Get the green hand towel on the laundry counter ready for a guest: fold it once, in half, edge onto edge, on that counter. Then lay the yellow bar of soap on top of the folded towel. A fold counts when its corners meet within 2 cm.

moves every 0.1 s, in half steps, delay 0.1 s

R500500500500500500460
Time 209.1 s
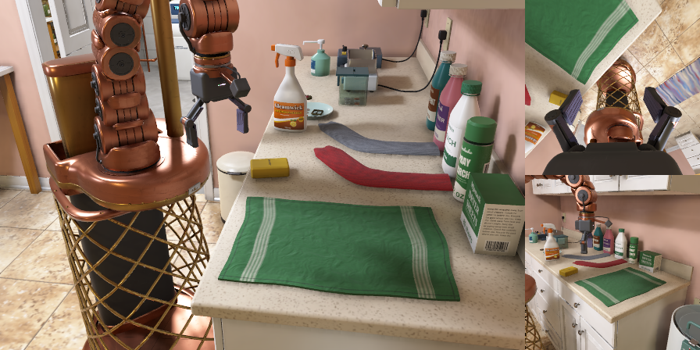C527 R478584451500600500419500441096e449501499

R500506496500500500460
R502516487500500500460
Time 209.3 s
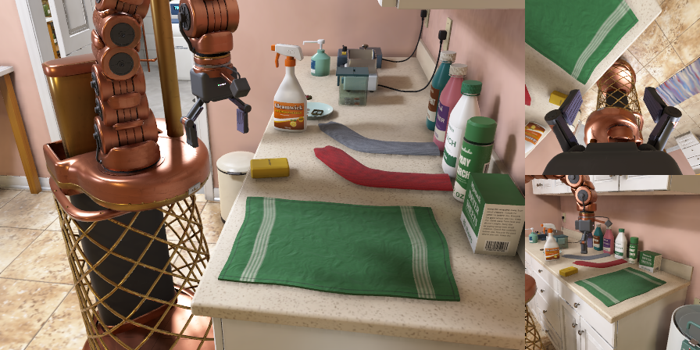C527 R478585451500600500419500441095e449501499

R503532473502500499460
R503548459501500497460
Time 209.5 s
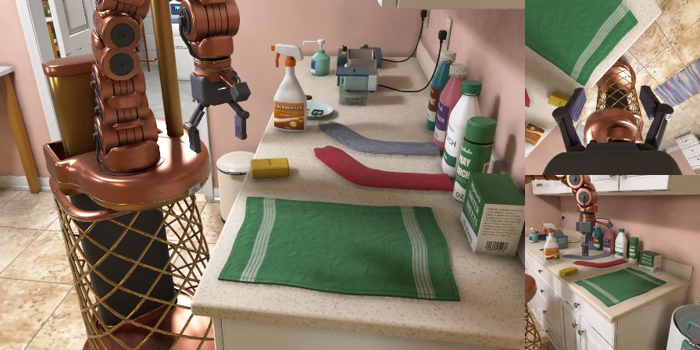C527 R478587450500600500419500441082e449502498

R504562444502500496460
R504570435501500495500
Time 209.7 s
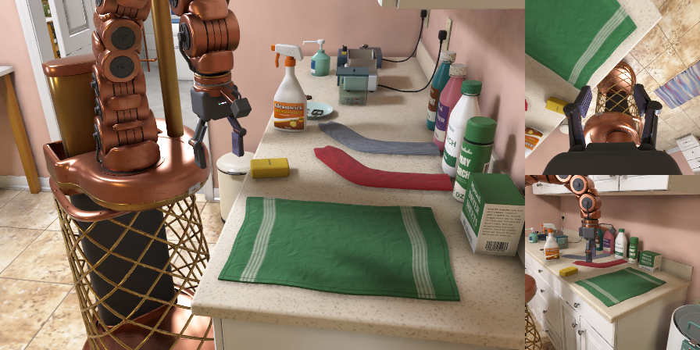C527 R479594443501600502419502441059e451506489

R505578430503500494500
R506580431503498494500
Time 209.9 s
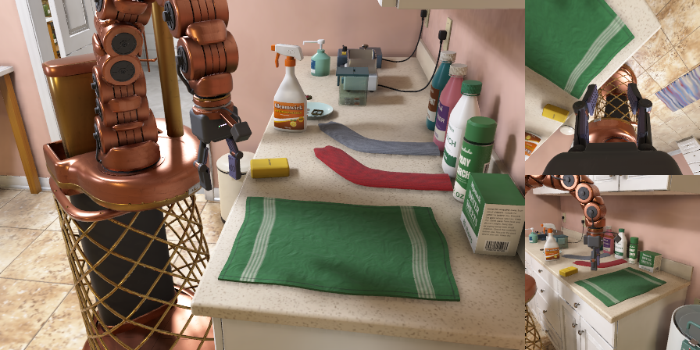C527 R479600438503600503420504441045e451509484

R505584434501498495500
R503586438501500495500
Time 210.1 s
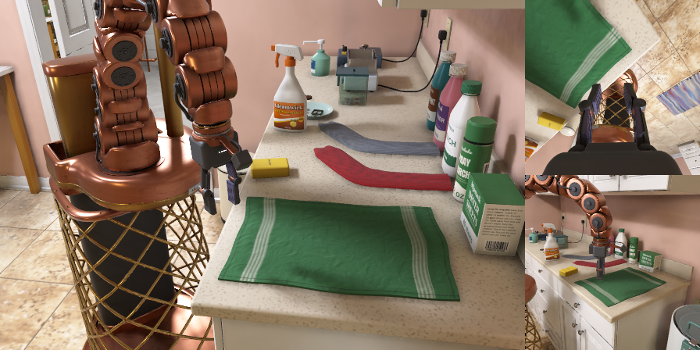C527 R480611429505600505420507440037e452517470

R505584449
R506578462498500497500
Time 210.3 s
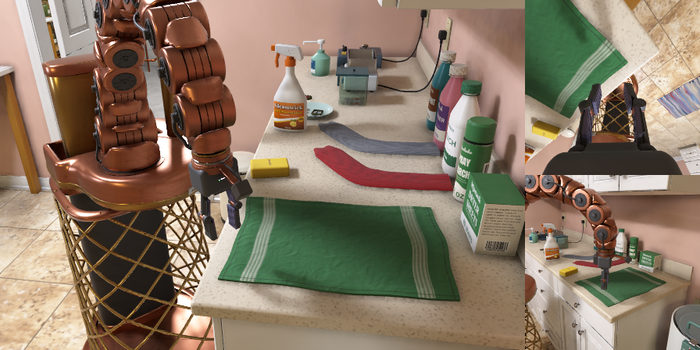C527 R480618424506600506420508440037e452521466

R502564480
R500544488
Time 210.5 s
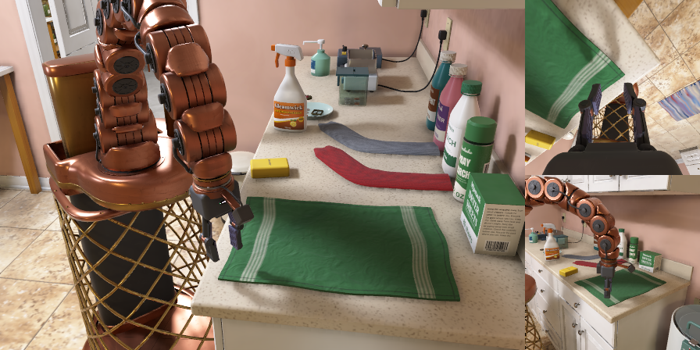C527 R480626421506600506420509440037e453527460

R500522496
hold
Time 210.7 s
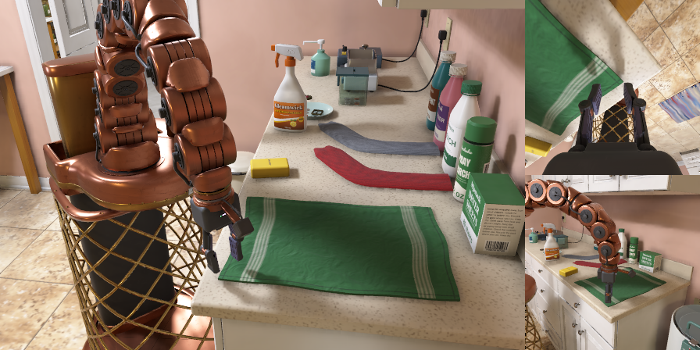C527 R480631420507600505420509440037e454530458

R501500502500500500500
hold
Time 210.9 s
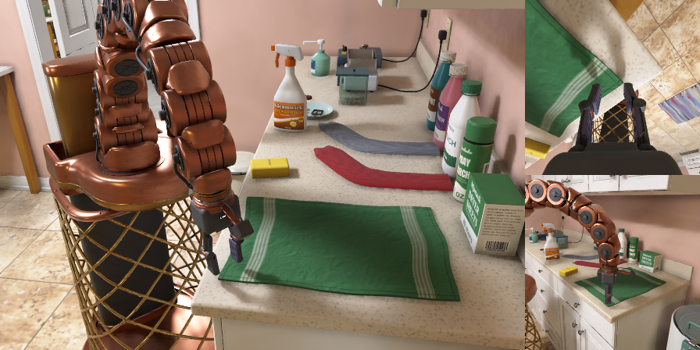C527 R480631420507600505420509440037e454530458

R500500500
hold
R497506499500506500500
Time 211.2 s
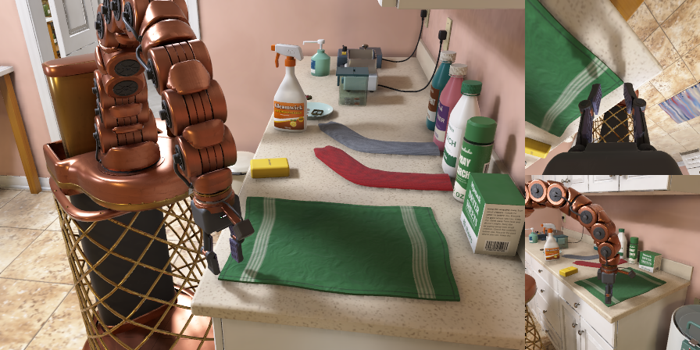C527 R480631420507600505420509440037e454530458

R496510498500510500500
R495510496500512500500
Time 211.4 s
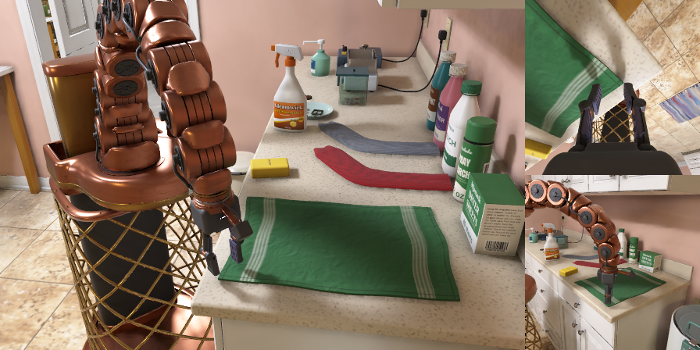C527 R480632420507600505418509443037e454531458

R495510496500510500500
R496510498
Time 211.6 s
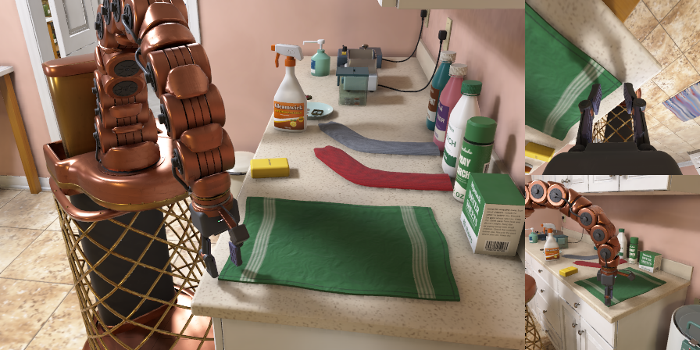C527 R480632420507600505416509446037e454531457

R497512499
R500512500
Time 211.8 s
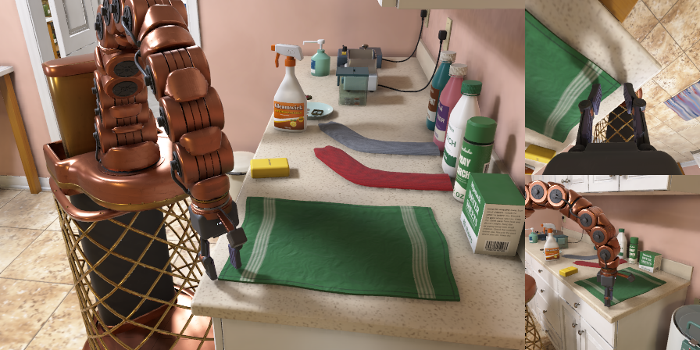C527 R479633419507600505416509447037e454532457

R500512500
R500512500
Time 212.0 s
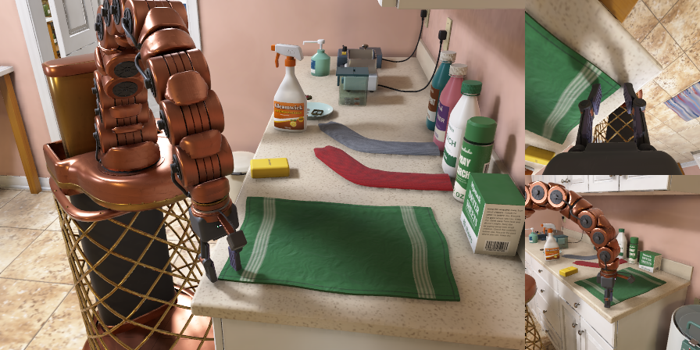C527 R479635419507600505416509447037e454533456

R500512500
R501512502
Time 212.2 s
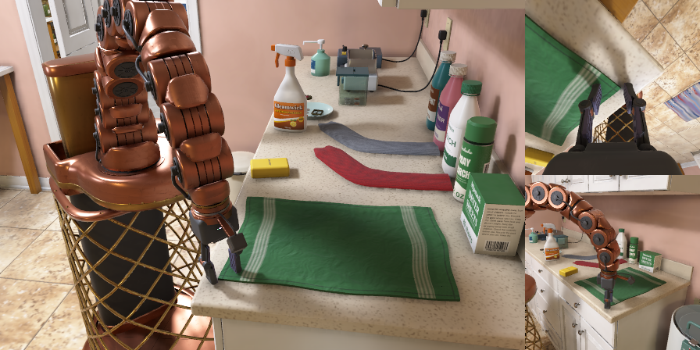C527 R479636419507600505416509447037e454533456

R499512503
R500500500
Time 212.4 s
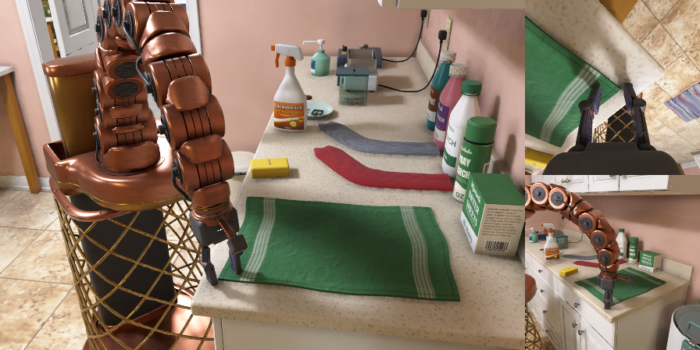C527 R479636419507600504416509447037e454534456

hold
hold
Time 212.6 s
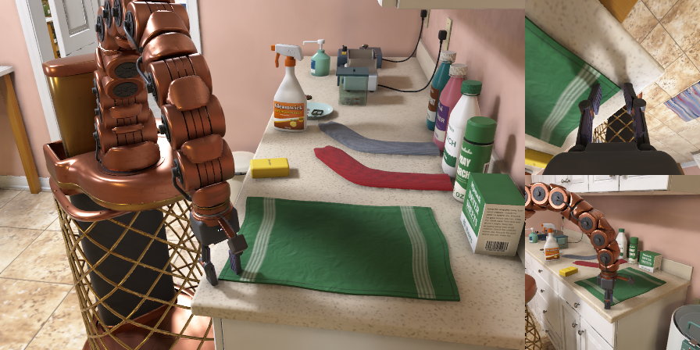C527 R480636419507600505416508447037e454534456

hold
hold
hold
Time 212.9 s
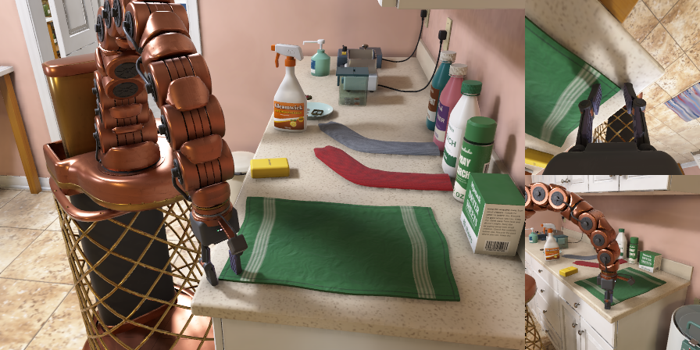C527 R479636419507600505416509447037e454534456

R498502501
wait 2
R501502502500500500463
hold
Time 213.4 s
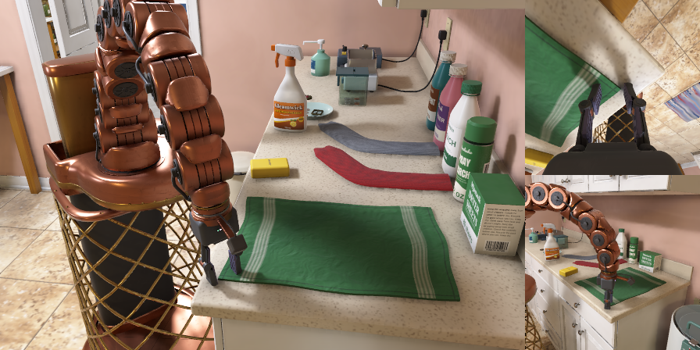C527 R479636419507600505416509447037e454534456

hold
hold
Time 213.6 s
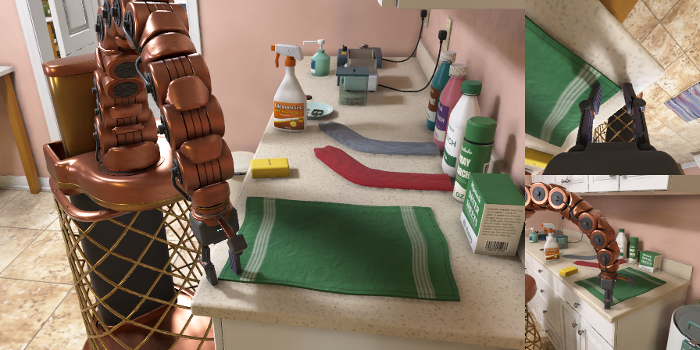C527 R480636419507600505416509447031e454534456

hold
hold
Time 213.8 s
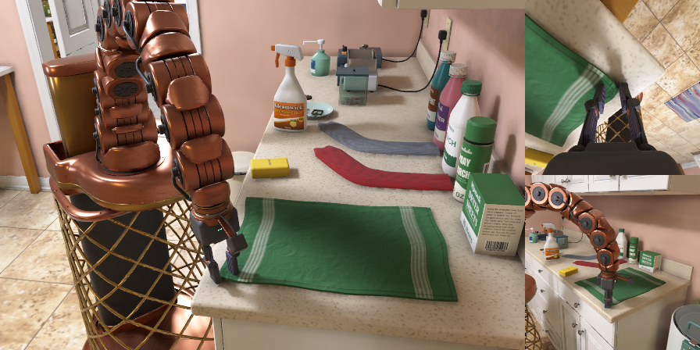C527 R480636420508600505416509447019e454534456

hold
hold
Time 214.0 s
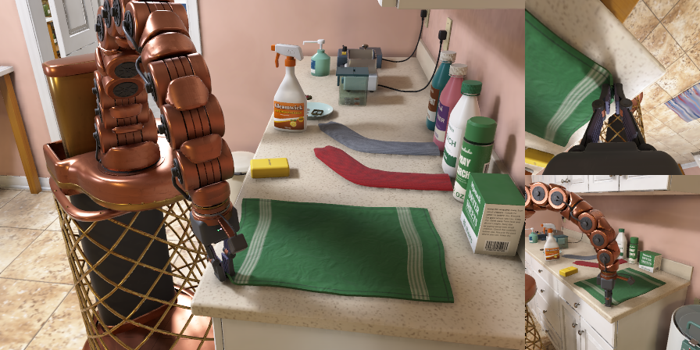C527 R480636420508600505416509447004e454534456

hold
hold
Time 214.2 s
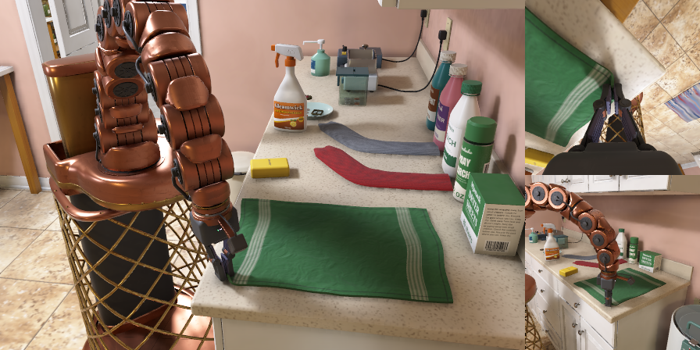C527 R480636420508600505416509447003e454534456

hold
hold
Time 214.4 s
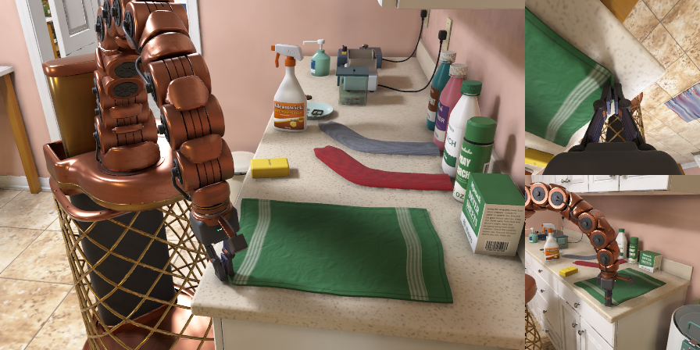C527 R480636420508600505416509447003e454534456

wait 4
R499490498500504500500
R502472499501510502500
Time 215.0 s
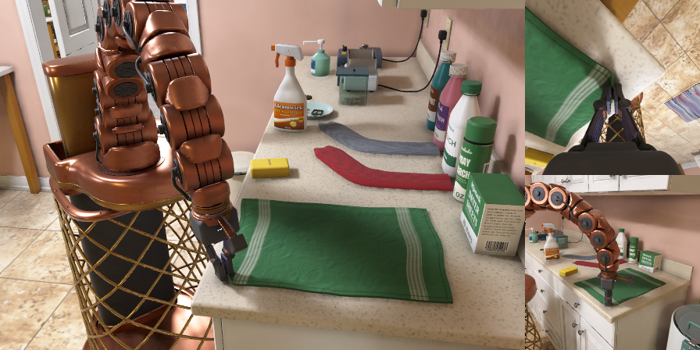C527 R480636420508600505416509447003e454533456

R508448498500516500500
R517428497499522498500
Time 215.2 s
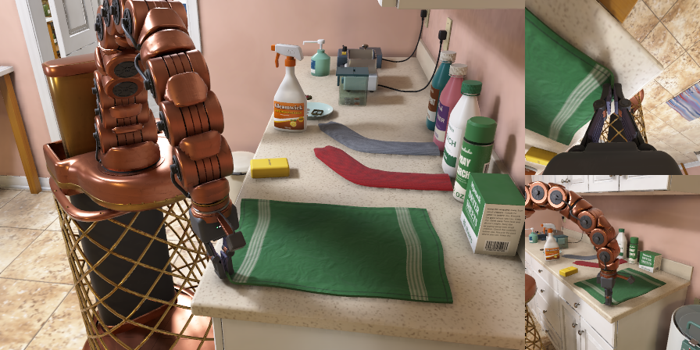C527 R480632420507600505413509451003e454531458

R529414494498528492500
R544408495497532488500
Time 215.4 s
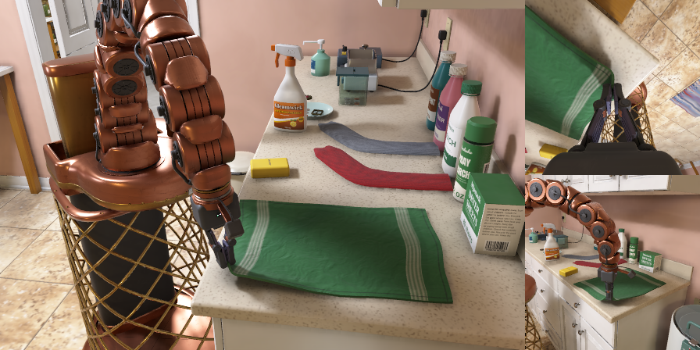C527 R482624419509600503409510459003e453526461

R556412493494532482500
R565424492494532478500
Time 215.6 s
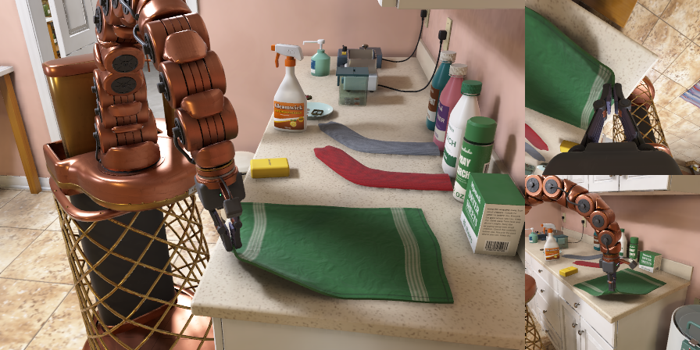C527 R487614418515599500406514469003e452521464

R572434492495530475500
R578440491495530475500
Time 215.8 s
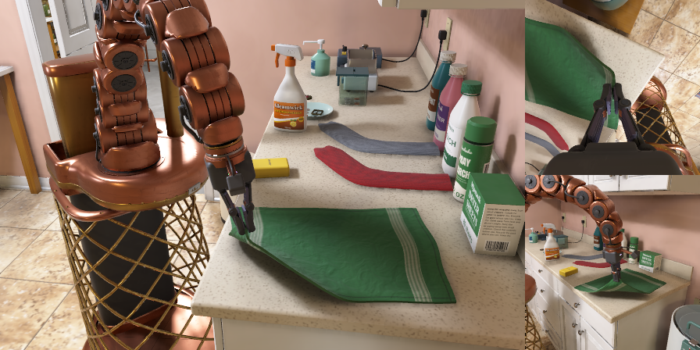C527 R494607418522597496404521480003e453518467

R584448490494528474500
R590458487494528471500
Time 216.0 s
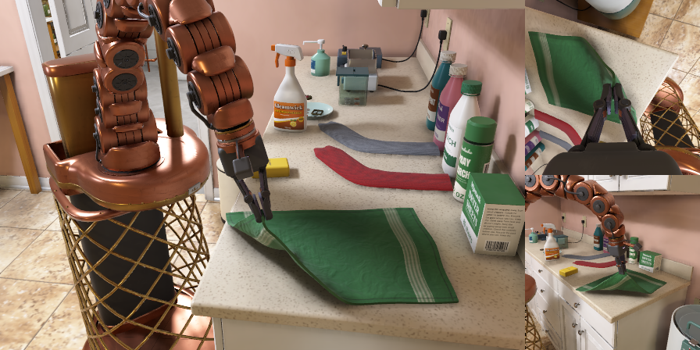C527 R500602417527596493404526487003e453518468

R595468488497528472500
R600476488497528472500
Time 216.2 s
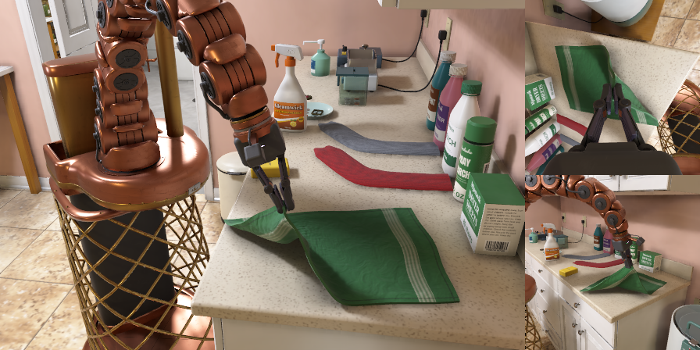C527 R510597416536593488407535496003e455517469

R603488486498526473500
R602500489501526474500
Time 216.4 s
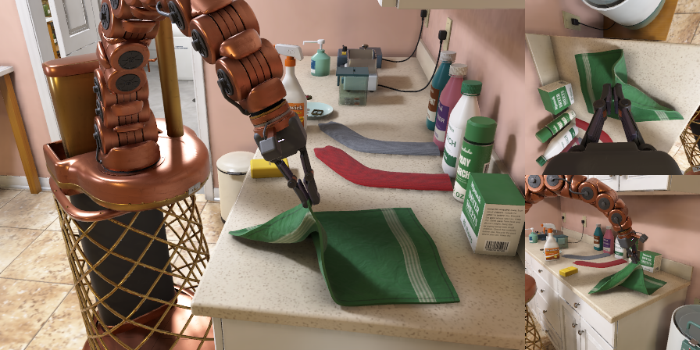C527 R523594414544588482412546507003e461520470

R597510487504524475500
R584512490504522479500
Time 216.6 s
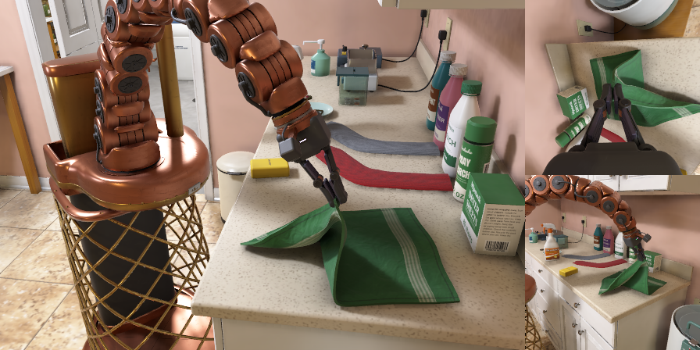C527 R531594413548585480415551514003e464521469

R562512491505516488500
R538514494503510494500
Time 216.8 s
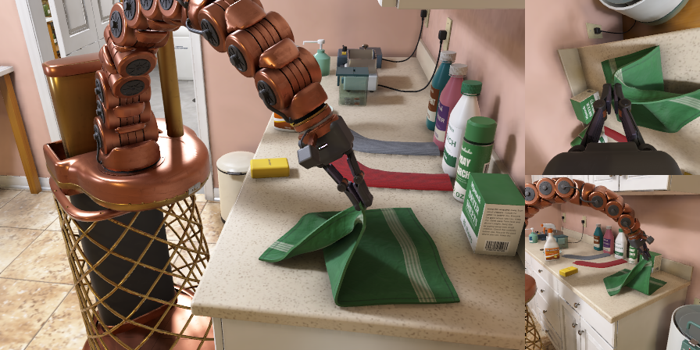C527 R542596412553582477421557523003e471527468

R517510497502506496500
R506502499
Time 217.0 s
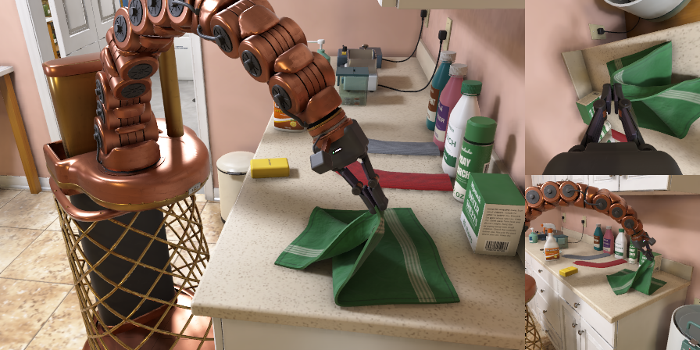C527 R545597411554581477423558526003e472528468

hold
hold
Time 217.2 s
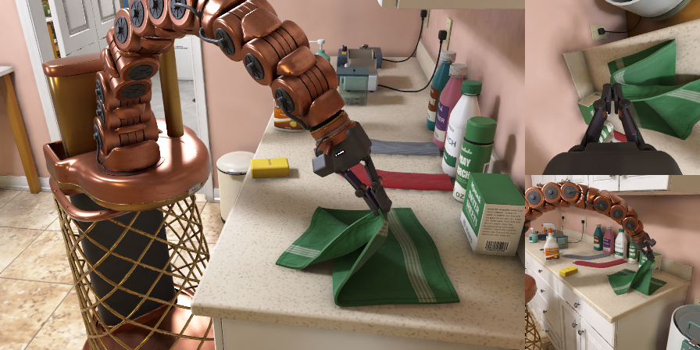C527 R546597412554581477423558527003e472528468

hold
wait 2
R508502498502502499500
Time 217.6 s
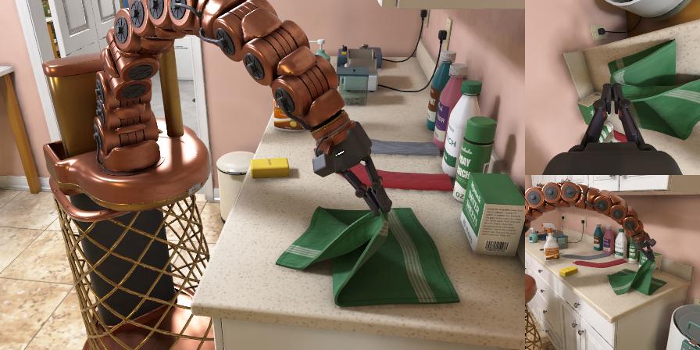C527 R546597411554581477423558527003e472528468

R519508496503506498500
R535518493507510496500
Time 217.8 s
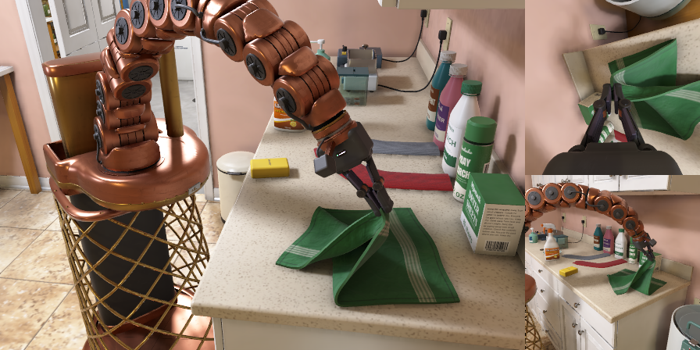C527 R548598411554581477424558529003e473530467

R548530491510514497500
R557548487515520498500
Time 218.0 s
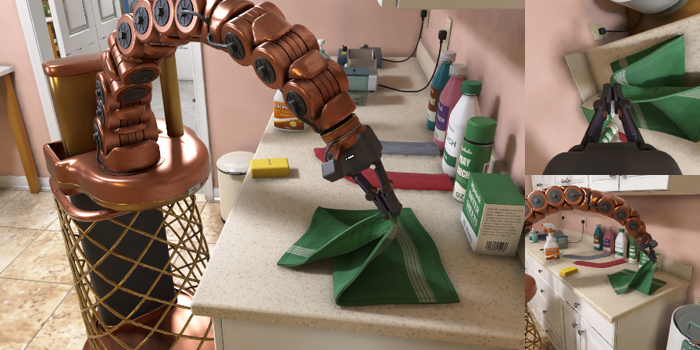C527 R551600411553581477425558533003e475531466

R565554488519524501500
R558568489520526502500e558582464
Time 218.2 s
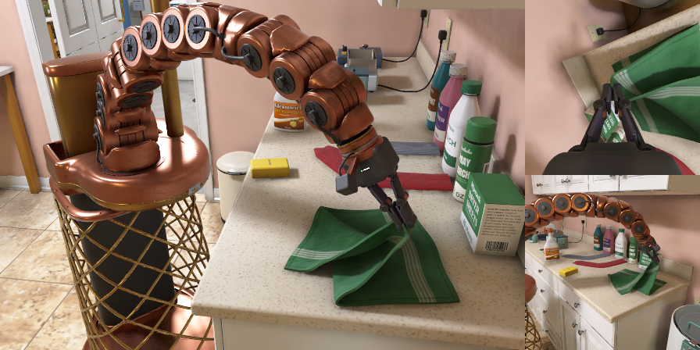C527 R559606409550584478429554544003e482542460

R550574487519526505500e563584472
R536578490517524506500
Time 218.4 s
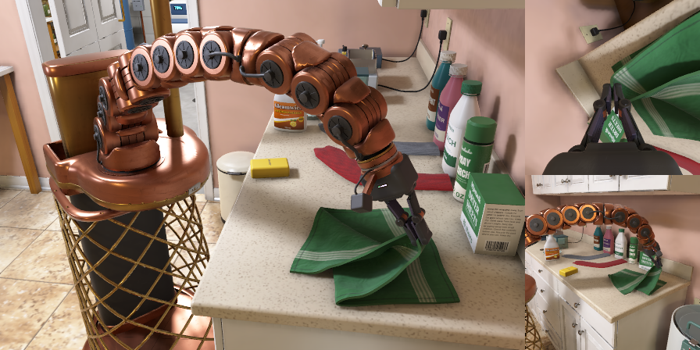C527 R563612408548585480431551552003e485547458

R524578493515524505500
R512560497511518503500
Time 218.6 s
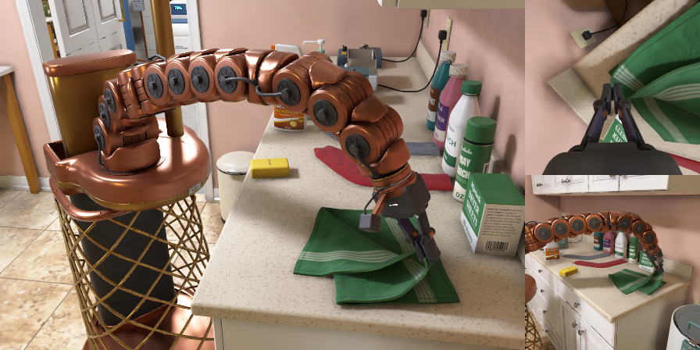C527 R567620406544588481435546561003e491556456

R507540500507512500500
R500524500504508500500
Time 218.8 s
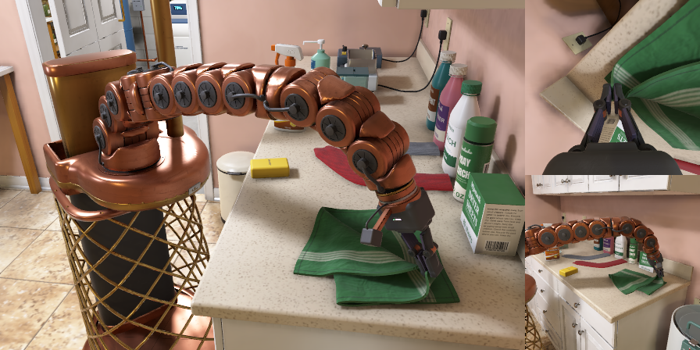C527 R568626406542589482439543566003e494562455

R499514503502506499500
hold
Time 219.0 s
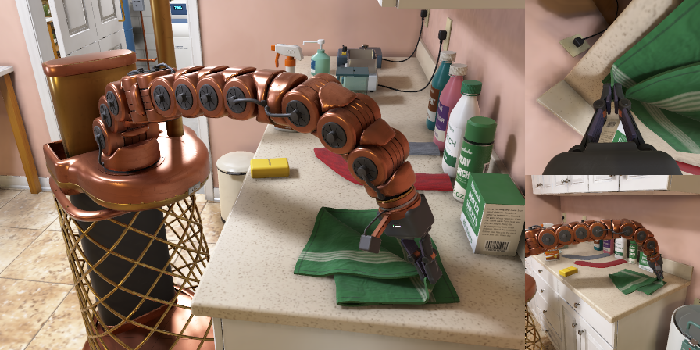C527 R568629407542589482441542569003e495564455

hold
hold
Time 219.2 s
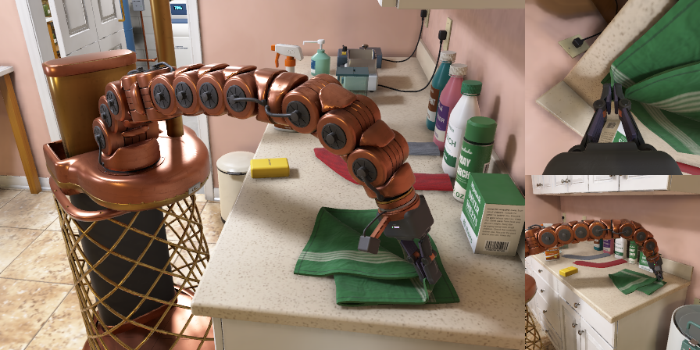C527 R568629407542589481441542569003e495564455

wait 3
R499500498
hold
hold
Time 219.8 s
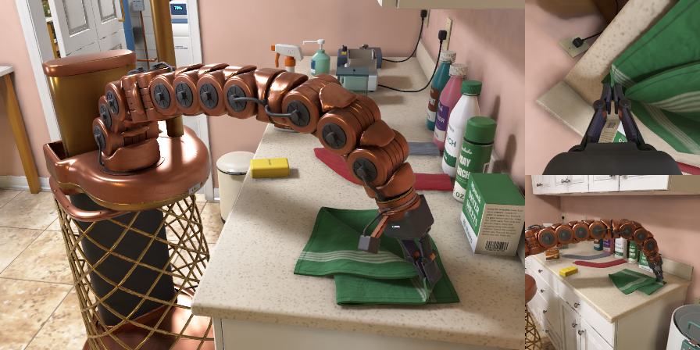C527 R568629407542589481441543569003e495564455

hold
R500500500500500500534
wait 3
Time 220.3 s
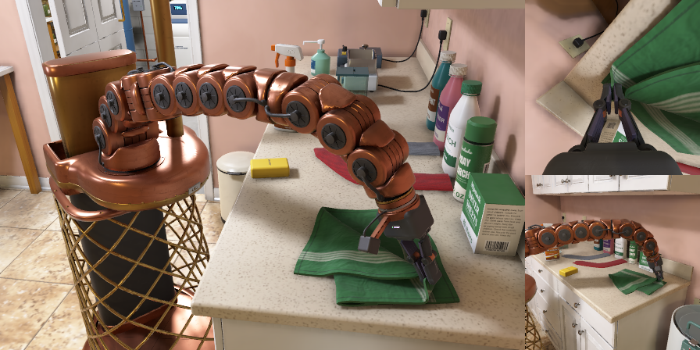C527 R568629406542589481441543568003e495564455

hold
hold
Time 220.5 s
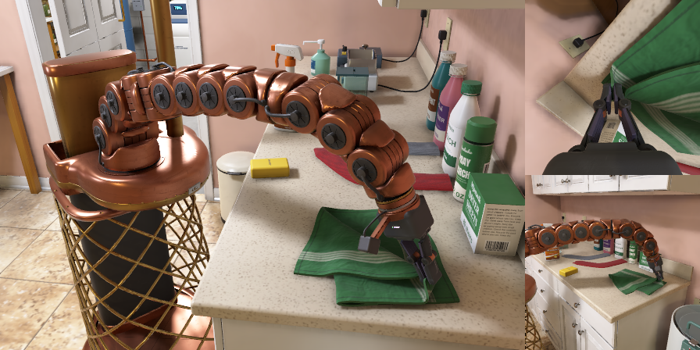C527 R568629406542589481441543568003e495564455

hold
hold
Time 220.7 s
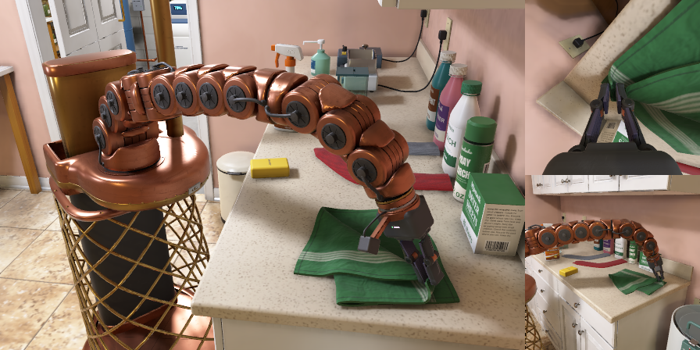C527 R568629406542589481441543569014e495564455

hold
hold
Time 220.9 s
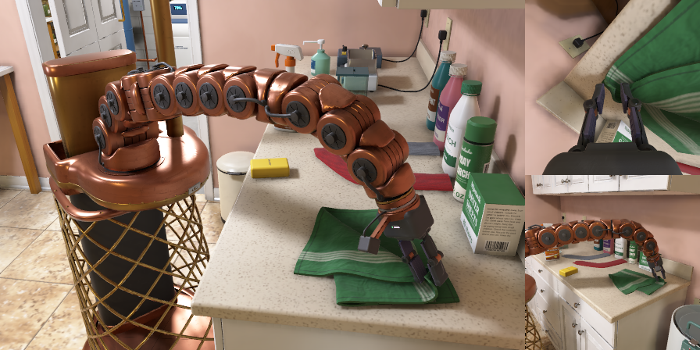C527 R568629406542589481441542569035e495564455

hold
hold
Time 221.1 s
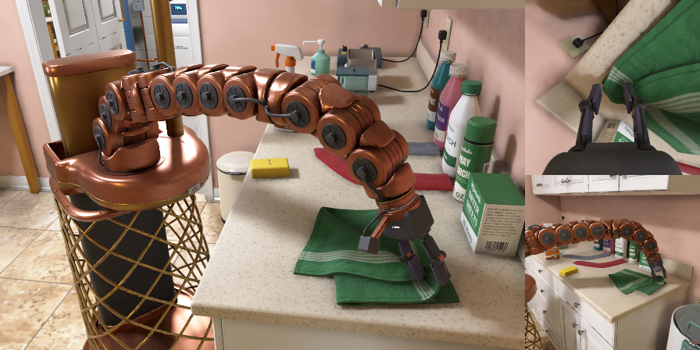C527 R568629406542589481441542569037e495564455

R499498498
R497488502
R490478506500498500500
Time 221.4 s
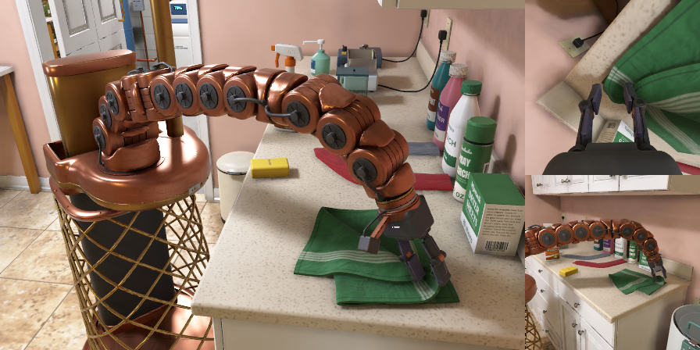C527 R568629406542589481441542569037e495564455

R479468512497488502500
R469468514491480505500
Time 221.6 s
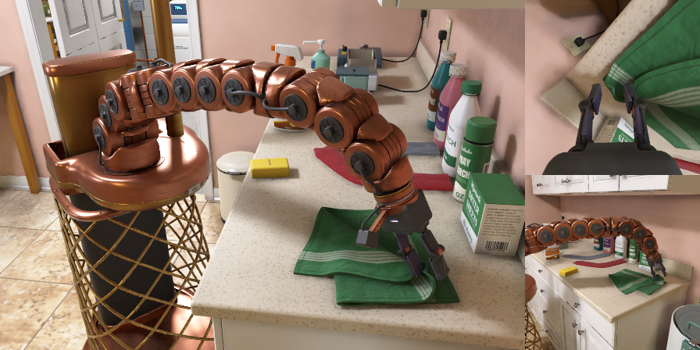C527 R567625407543589481440543567037e494561455

R456470516488474507500
R447474517487470510500
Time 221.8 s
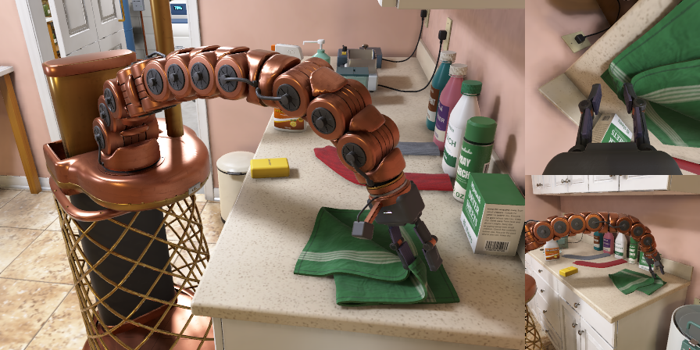C527 R563622409543588481434545560037e492556457

R446484515489466513500
R448492519493466516500
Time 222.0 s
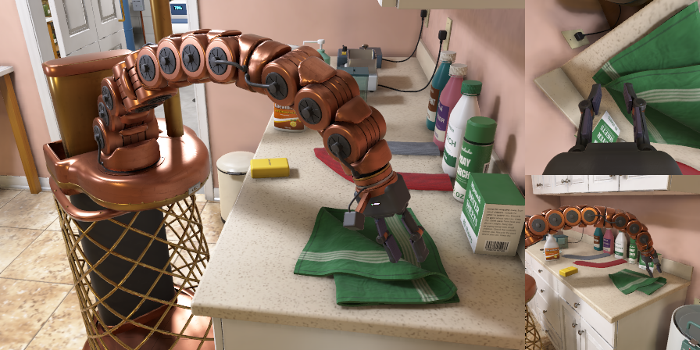C527 R557620411542589482426545550037e488549459

R451496515494468517500
R451498515494468517500
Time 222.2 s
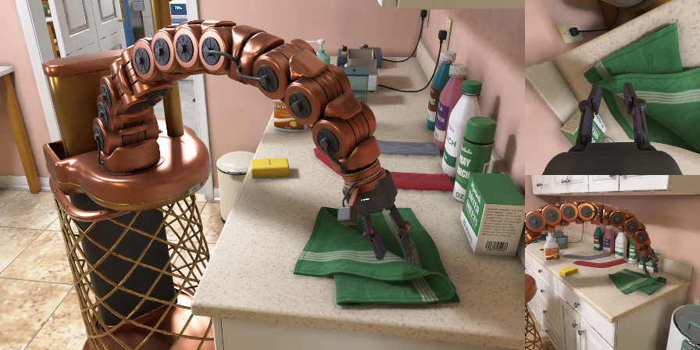C527 R552619412539591484418542539037e485545460

R454502513497466518500
R455502510498466517500
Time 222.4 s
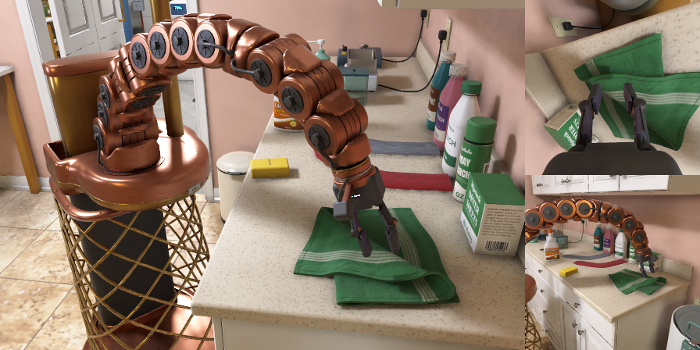C527 R546619414534593487410536525037e482542461

R455502510498468517500
R454502513498468517500
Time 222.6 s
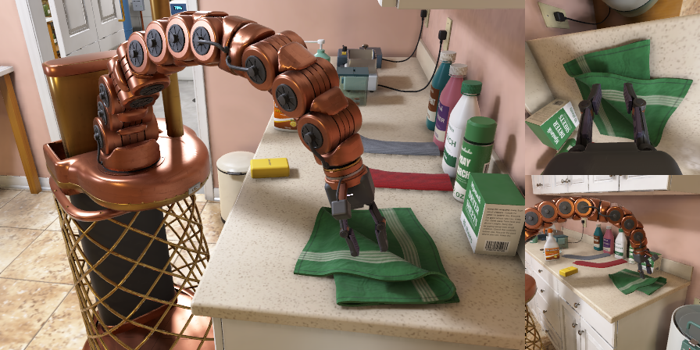C527 R541619416530595490406531514037e481540460

R456502512501466518500
R455502510503466517500
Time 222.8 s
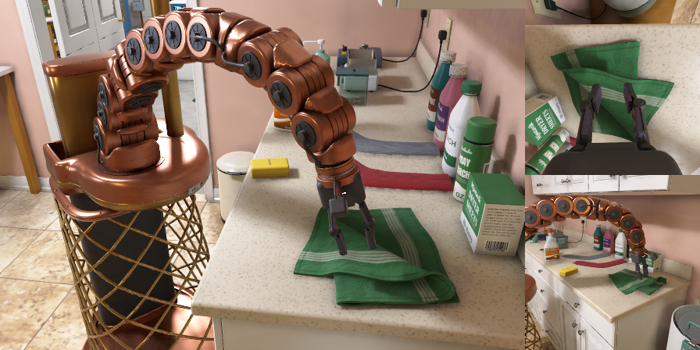C527 R536620417525597493403525502037e480539460

R453502511503466517500
R454502513502466515500
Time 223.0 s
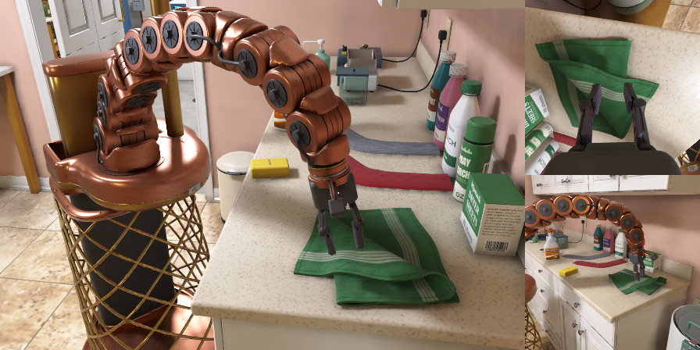C527 R532620418521598496402521493037e479539460

R454506513504466514500
R452510512504466514500
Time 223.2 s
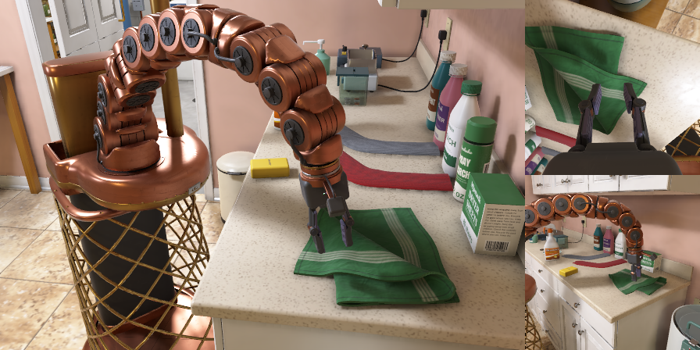C527 R528620419517599499403516481037e478538460

R449518512503464512500
R450526513503464510500
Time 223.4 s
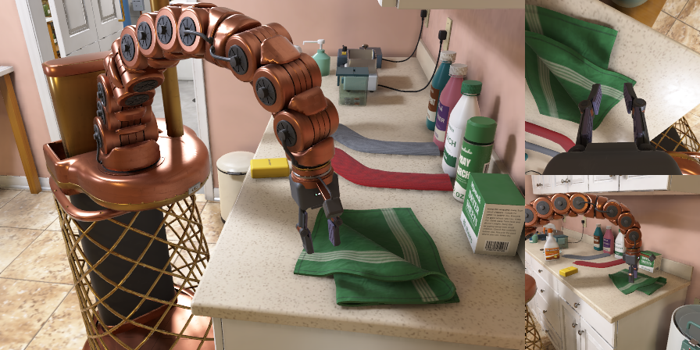C527 R521622421511599502407511466037e476537460

R460534512502468508500
R472536507500474504500
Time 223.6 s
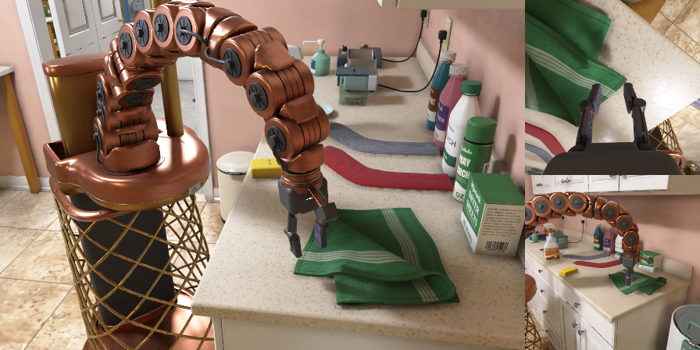C527 R517624422509600504410510457037e475537460

R482536506501482502500
R490528503
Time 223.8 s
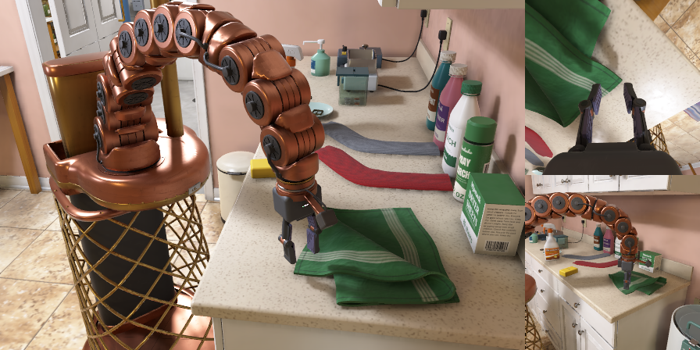C527 R514629423508600505415509448037e474539459

R498516501500498500500
hold
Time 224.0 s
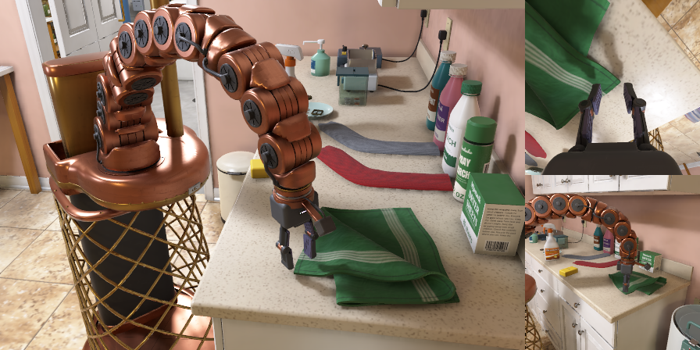C527 R514631423507600505415509448037e475539459

hold
hold
hold
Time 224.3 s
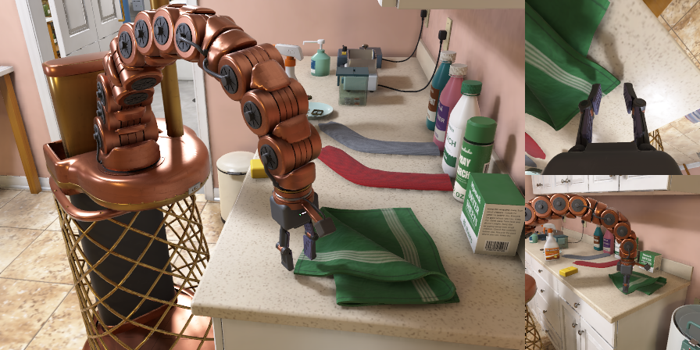C527 R514631423508600505415509448037e475540459

R499506498500498500500
R501514497
R502522496500496500500
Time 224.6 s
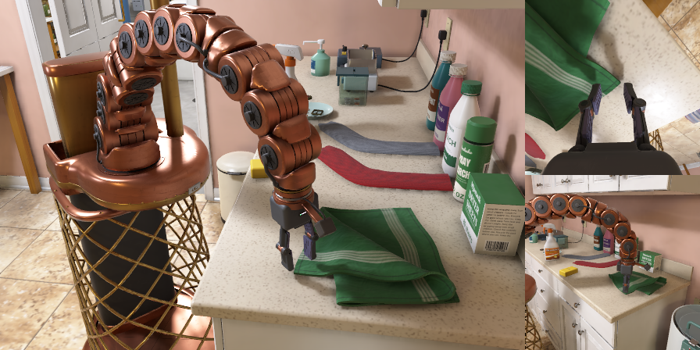C527 R514632423507600505416509447037e475541458

R502524499
R500518500
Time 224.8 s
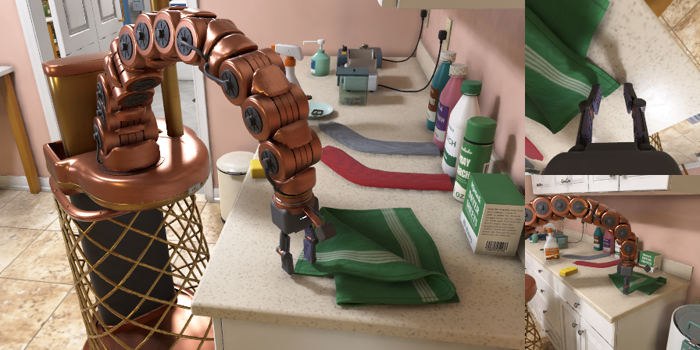C527 R514635423507600505416509446037e476542458

R500510500
hold
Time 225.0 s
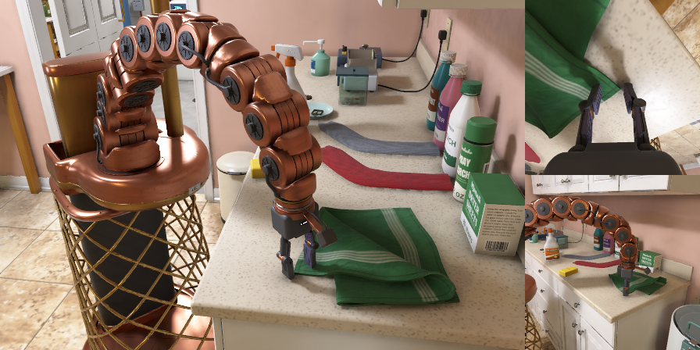C527 R514636423507600505416509446037e476543458

hold
R500504500500500500463
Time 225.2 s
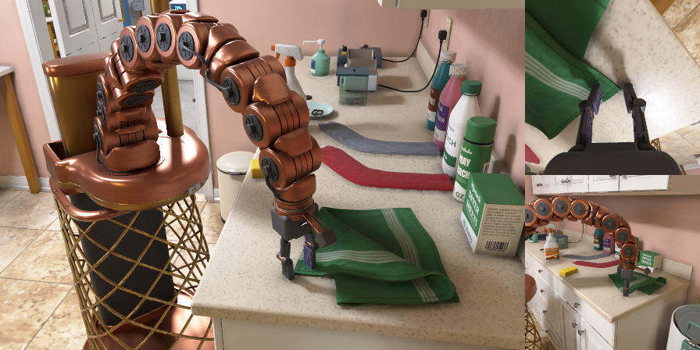C527 R514636423507600505417509446037e476543458

hold
hold
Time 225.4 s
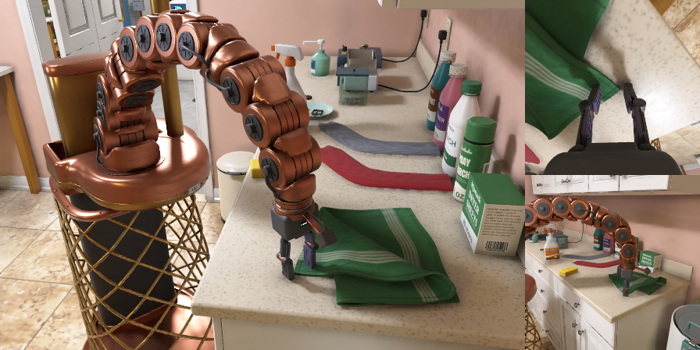C527 R514636422507600505417509446033e476543458

hold
hold
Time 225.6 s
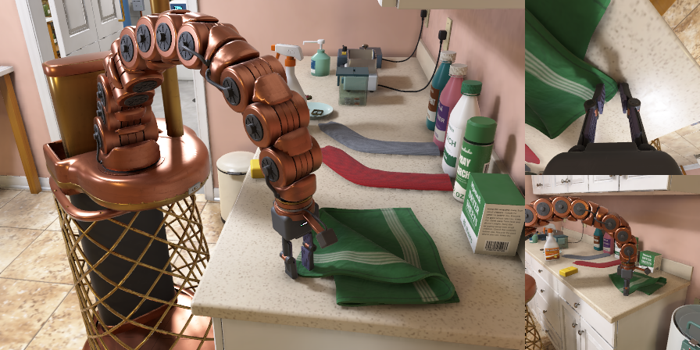C527 R515636423508600505417509446017e476543458

hold
hold
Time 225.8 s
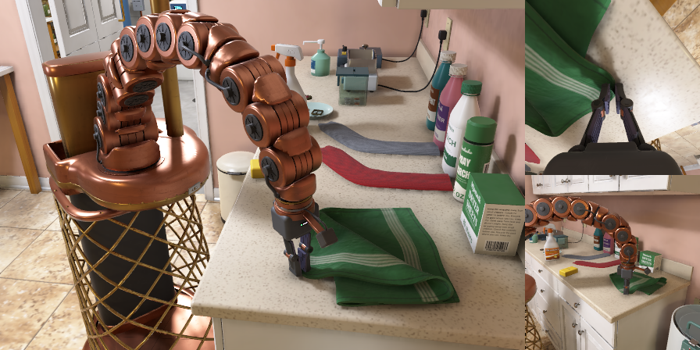C527 R515636423508600505417509446004e476543458

hold
hold
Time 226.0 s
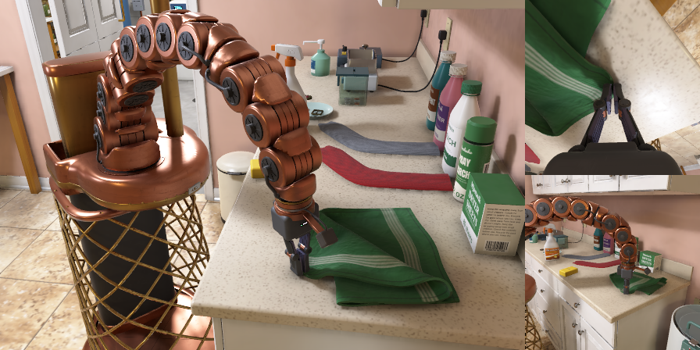C527 R515636423508600505417509446003e476543458

hold
hold
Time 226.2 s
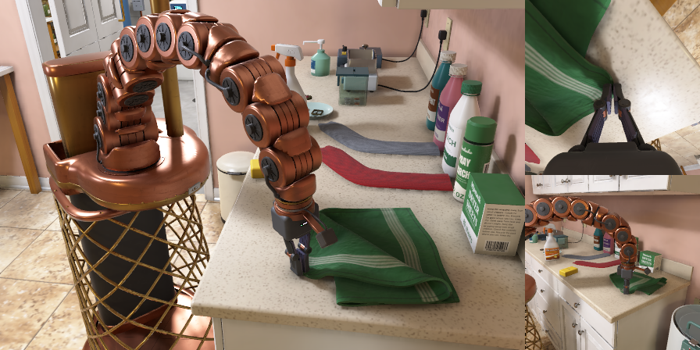C527 R515636423508600505417509446002e476543458

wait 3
R498502501
hold
hold
R500490500
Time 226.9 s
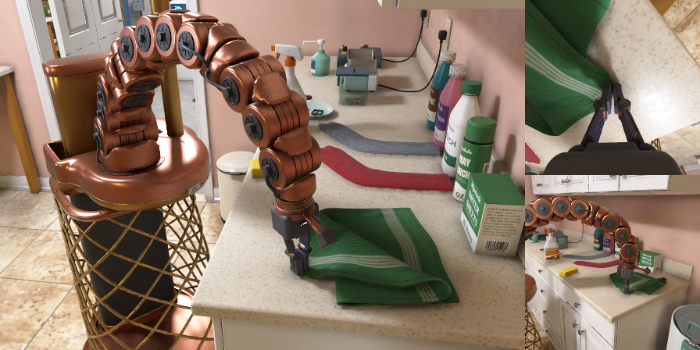C527 R514636423508600505417509446002e476543458

R501474502
R506450506500498500500
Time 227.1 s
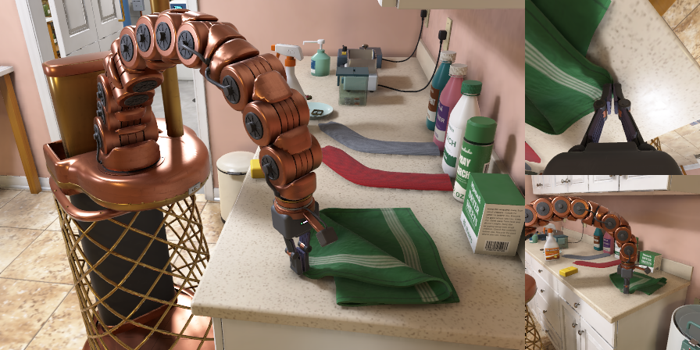C527 R515634423508600505416509446002e475541458

R513432511499496498500
R527418522496496493500
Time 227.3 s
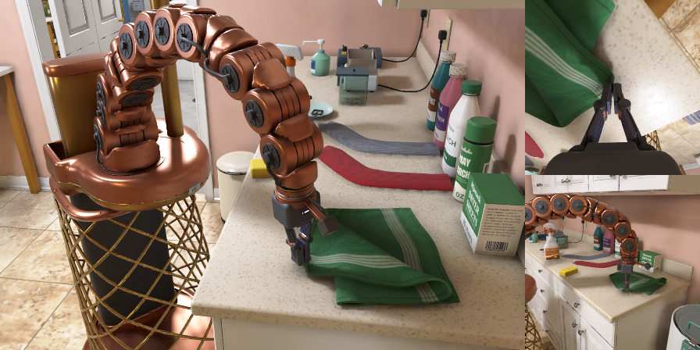C527 R516627424508600504417509445002e475537460

R539414531494496490500
R551418540492496486500
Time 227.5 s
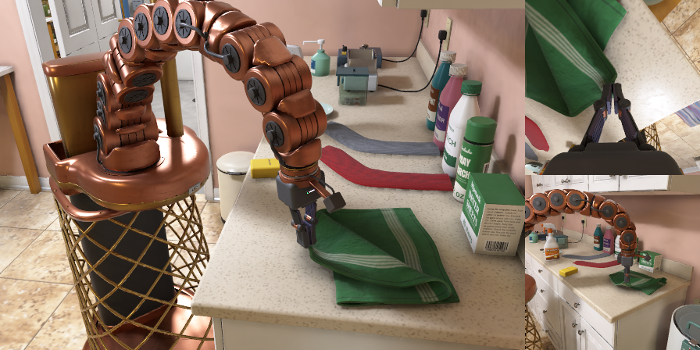C527 R520618427512599502418511443002e474531465

R559430544494498485500
R565442552493498483500
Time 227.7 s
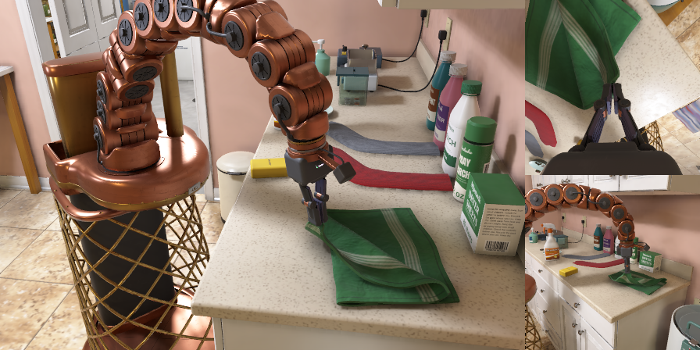C527 R524612430516599500419513442002e475529468

R570448556492496482500
R578460561492496482500
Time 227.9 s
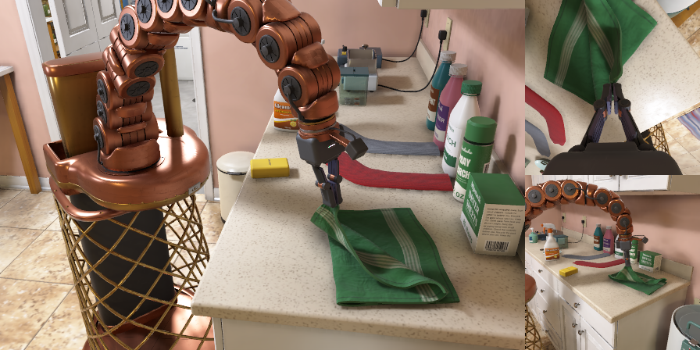C527 R531606436522598497421516441002e476525474

R582474561493498483500
R582488561491498484500
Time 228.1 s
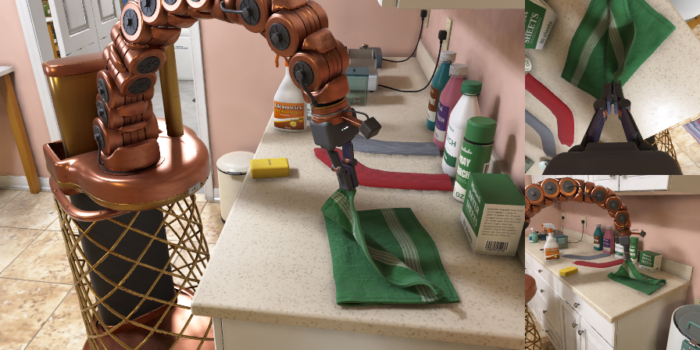C527 R540602442528596494422519440002e478523480

R580496562492496486500
R575506556493496488500
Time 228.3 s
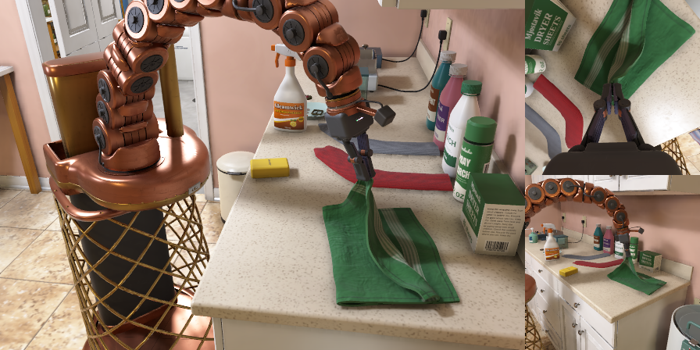C527 R551601450533594491424521438002e483523488

R563514549497498490500
R546516535499498494500
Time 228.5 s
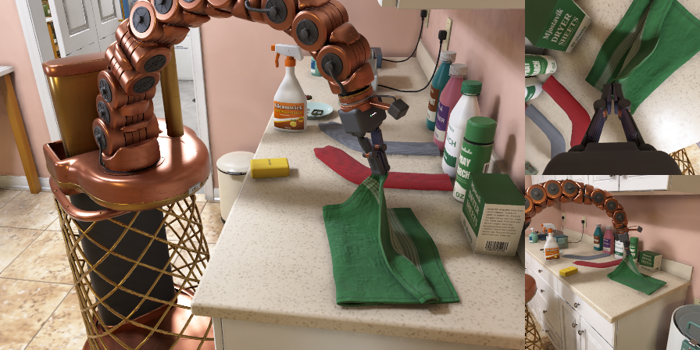C527 R556602455535593490425522437002e485524491

R529512522
R515508510499498498500
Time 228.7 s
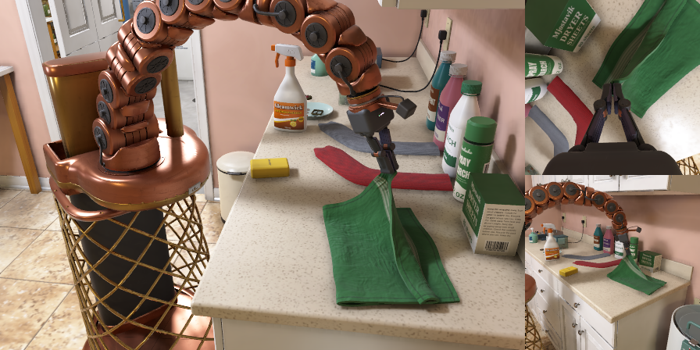C527 R561604458537592490426523437002e489526494

R505502504
hold
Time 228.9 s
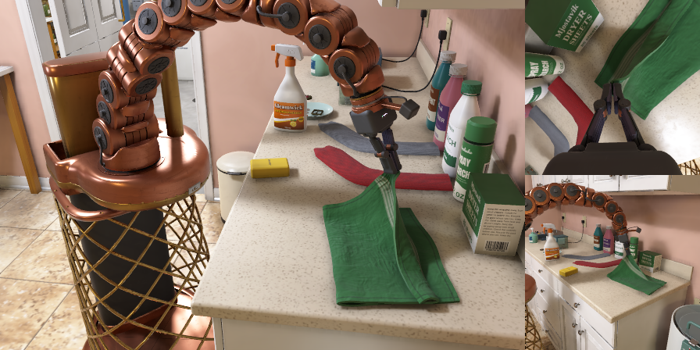C527 R562604459537592490426523437002e489527494

hold
R507506505
R517514513
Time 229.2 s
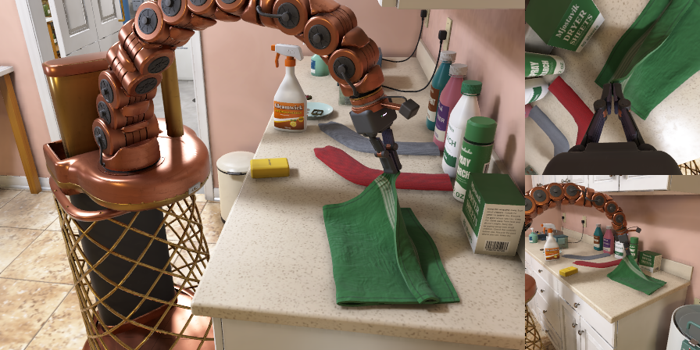C527 R562604459538592490426523436002e489526494

R530528527500498504500
R537538536502496508500
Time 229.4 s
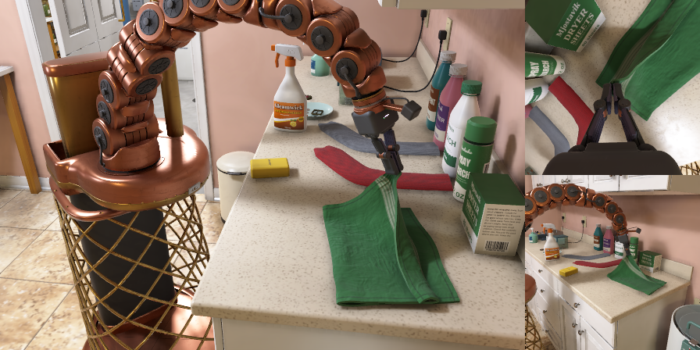C527 R564605460537592490426523437002e491528495

R538548538505496516500
R532556535507496524500e561562485
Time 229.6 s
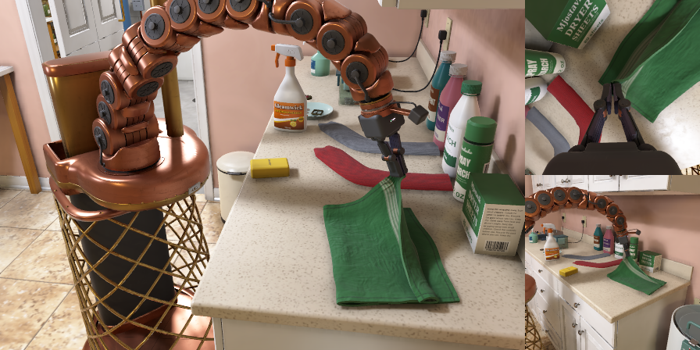C527 R569610465533594491426520436002e498535495

R525562527508496525500e567568479
R519566521506498526500e566576487
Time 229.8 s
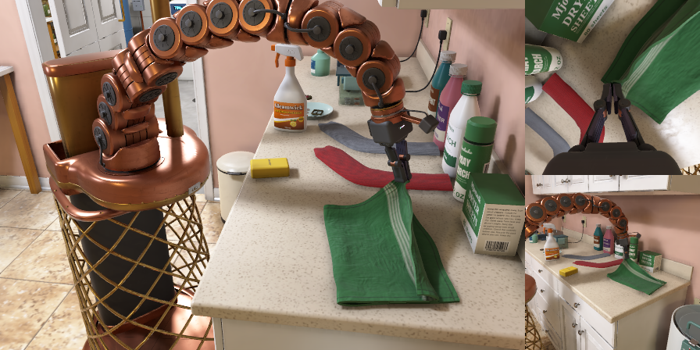C527 R572616469524597494425515435002e505542493

R514562515505498525500e563580489
R509556511505498520500e549568497
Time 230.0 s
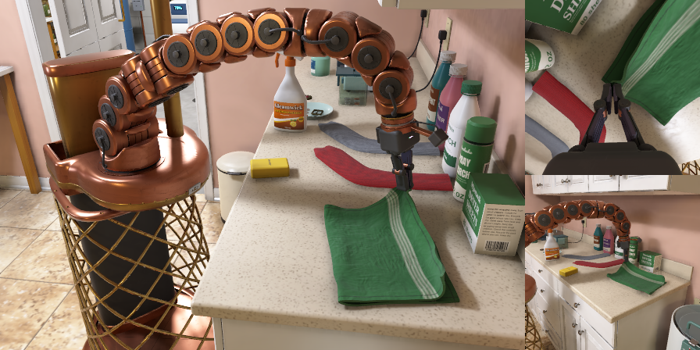C527 R574623471515599497425509435002e511550492

R504548502503498512500
R501532502
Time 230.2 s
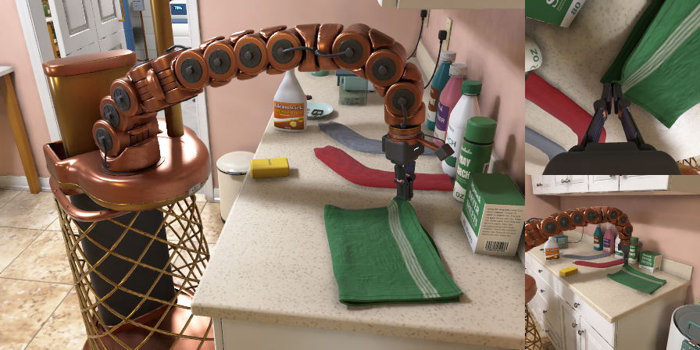C527 R574628471510600498425506435002e513554491

R500518500499498503500
R498504501
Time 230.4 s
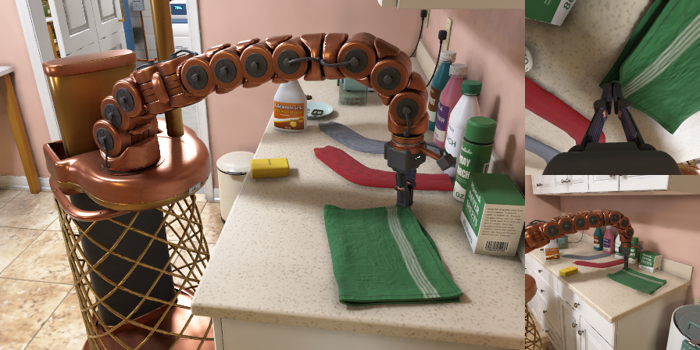C527 R575632471507600499425504434002e515558491

hold
hold
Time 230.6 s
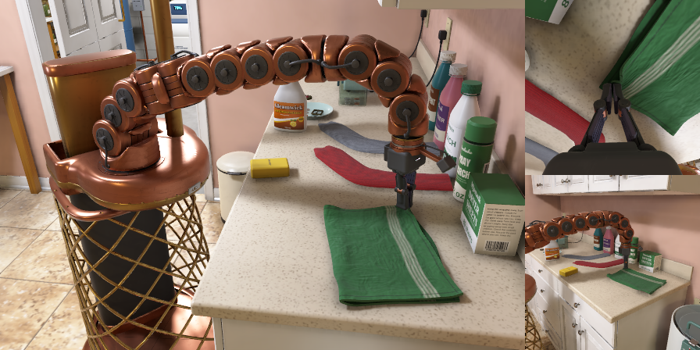C527 R575633471507600498425504434002e516558491

R500500500
hold
R500500500500500500534
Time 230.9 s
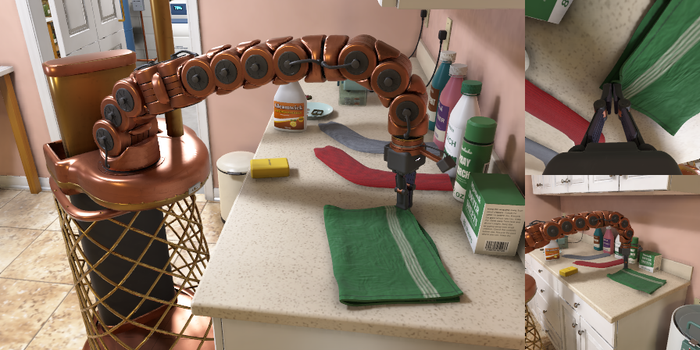C527 R575632471507600498425504434002e516558491

hold
hold
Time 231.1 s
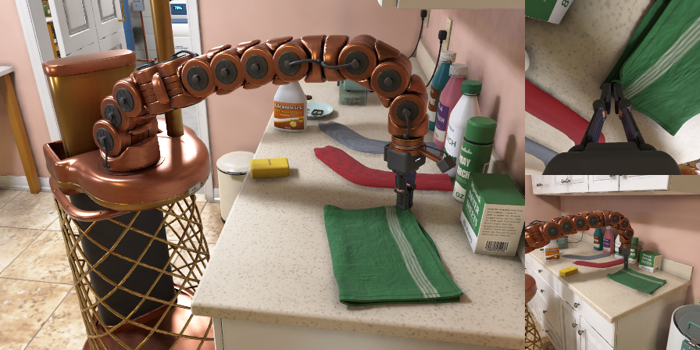C527 R575632471507600499425504434008e516558491

hold
hold
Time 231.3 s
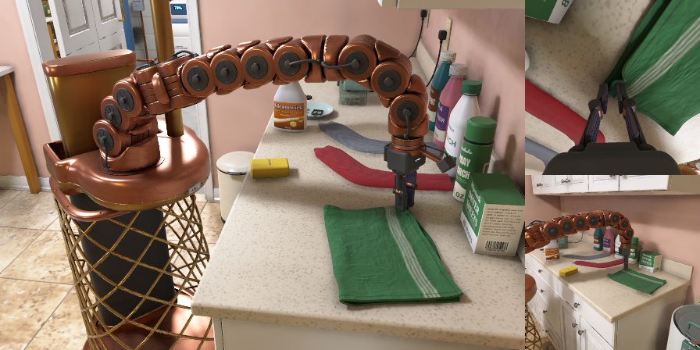C527 R575632471507600498425504434019e516558491

hold
hold
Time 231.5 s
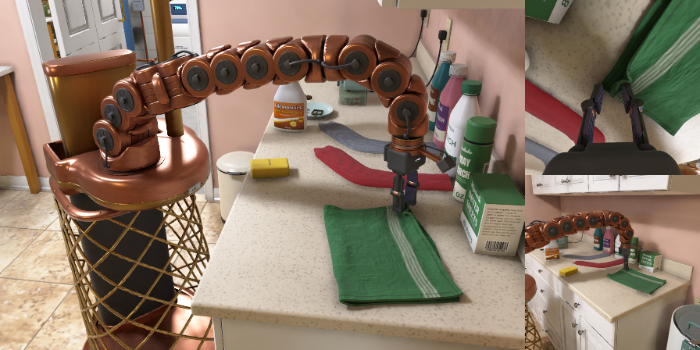C527 R575633471507600498425504434036e516558491

hold
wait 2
R500492500499500498500
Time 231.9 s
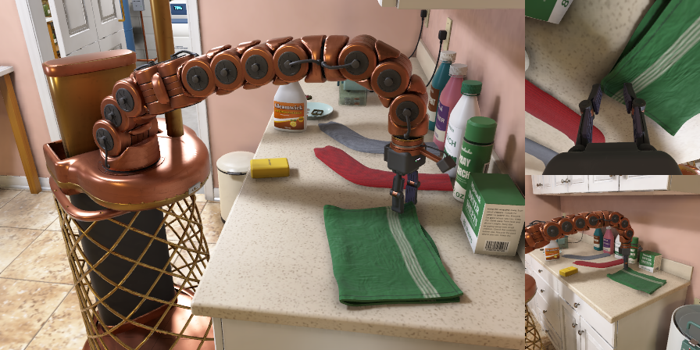C527 R575633471507600498425504434036e516558491

R498480501498500497500
R496460500499500494500
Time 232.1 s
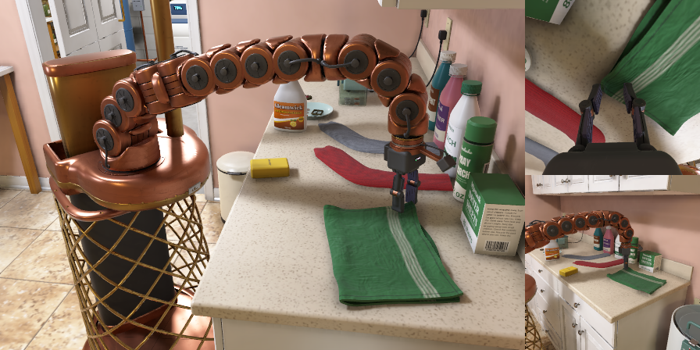C527 R575631472508600498425504434036e515556492

R494440501500500488500
R494438501499500487500
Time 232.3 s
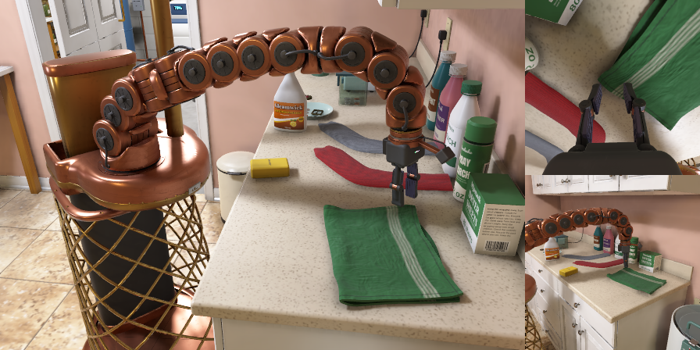C527 R574627472510599498425506434036e514554492

R496448500
R496472500
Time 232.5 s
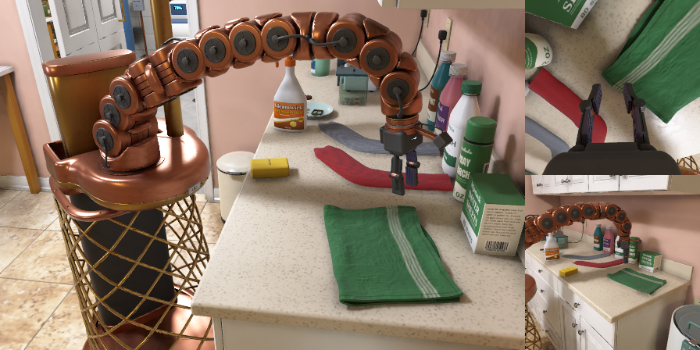C527 R573619472515599497426509434036e509545494

R500488500500500500500
hold
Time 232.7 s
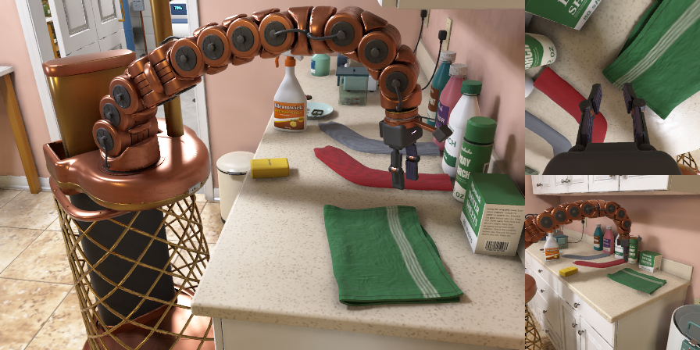C527 R573617472515599497426509434036e509544494

hold
hold
hold
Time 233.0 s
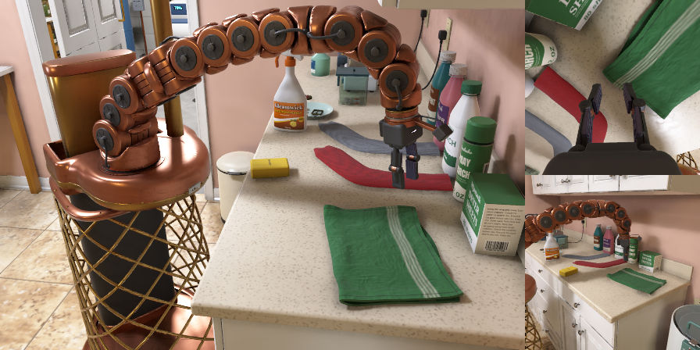C527 R573617472515599497426509434036e509544494

R488502507500496500540
R473500518500492500540
R455496534498484501540
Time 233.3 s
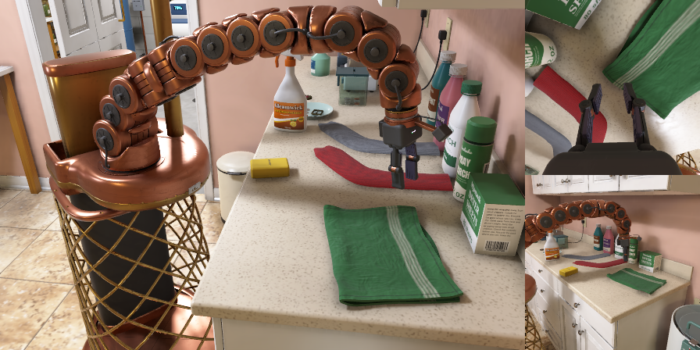C527 R572618473515599497427509432036e507541495

R437496546496476505540
R421500555495470507540
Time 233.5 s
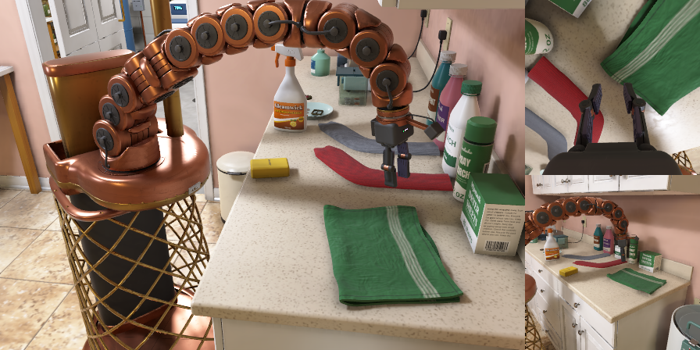C527 R568618476515599497430509429037e505538497

R414498560498466508540
R416496559499464510536
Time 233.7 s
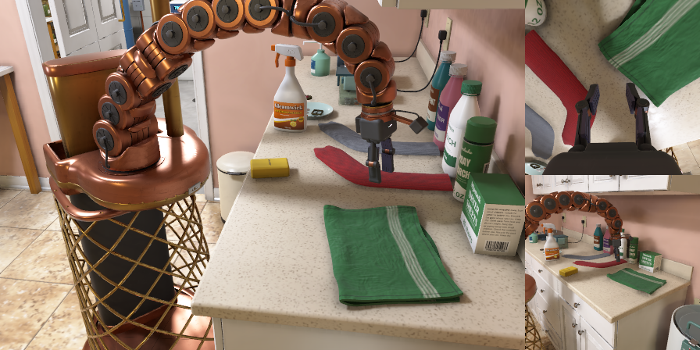C527 R558618483513599497440505420052e497530506

R416498559498462513500
R421498558498462513500
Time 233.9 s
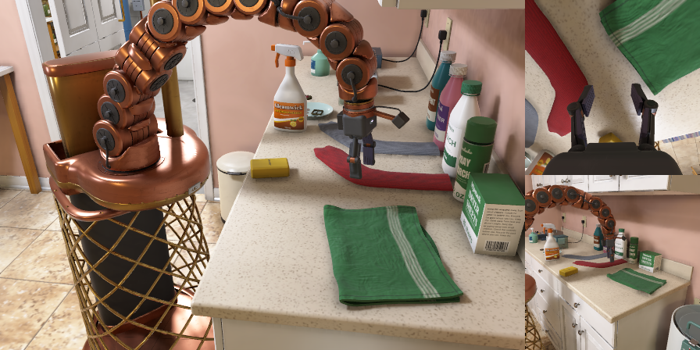C527 R549618489510599498451503413070e493525511

R422496557500462512500
R420498557502462511500
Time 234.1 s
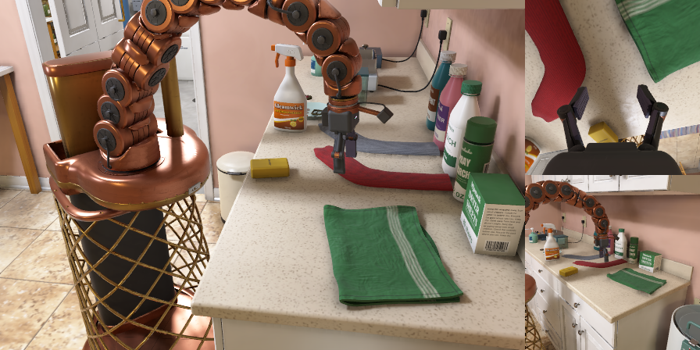C527 R543618494508600498461501408083e490523514

R418498558502462511500
R415498561501462509500
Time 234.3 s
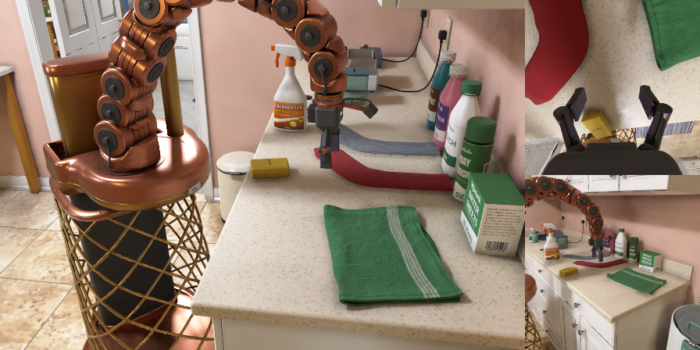C527 R532617501504600499477500403084e483518520

R415500564501462506500
R411498566500464504500
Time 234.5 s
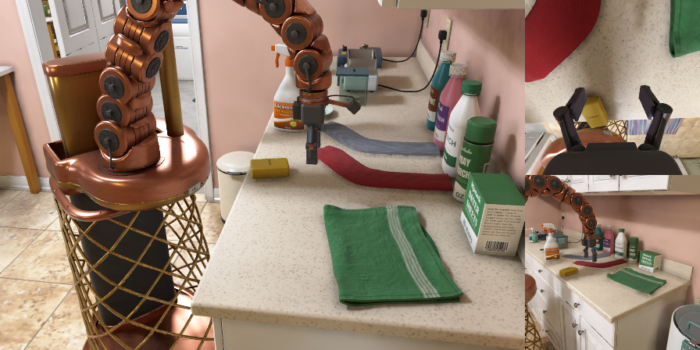C527 R523618508502600499490499400084e477515525

R413502565500470504500
R419510559502482503500
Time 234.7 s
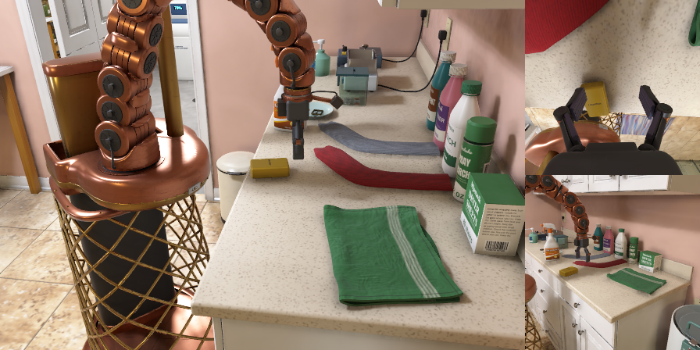C527 R513618515501600499503499400084e469513530

R432520549
R456524533
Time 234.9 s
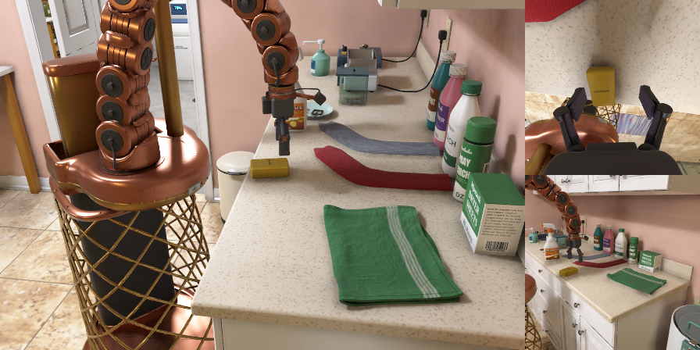C527 R505619521501600500508500400084e464512533

R480524514
R494514506
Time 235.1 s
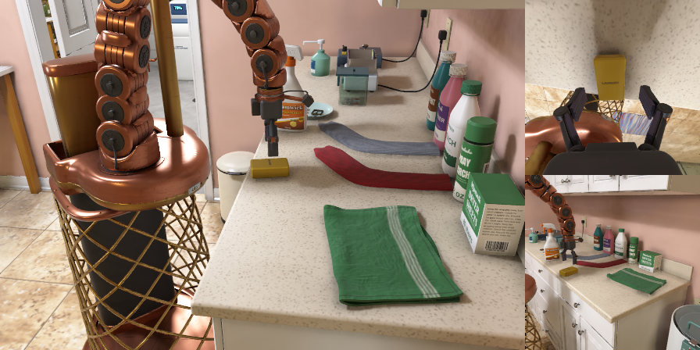C527 R501622523500600500508500400084e464513534

hold
R500500500500500500500
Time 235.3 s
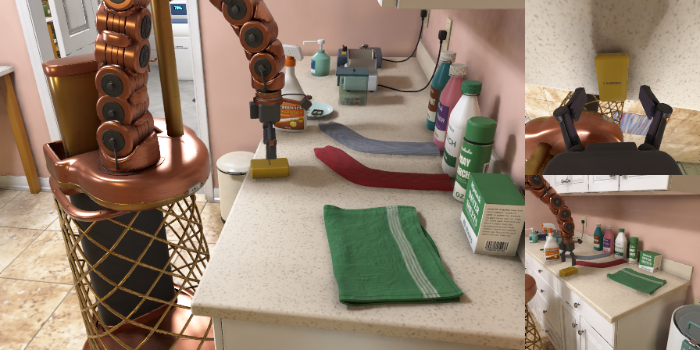C527 R501623524500600500508500400084e464513534

hold
hold
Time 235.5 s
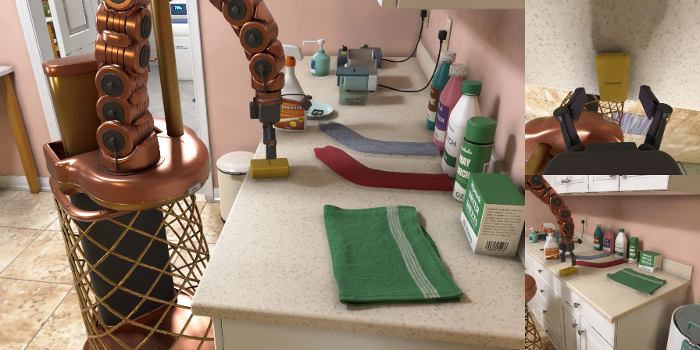C527 R501623524500600500508500400084e464513534

R500512500
R499526498
R497542499
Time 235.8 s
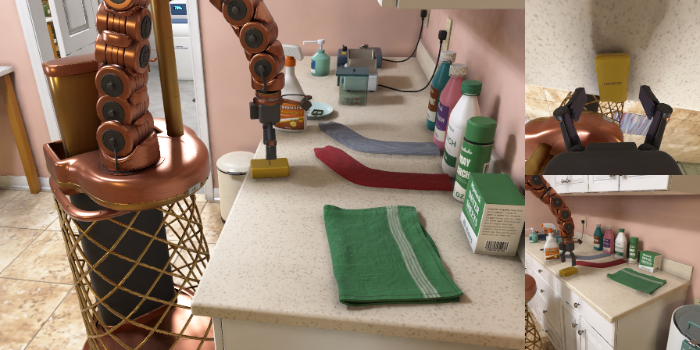C527 R501624524500600500508500400084e465514534

R497552499
R497548499
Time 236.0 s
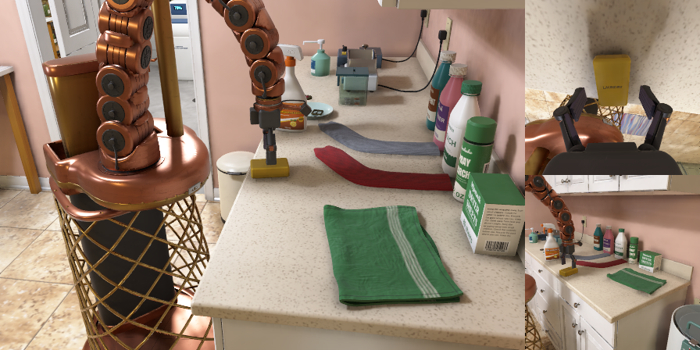C527 R500630524500600500508500400084e469518533

R499534498
R500516500
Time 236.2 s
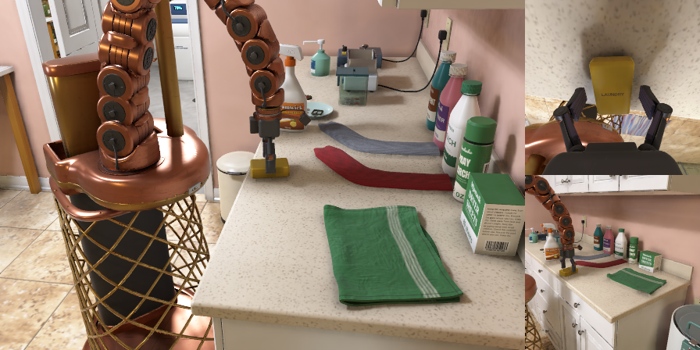C527 R500635524499600500508500400084e471521532

hold
hold
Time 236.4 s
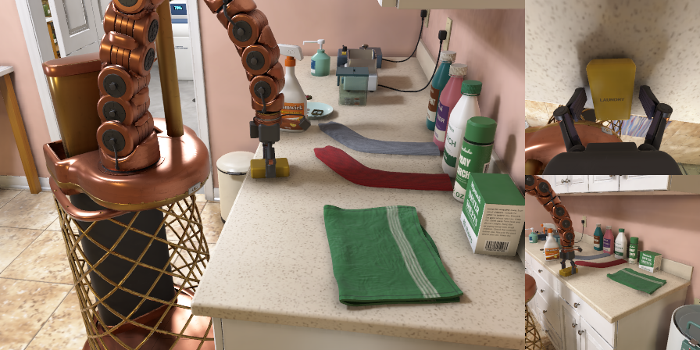C527 R500636524500600500508500400084e471521532

hold
hold
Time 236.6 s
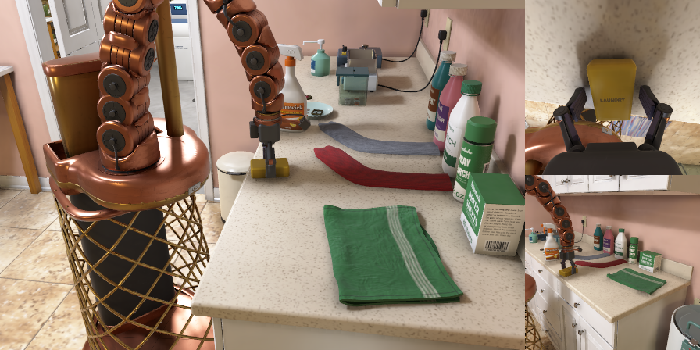C527 R500636524500600500508500400084e471521532

hold
R500498500500500500466
hold
R500500500
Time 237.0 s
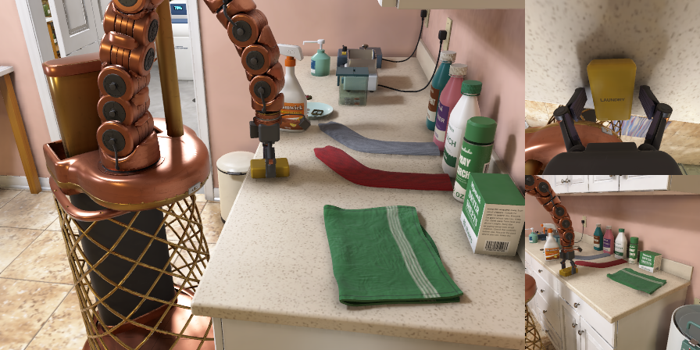C527 R500636524500600500508500400082e471521532

hold
hold
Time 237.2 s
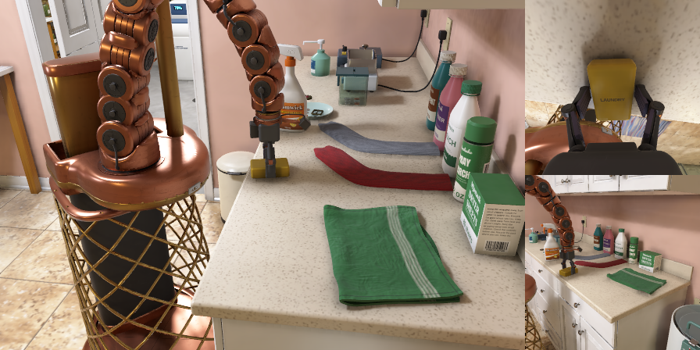C527 R500636524500600500508500400063e471521532

hold
hold
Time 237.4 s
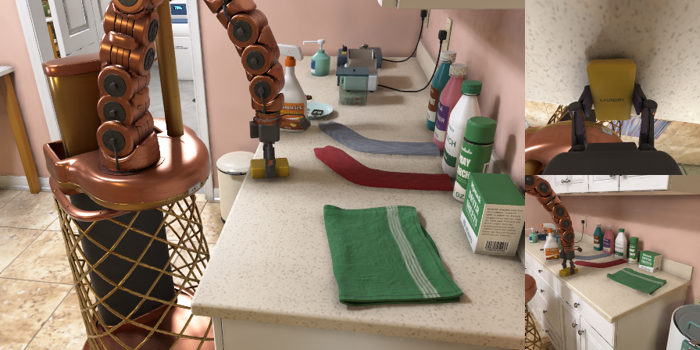C527 R500636524500600500508500400060e471521532

hold
hold
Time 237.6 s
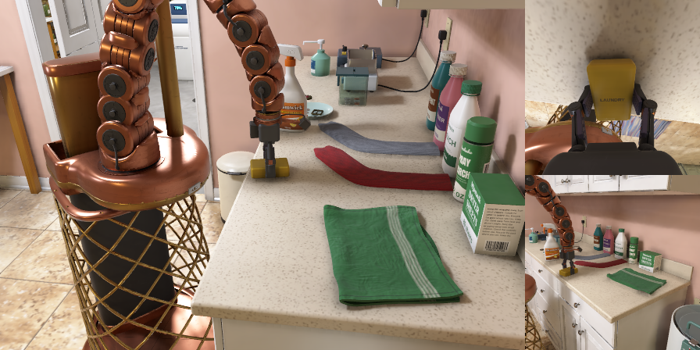C527 R500636524500600500508500400059e471521532

hold
R500486500
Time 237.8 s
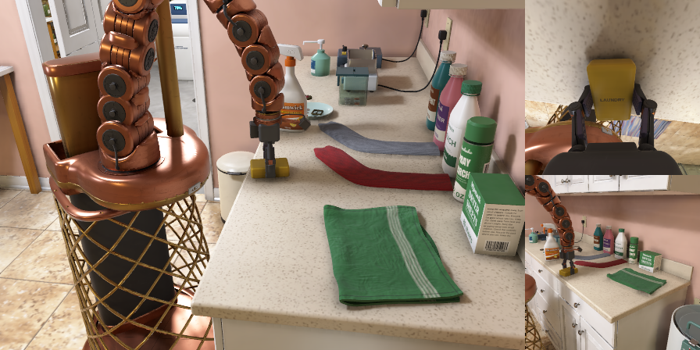C527 R500636524500600500508500400059e471521532

R501470497
R505444493
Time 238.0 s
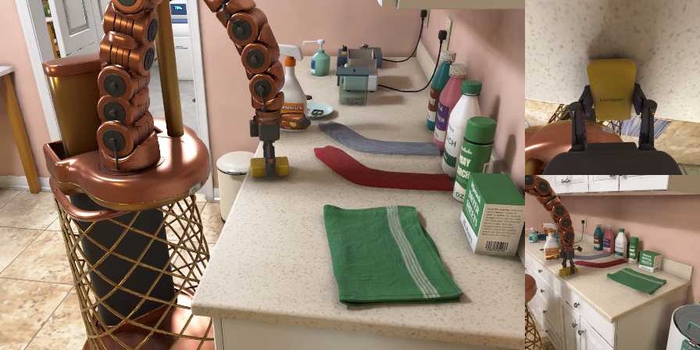C527 R500634524500600500508500400059e470520532

R512426481
R527426459e486466488
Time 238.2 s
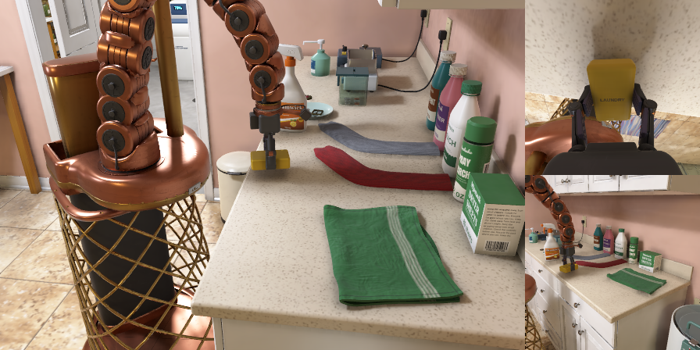C527 R501625522500600500508500400059e466515532

R540440435
R554464418500502500500
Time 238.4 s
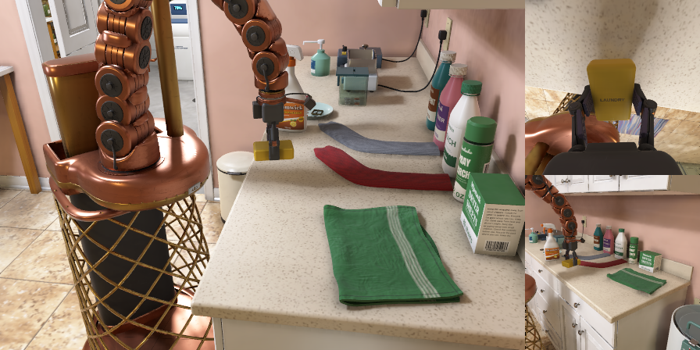C527 R504620518500600500508500400059e465513531

R557490408498504501500
R563504405
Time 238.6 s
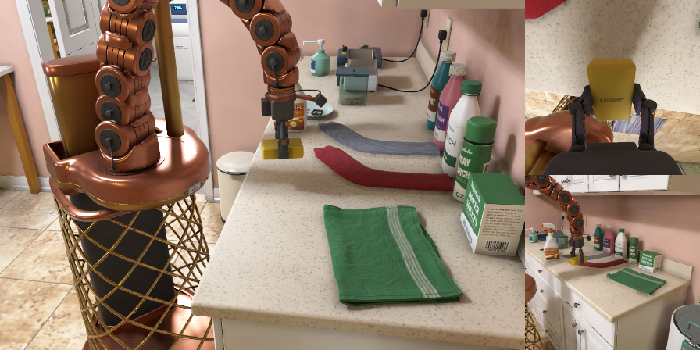C527 R510617509500600501507501400059e468512526

R563506405499502498500
R560508405499504498500
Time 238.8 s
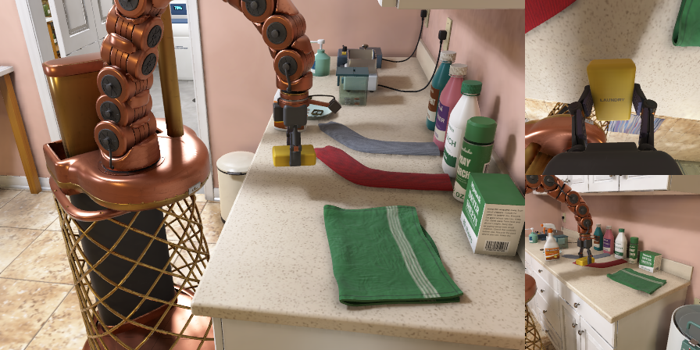C527 R516617499499600501506501400059e474514518

R562506404
R562506404499502498500
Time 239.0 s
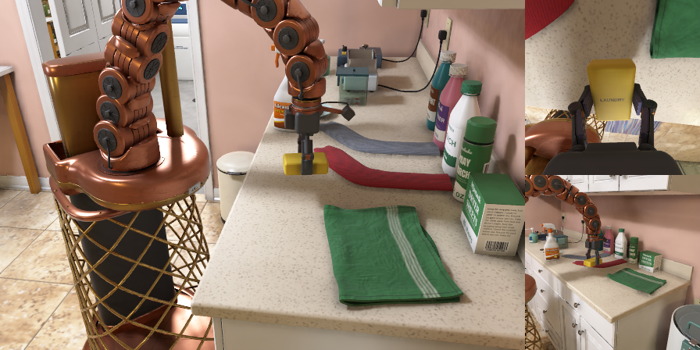C527 R525618487499600501505501400059e481519507

R560508405499502498500
R562508404499504498500
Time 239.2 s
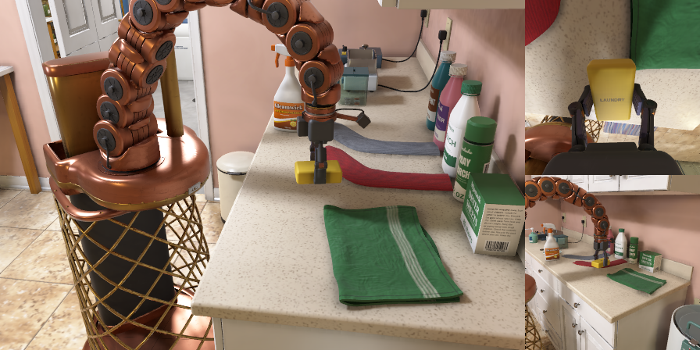C527 R529618479499600501504501400059e484521503

R561508406
R558506410
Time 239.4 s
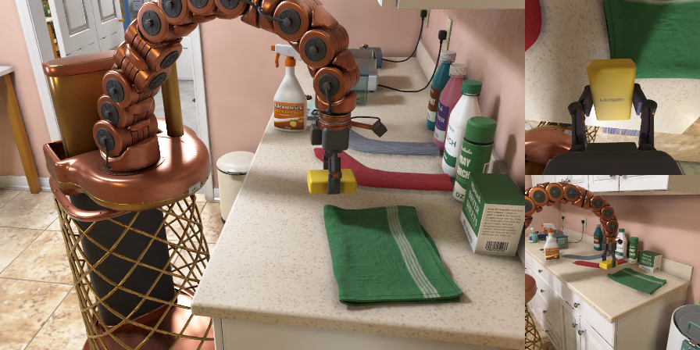C527 R536619469499600501503501400059e489526495

R557506415498502497500
R549510425
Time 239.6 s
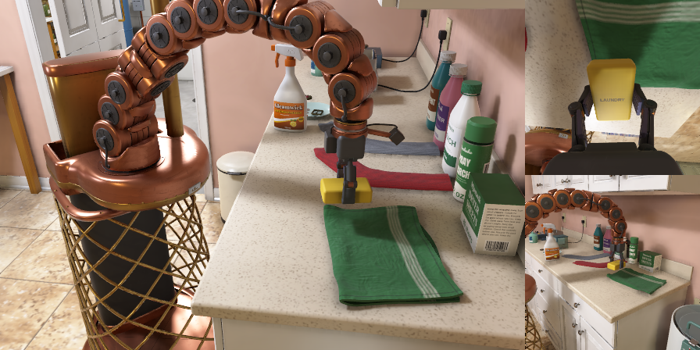C527 R542619460499600501503501400059e493531488

R544512433497502499500
R539512440
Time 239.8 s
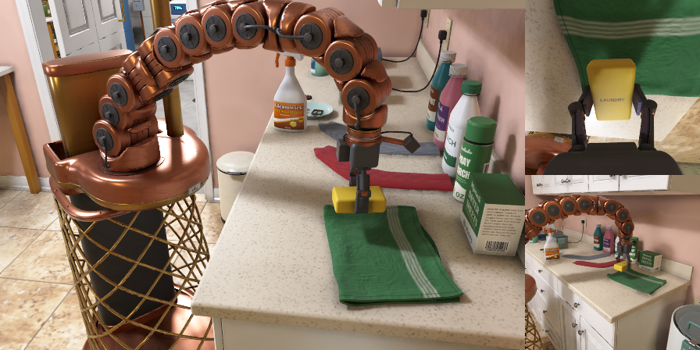C527 R548620451500600500501500400059e499541480

R538522445
R533538450
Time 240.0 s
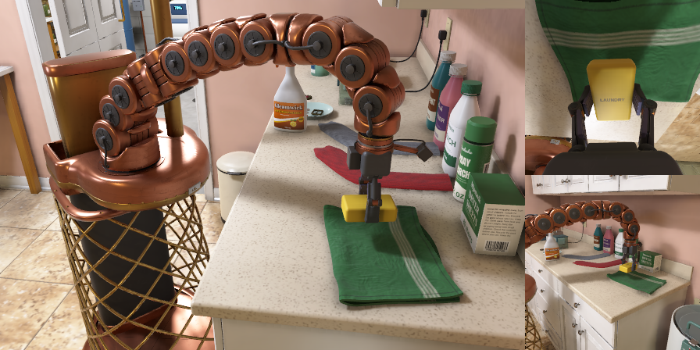C527 R552622445499600500501500400059e503548476

R529550458
R518548471
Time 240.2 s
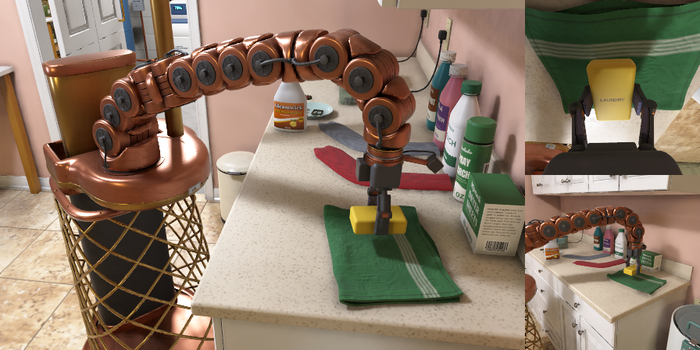C527 R555627440499600500501500400059e506558472

R508538486
R502522496
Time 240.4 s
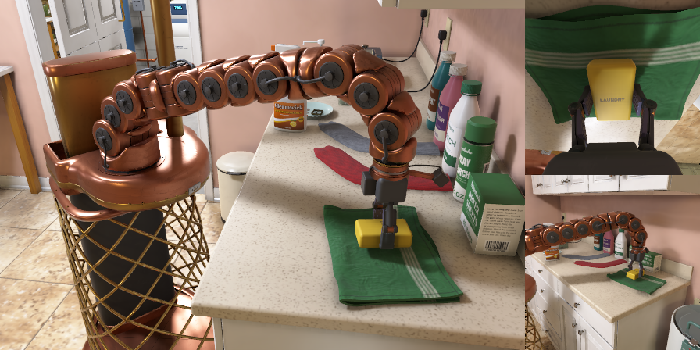C527 R556631438499600500501500400059e507561471

R500512500
hold
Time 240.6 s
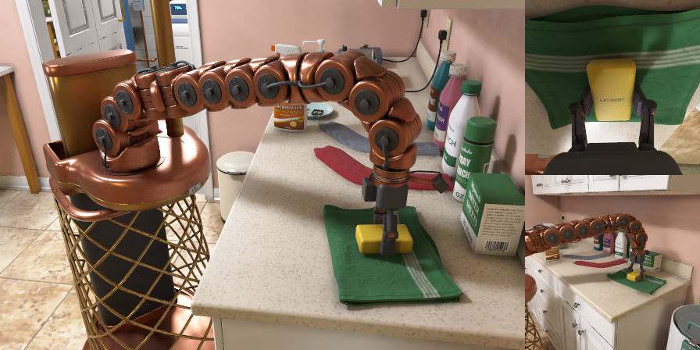C527 R556633438500600500501500400059e508563470

hold
hold
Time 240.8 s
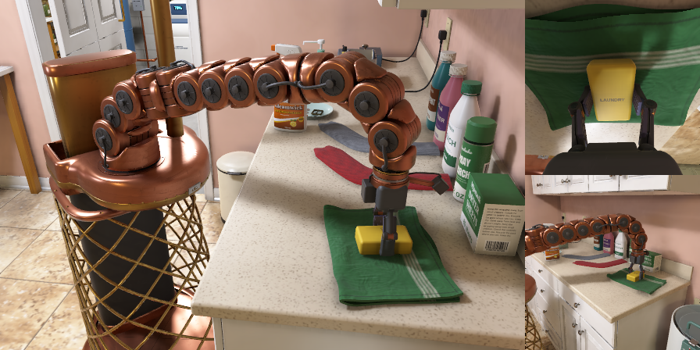C527 R556634438500600500501500400059e508562470

hold
R500500500500500500526
hold
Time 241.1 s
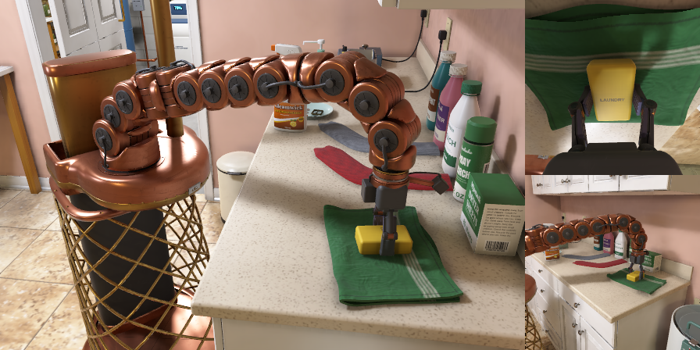C527 R556634438500600500501500400060e508562470

hold
hold
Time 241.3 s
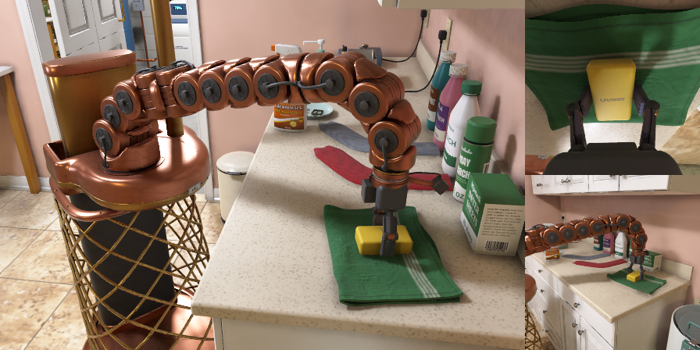C527 R556634438500600500501500400072e508563470

hold
hold
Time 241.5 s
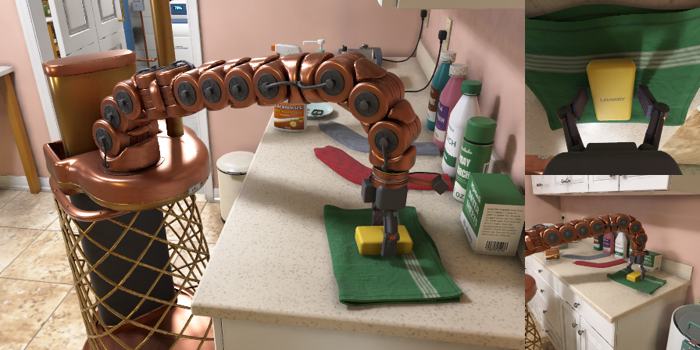C527 R556634438500600500501500400084e508563470

hold
hold
R500492500
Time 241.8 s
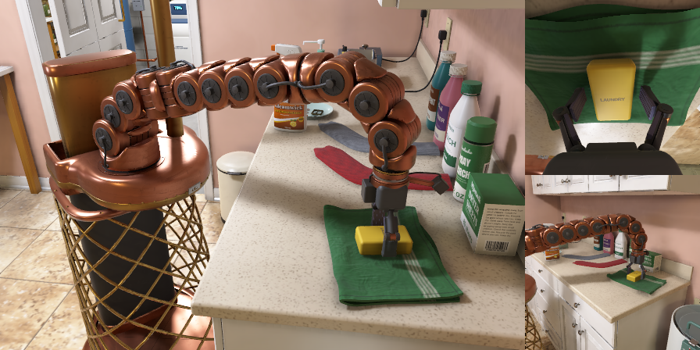C527 R556634438500600500501500400085e508563470

R498482501
R498464501
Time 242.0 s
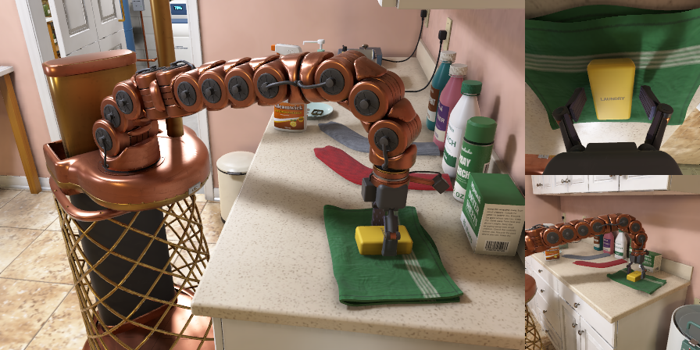C527 R556632438500600500501500400085e508562470

R497446499
R493436500
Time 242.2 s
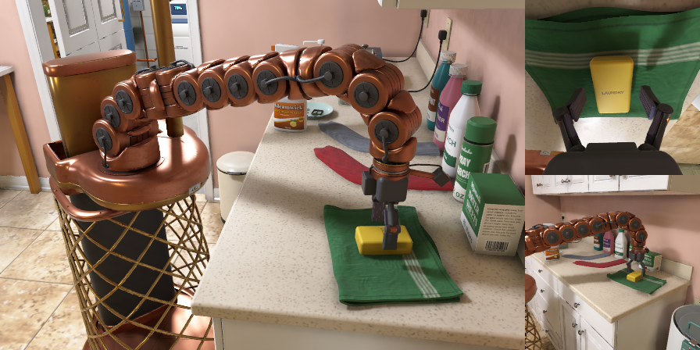C527 R556626438500600500501500400085e507560471

R480442502e487460510
R466452506e474436515
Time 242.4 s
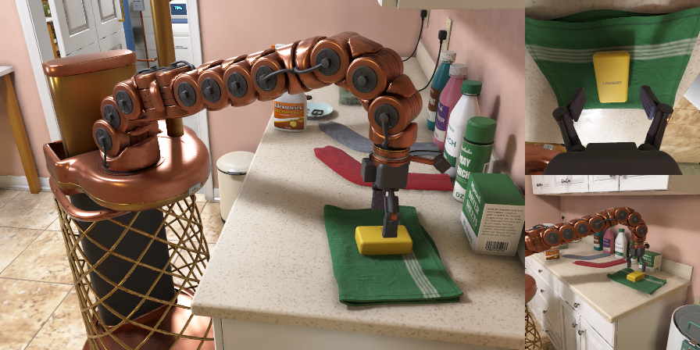C527 R554620439500600500501500400085e506556471

R459456505e467430515
R447460505e461428516
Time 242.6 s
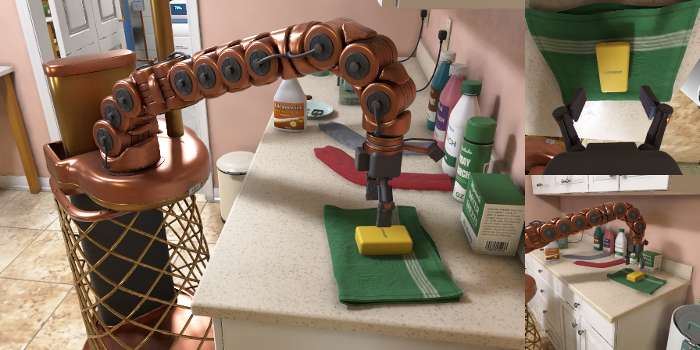C527 R551617439500600500501500400085e504552472

R440462508e450426518
R432466510
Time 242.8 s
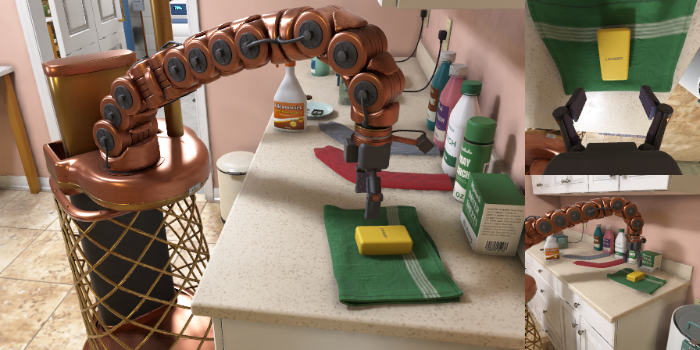C527 R543612440500600500501500400085e497540475

R429468509
R434470511
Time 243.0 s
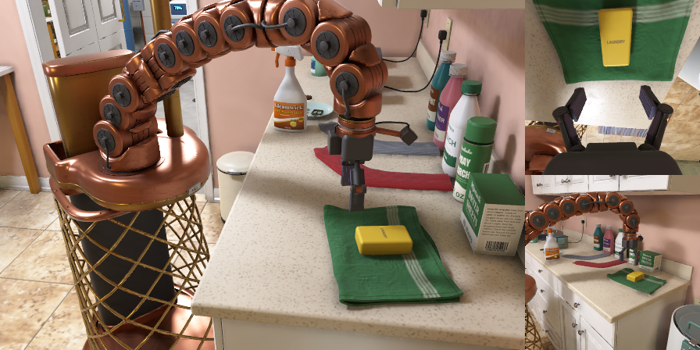C527 R536608441500600500501500400085e490532476

R450476506
R470486504
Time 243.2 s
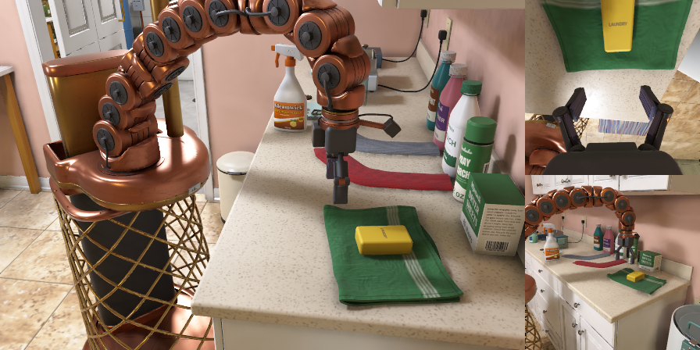C527 R530606442500600500501500400085e485528477

R487492501
hold
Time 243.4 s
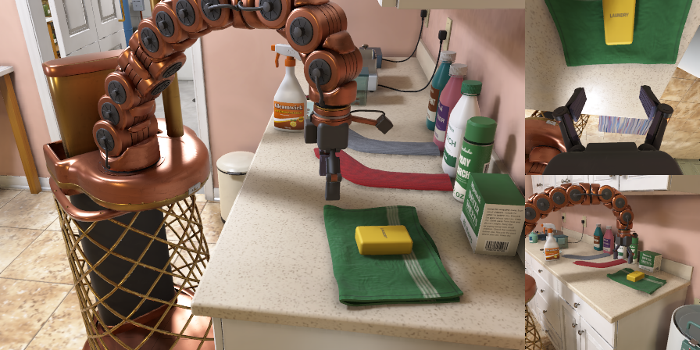C527 R528605442500600500501500400085e483526477

hold
hold
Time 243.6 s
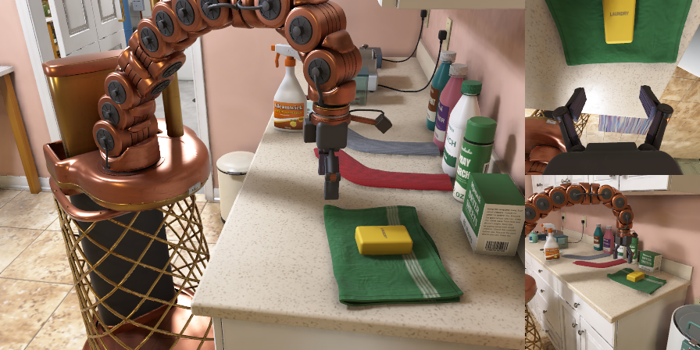C527 R528605442500600500501500400085e483526477

hold
hold
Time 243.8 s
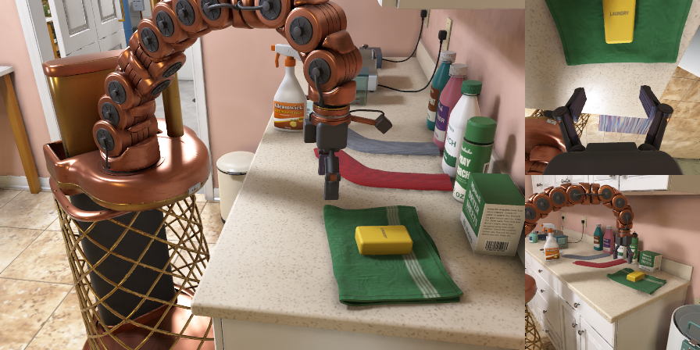C527 R528605442500600500501500400085e484526477

hold
hold
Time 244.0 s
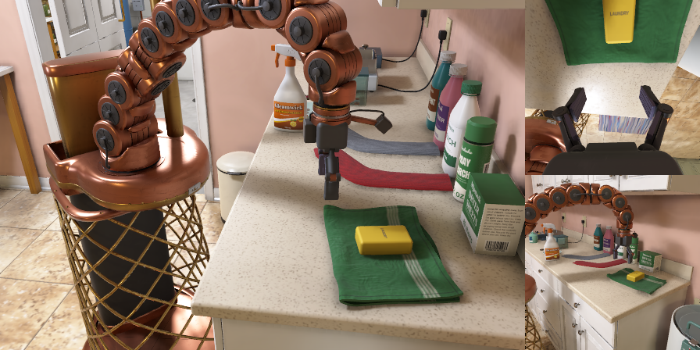C527 R528605442500600500501500400085e484526477

hold
hold
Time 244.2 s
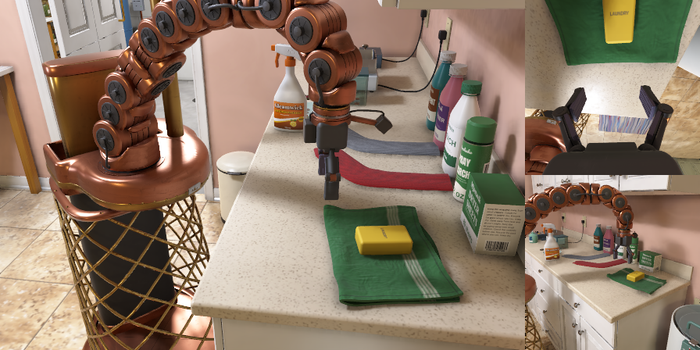C527 R528605442500600500501500400085e484526477

hold
hold
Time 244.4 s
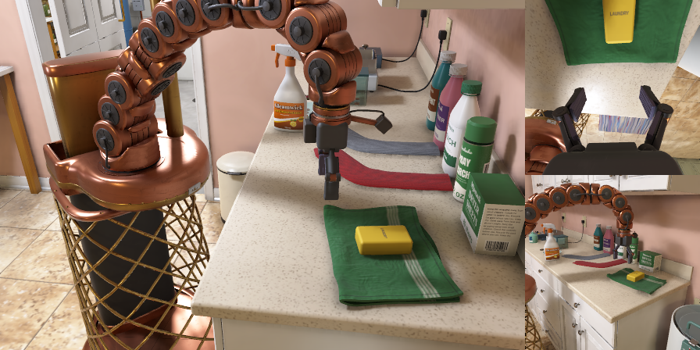C527 R528605442500600500501500400085e484526477

done
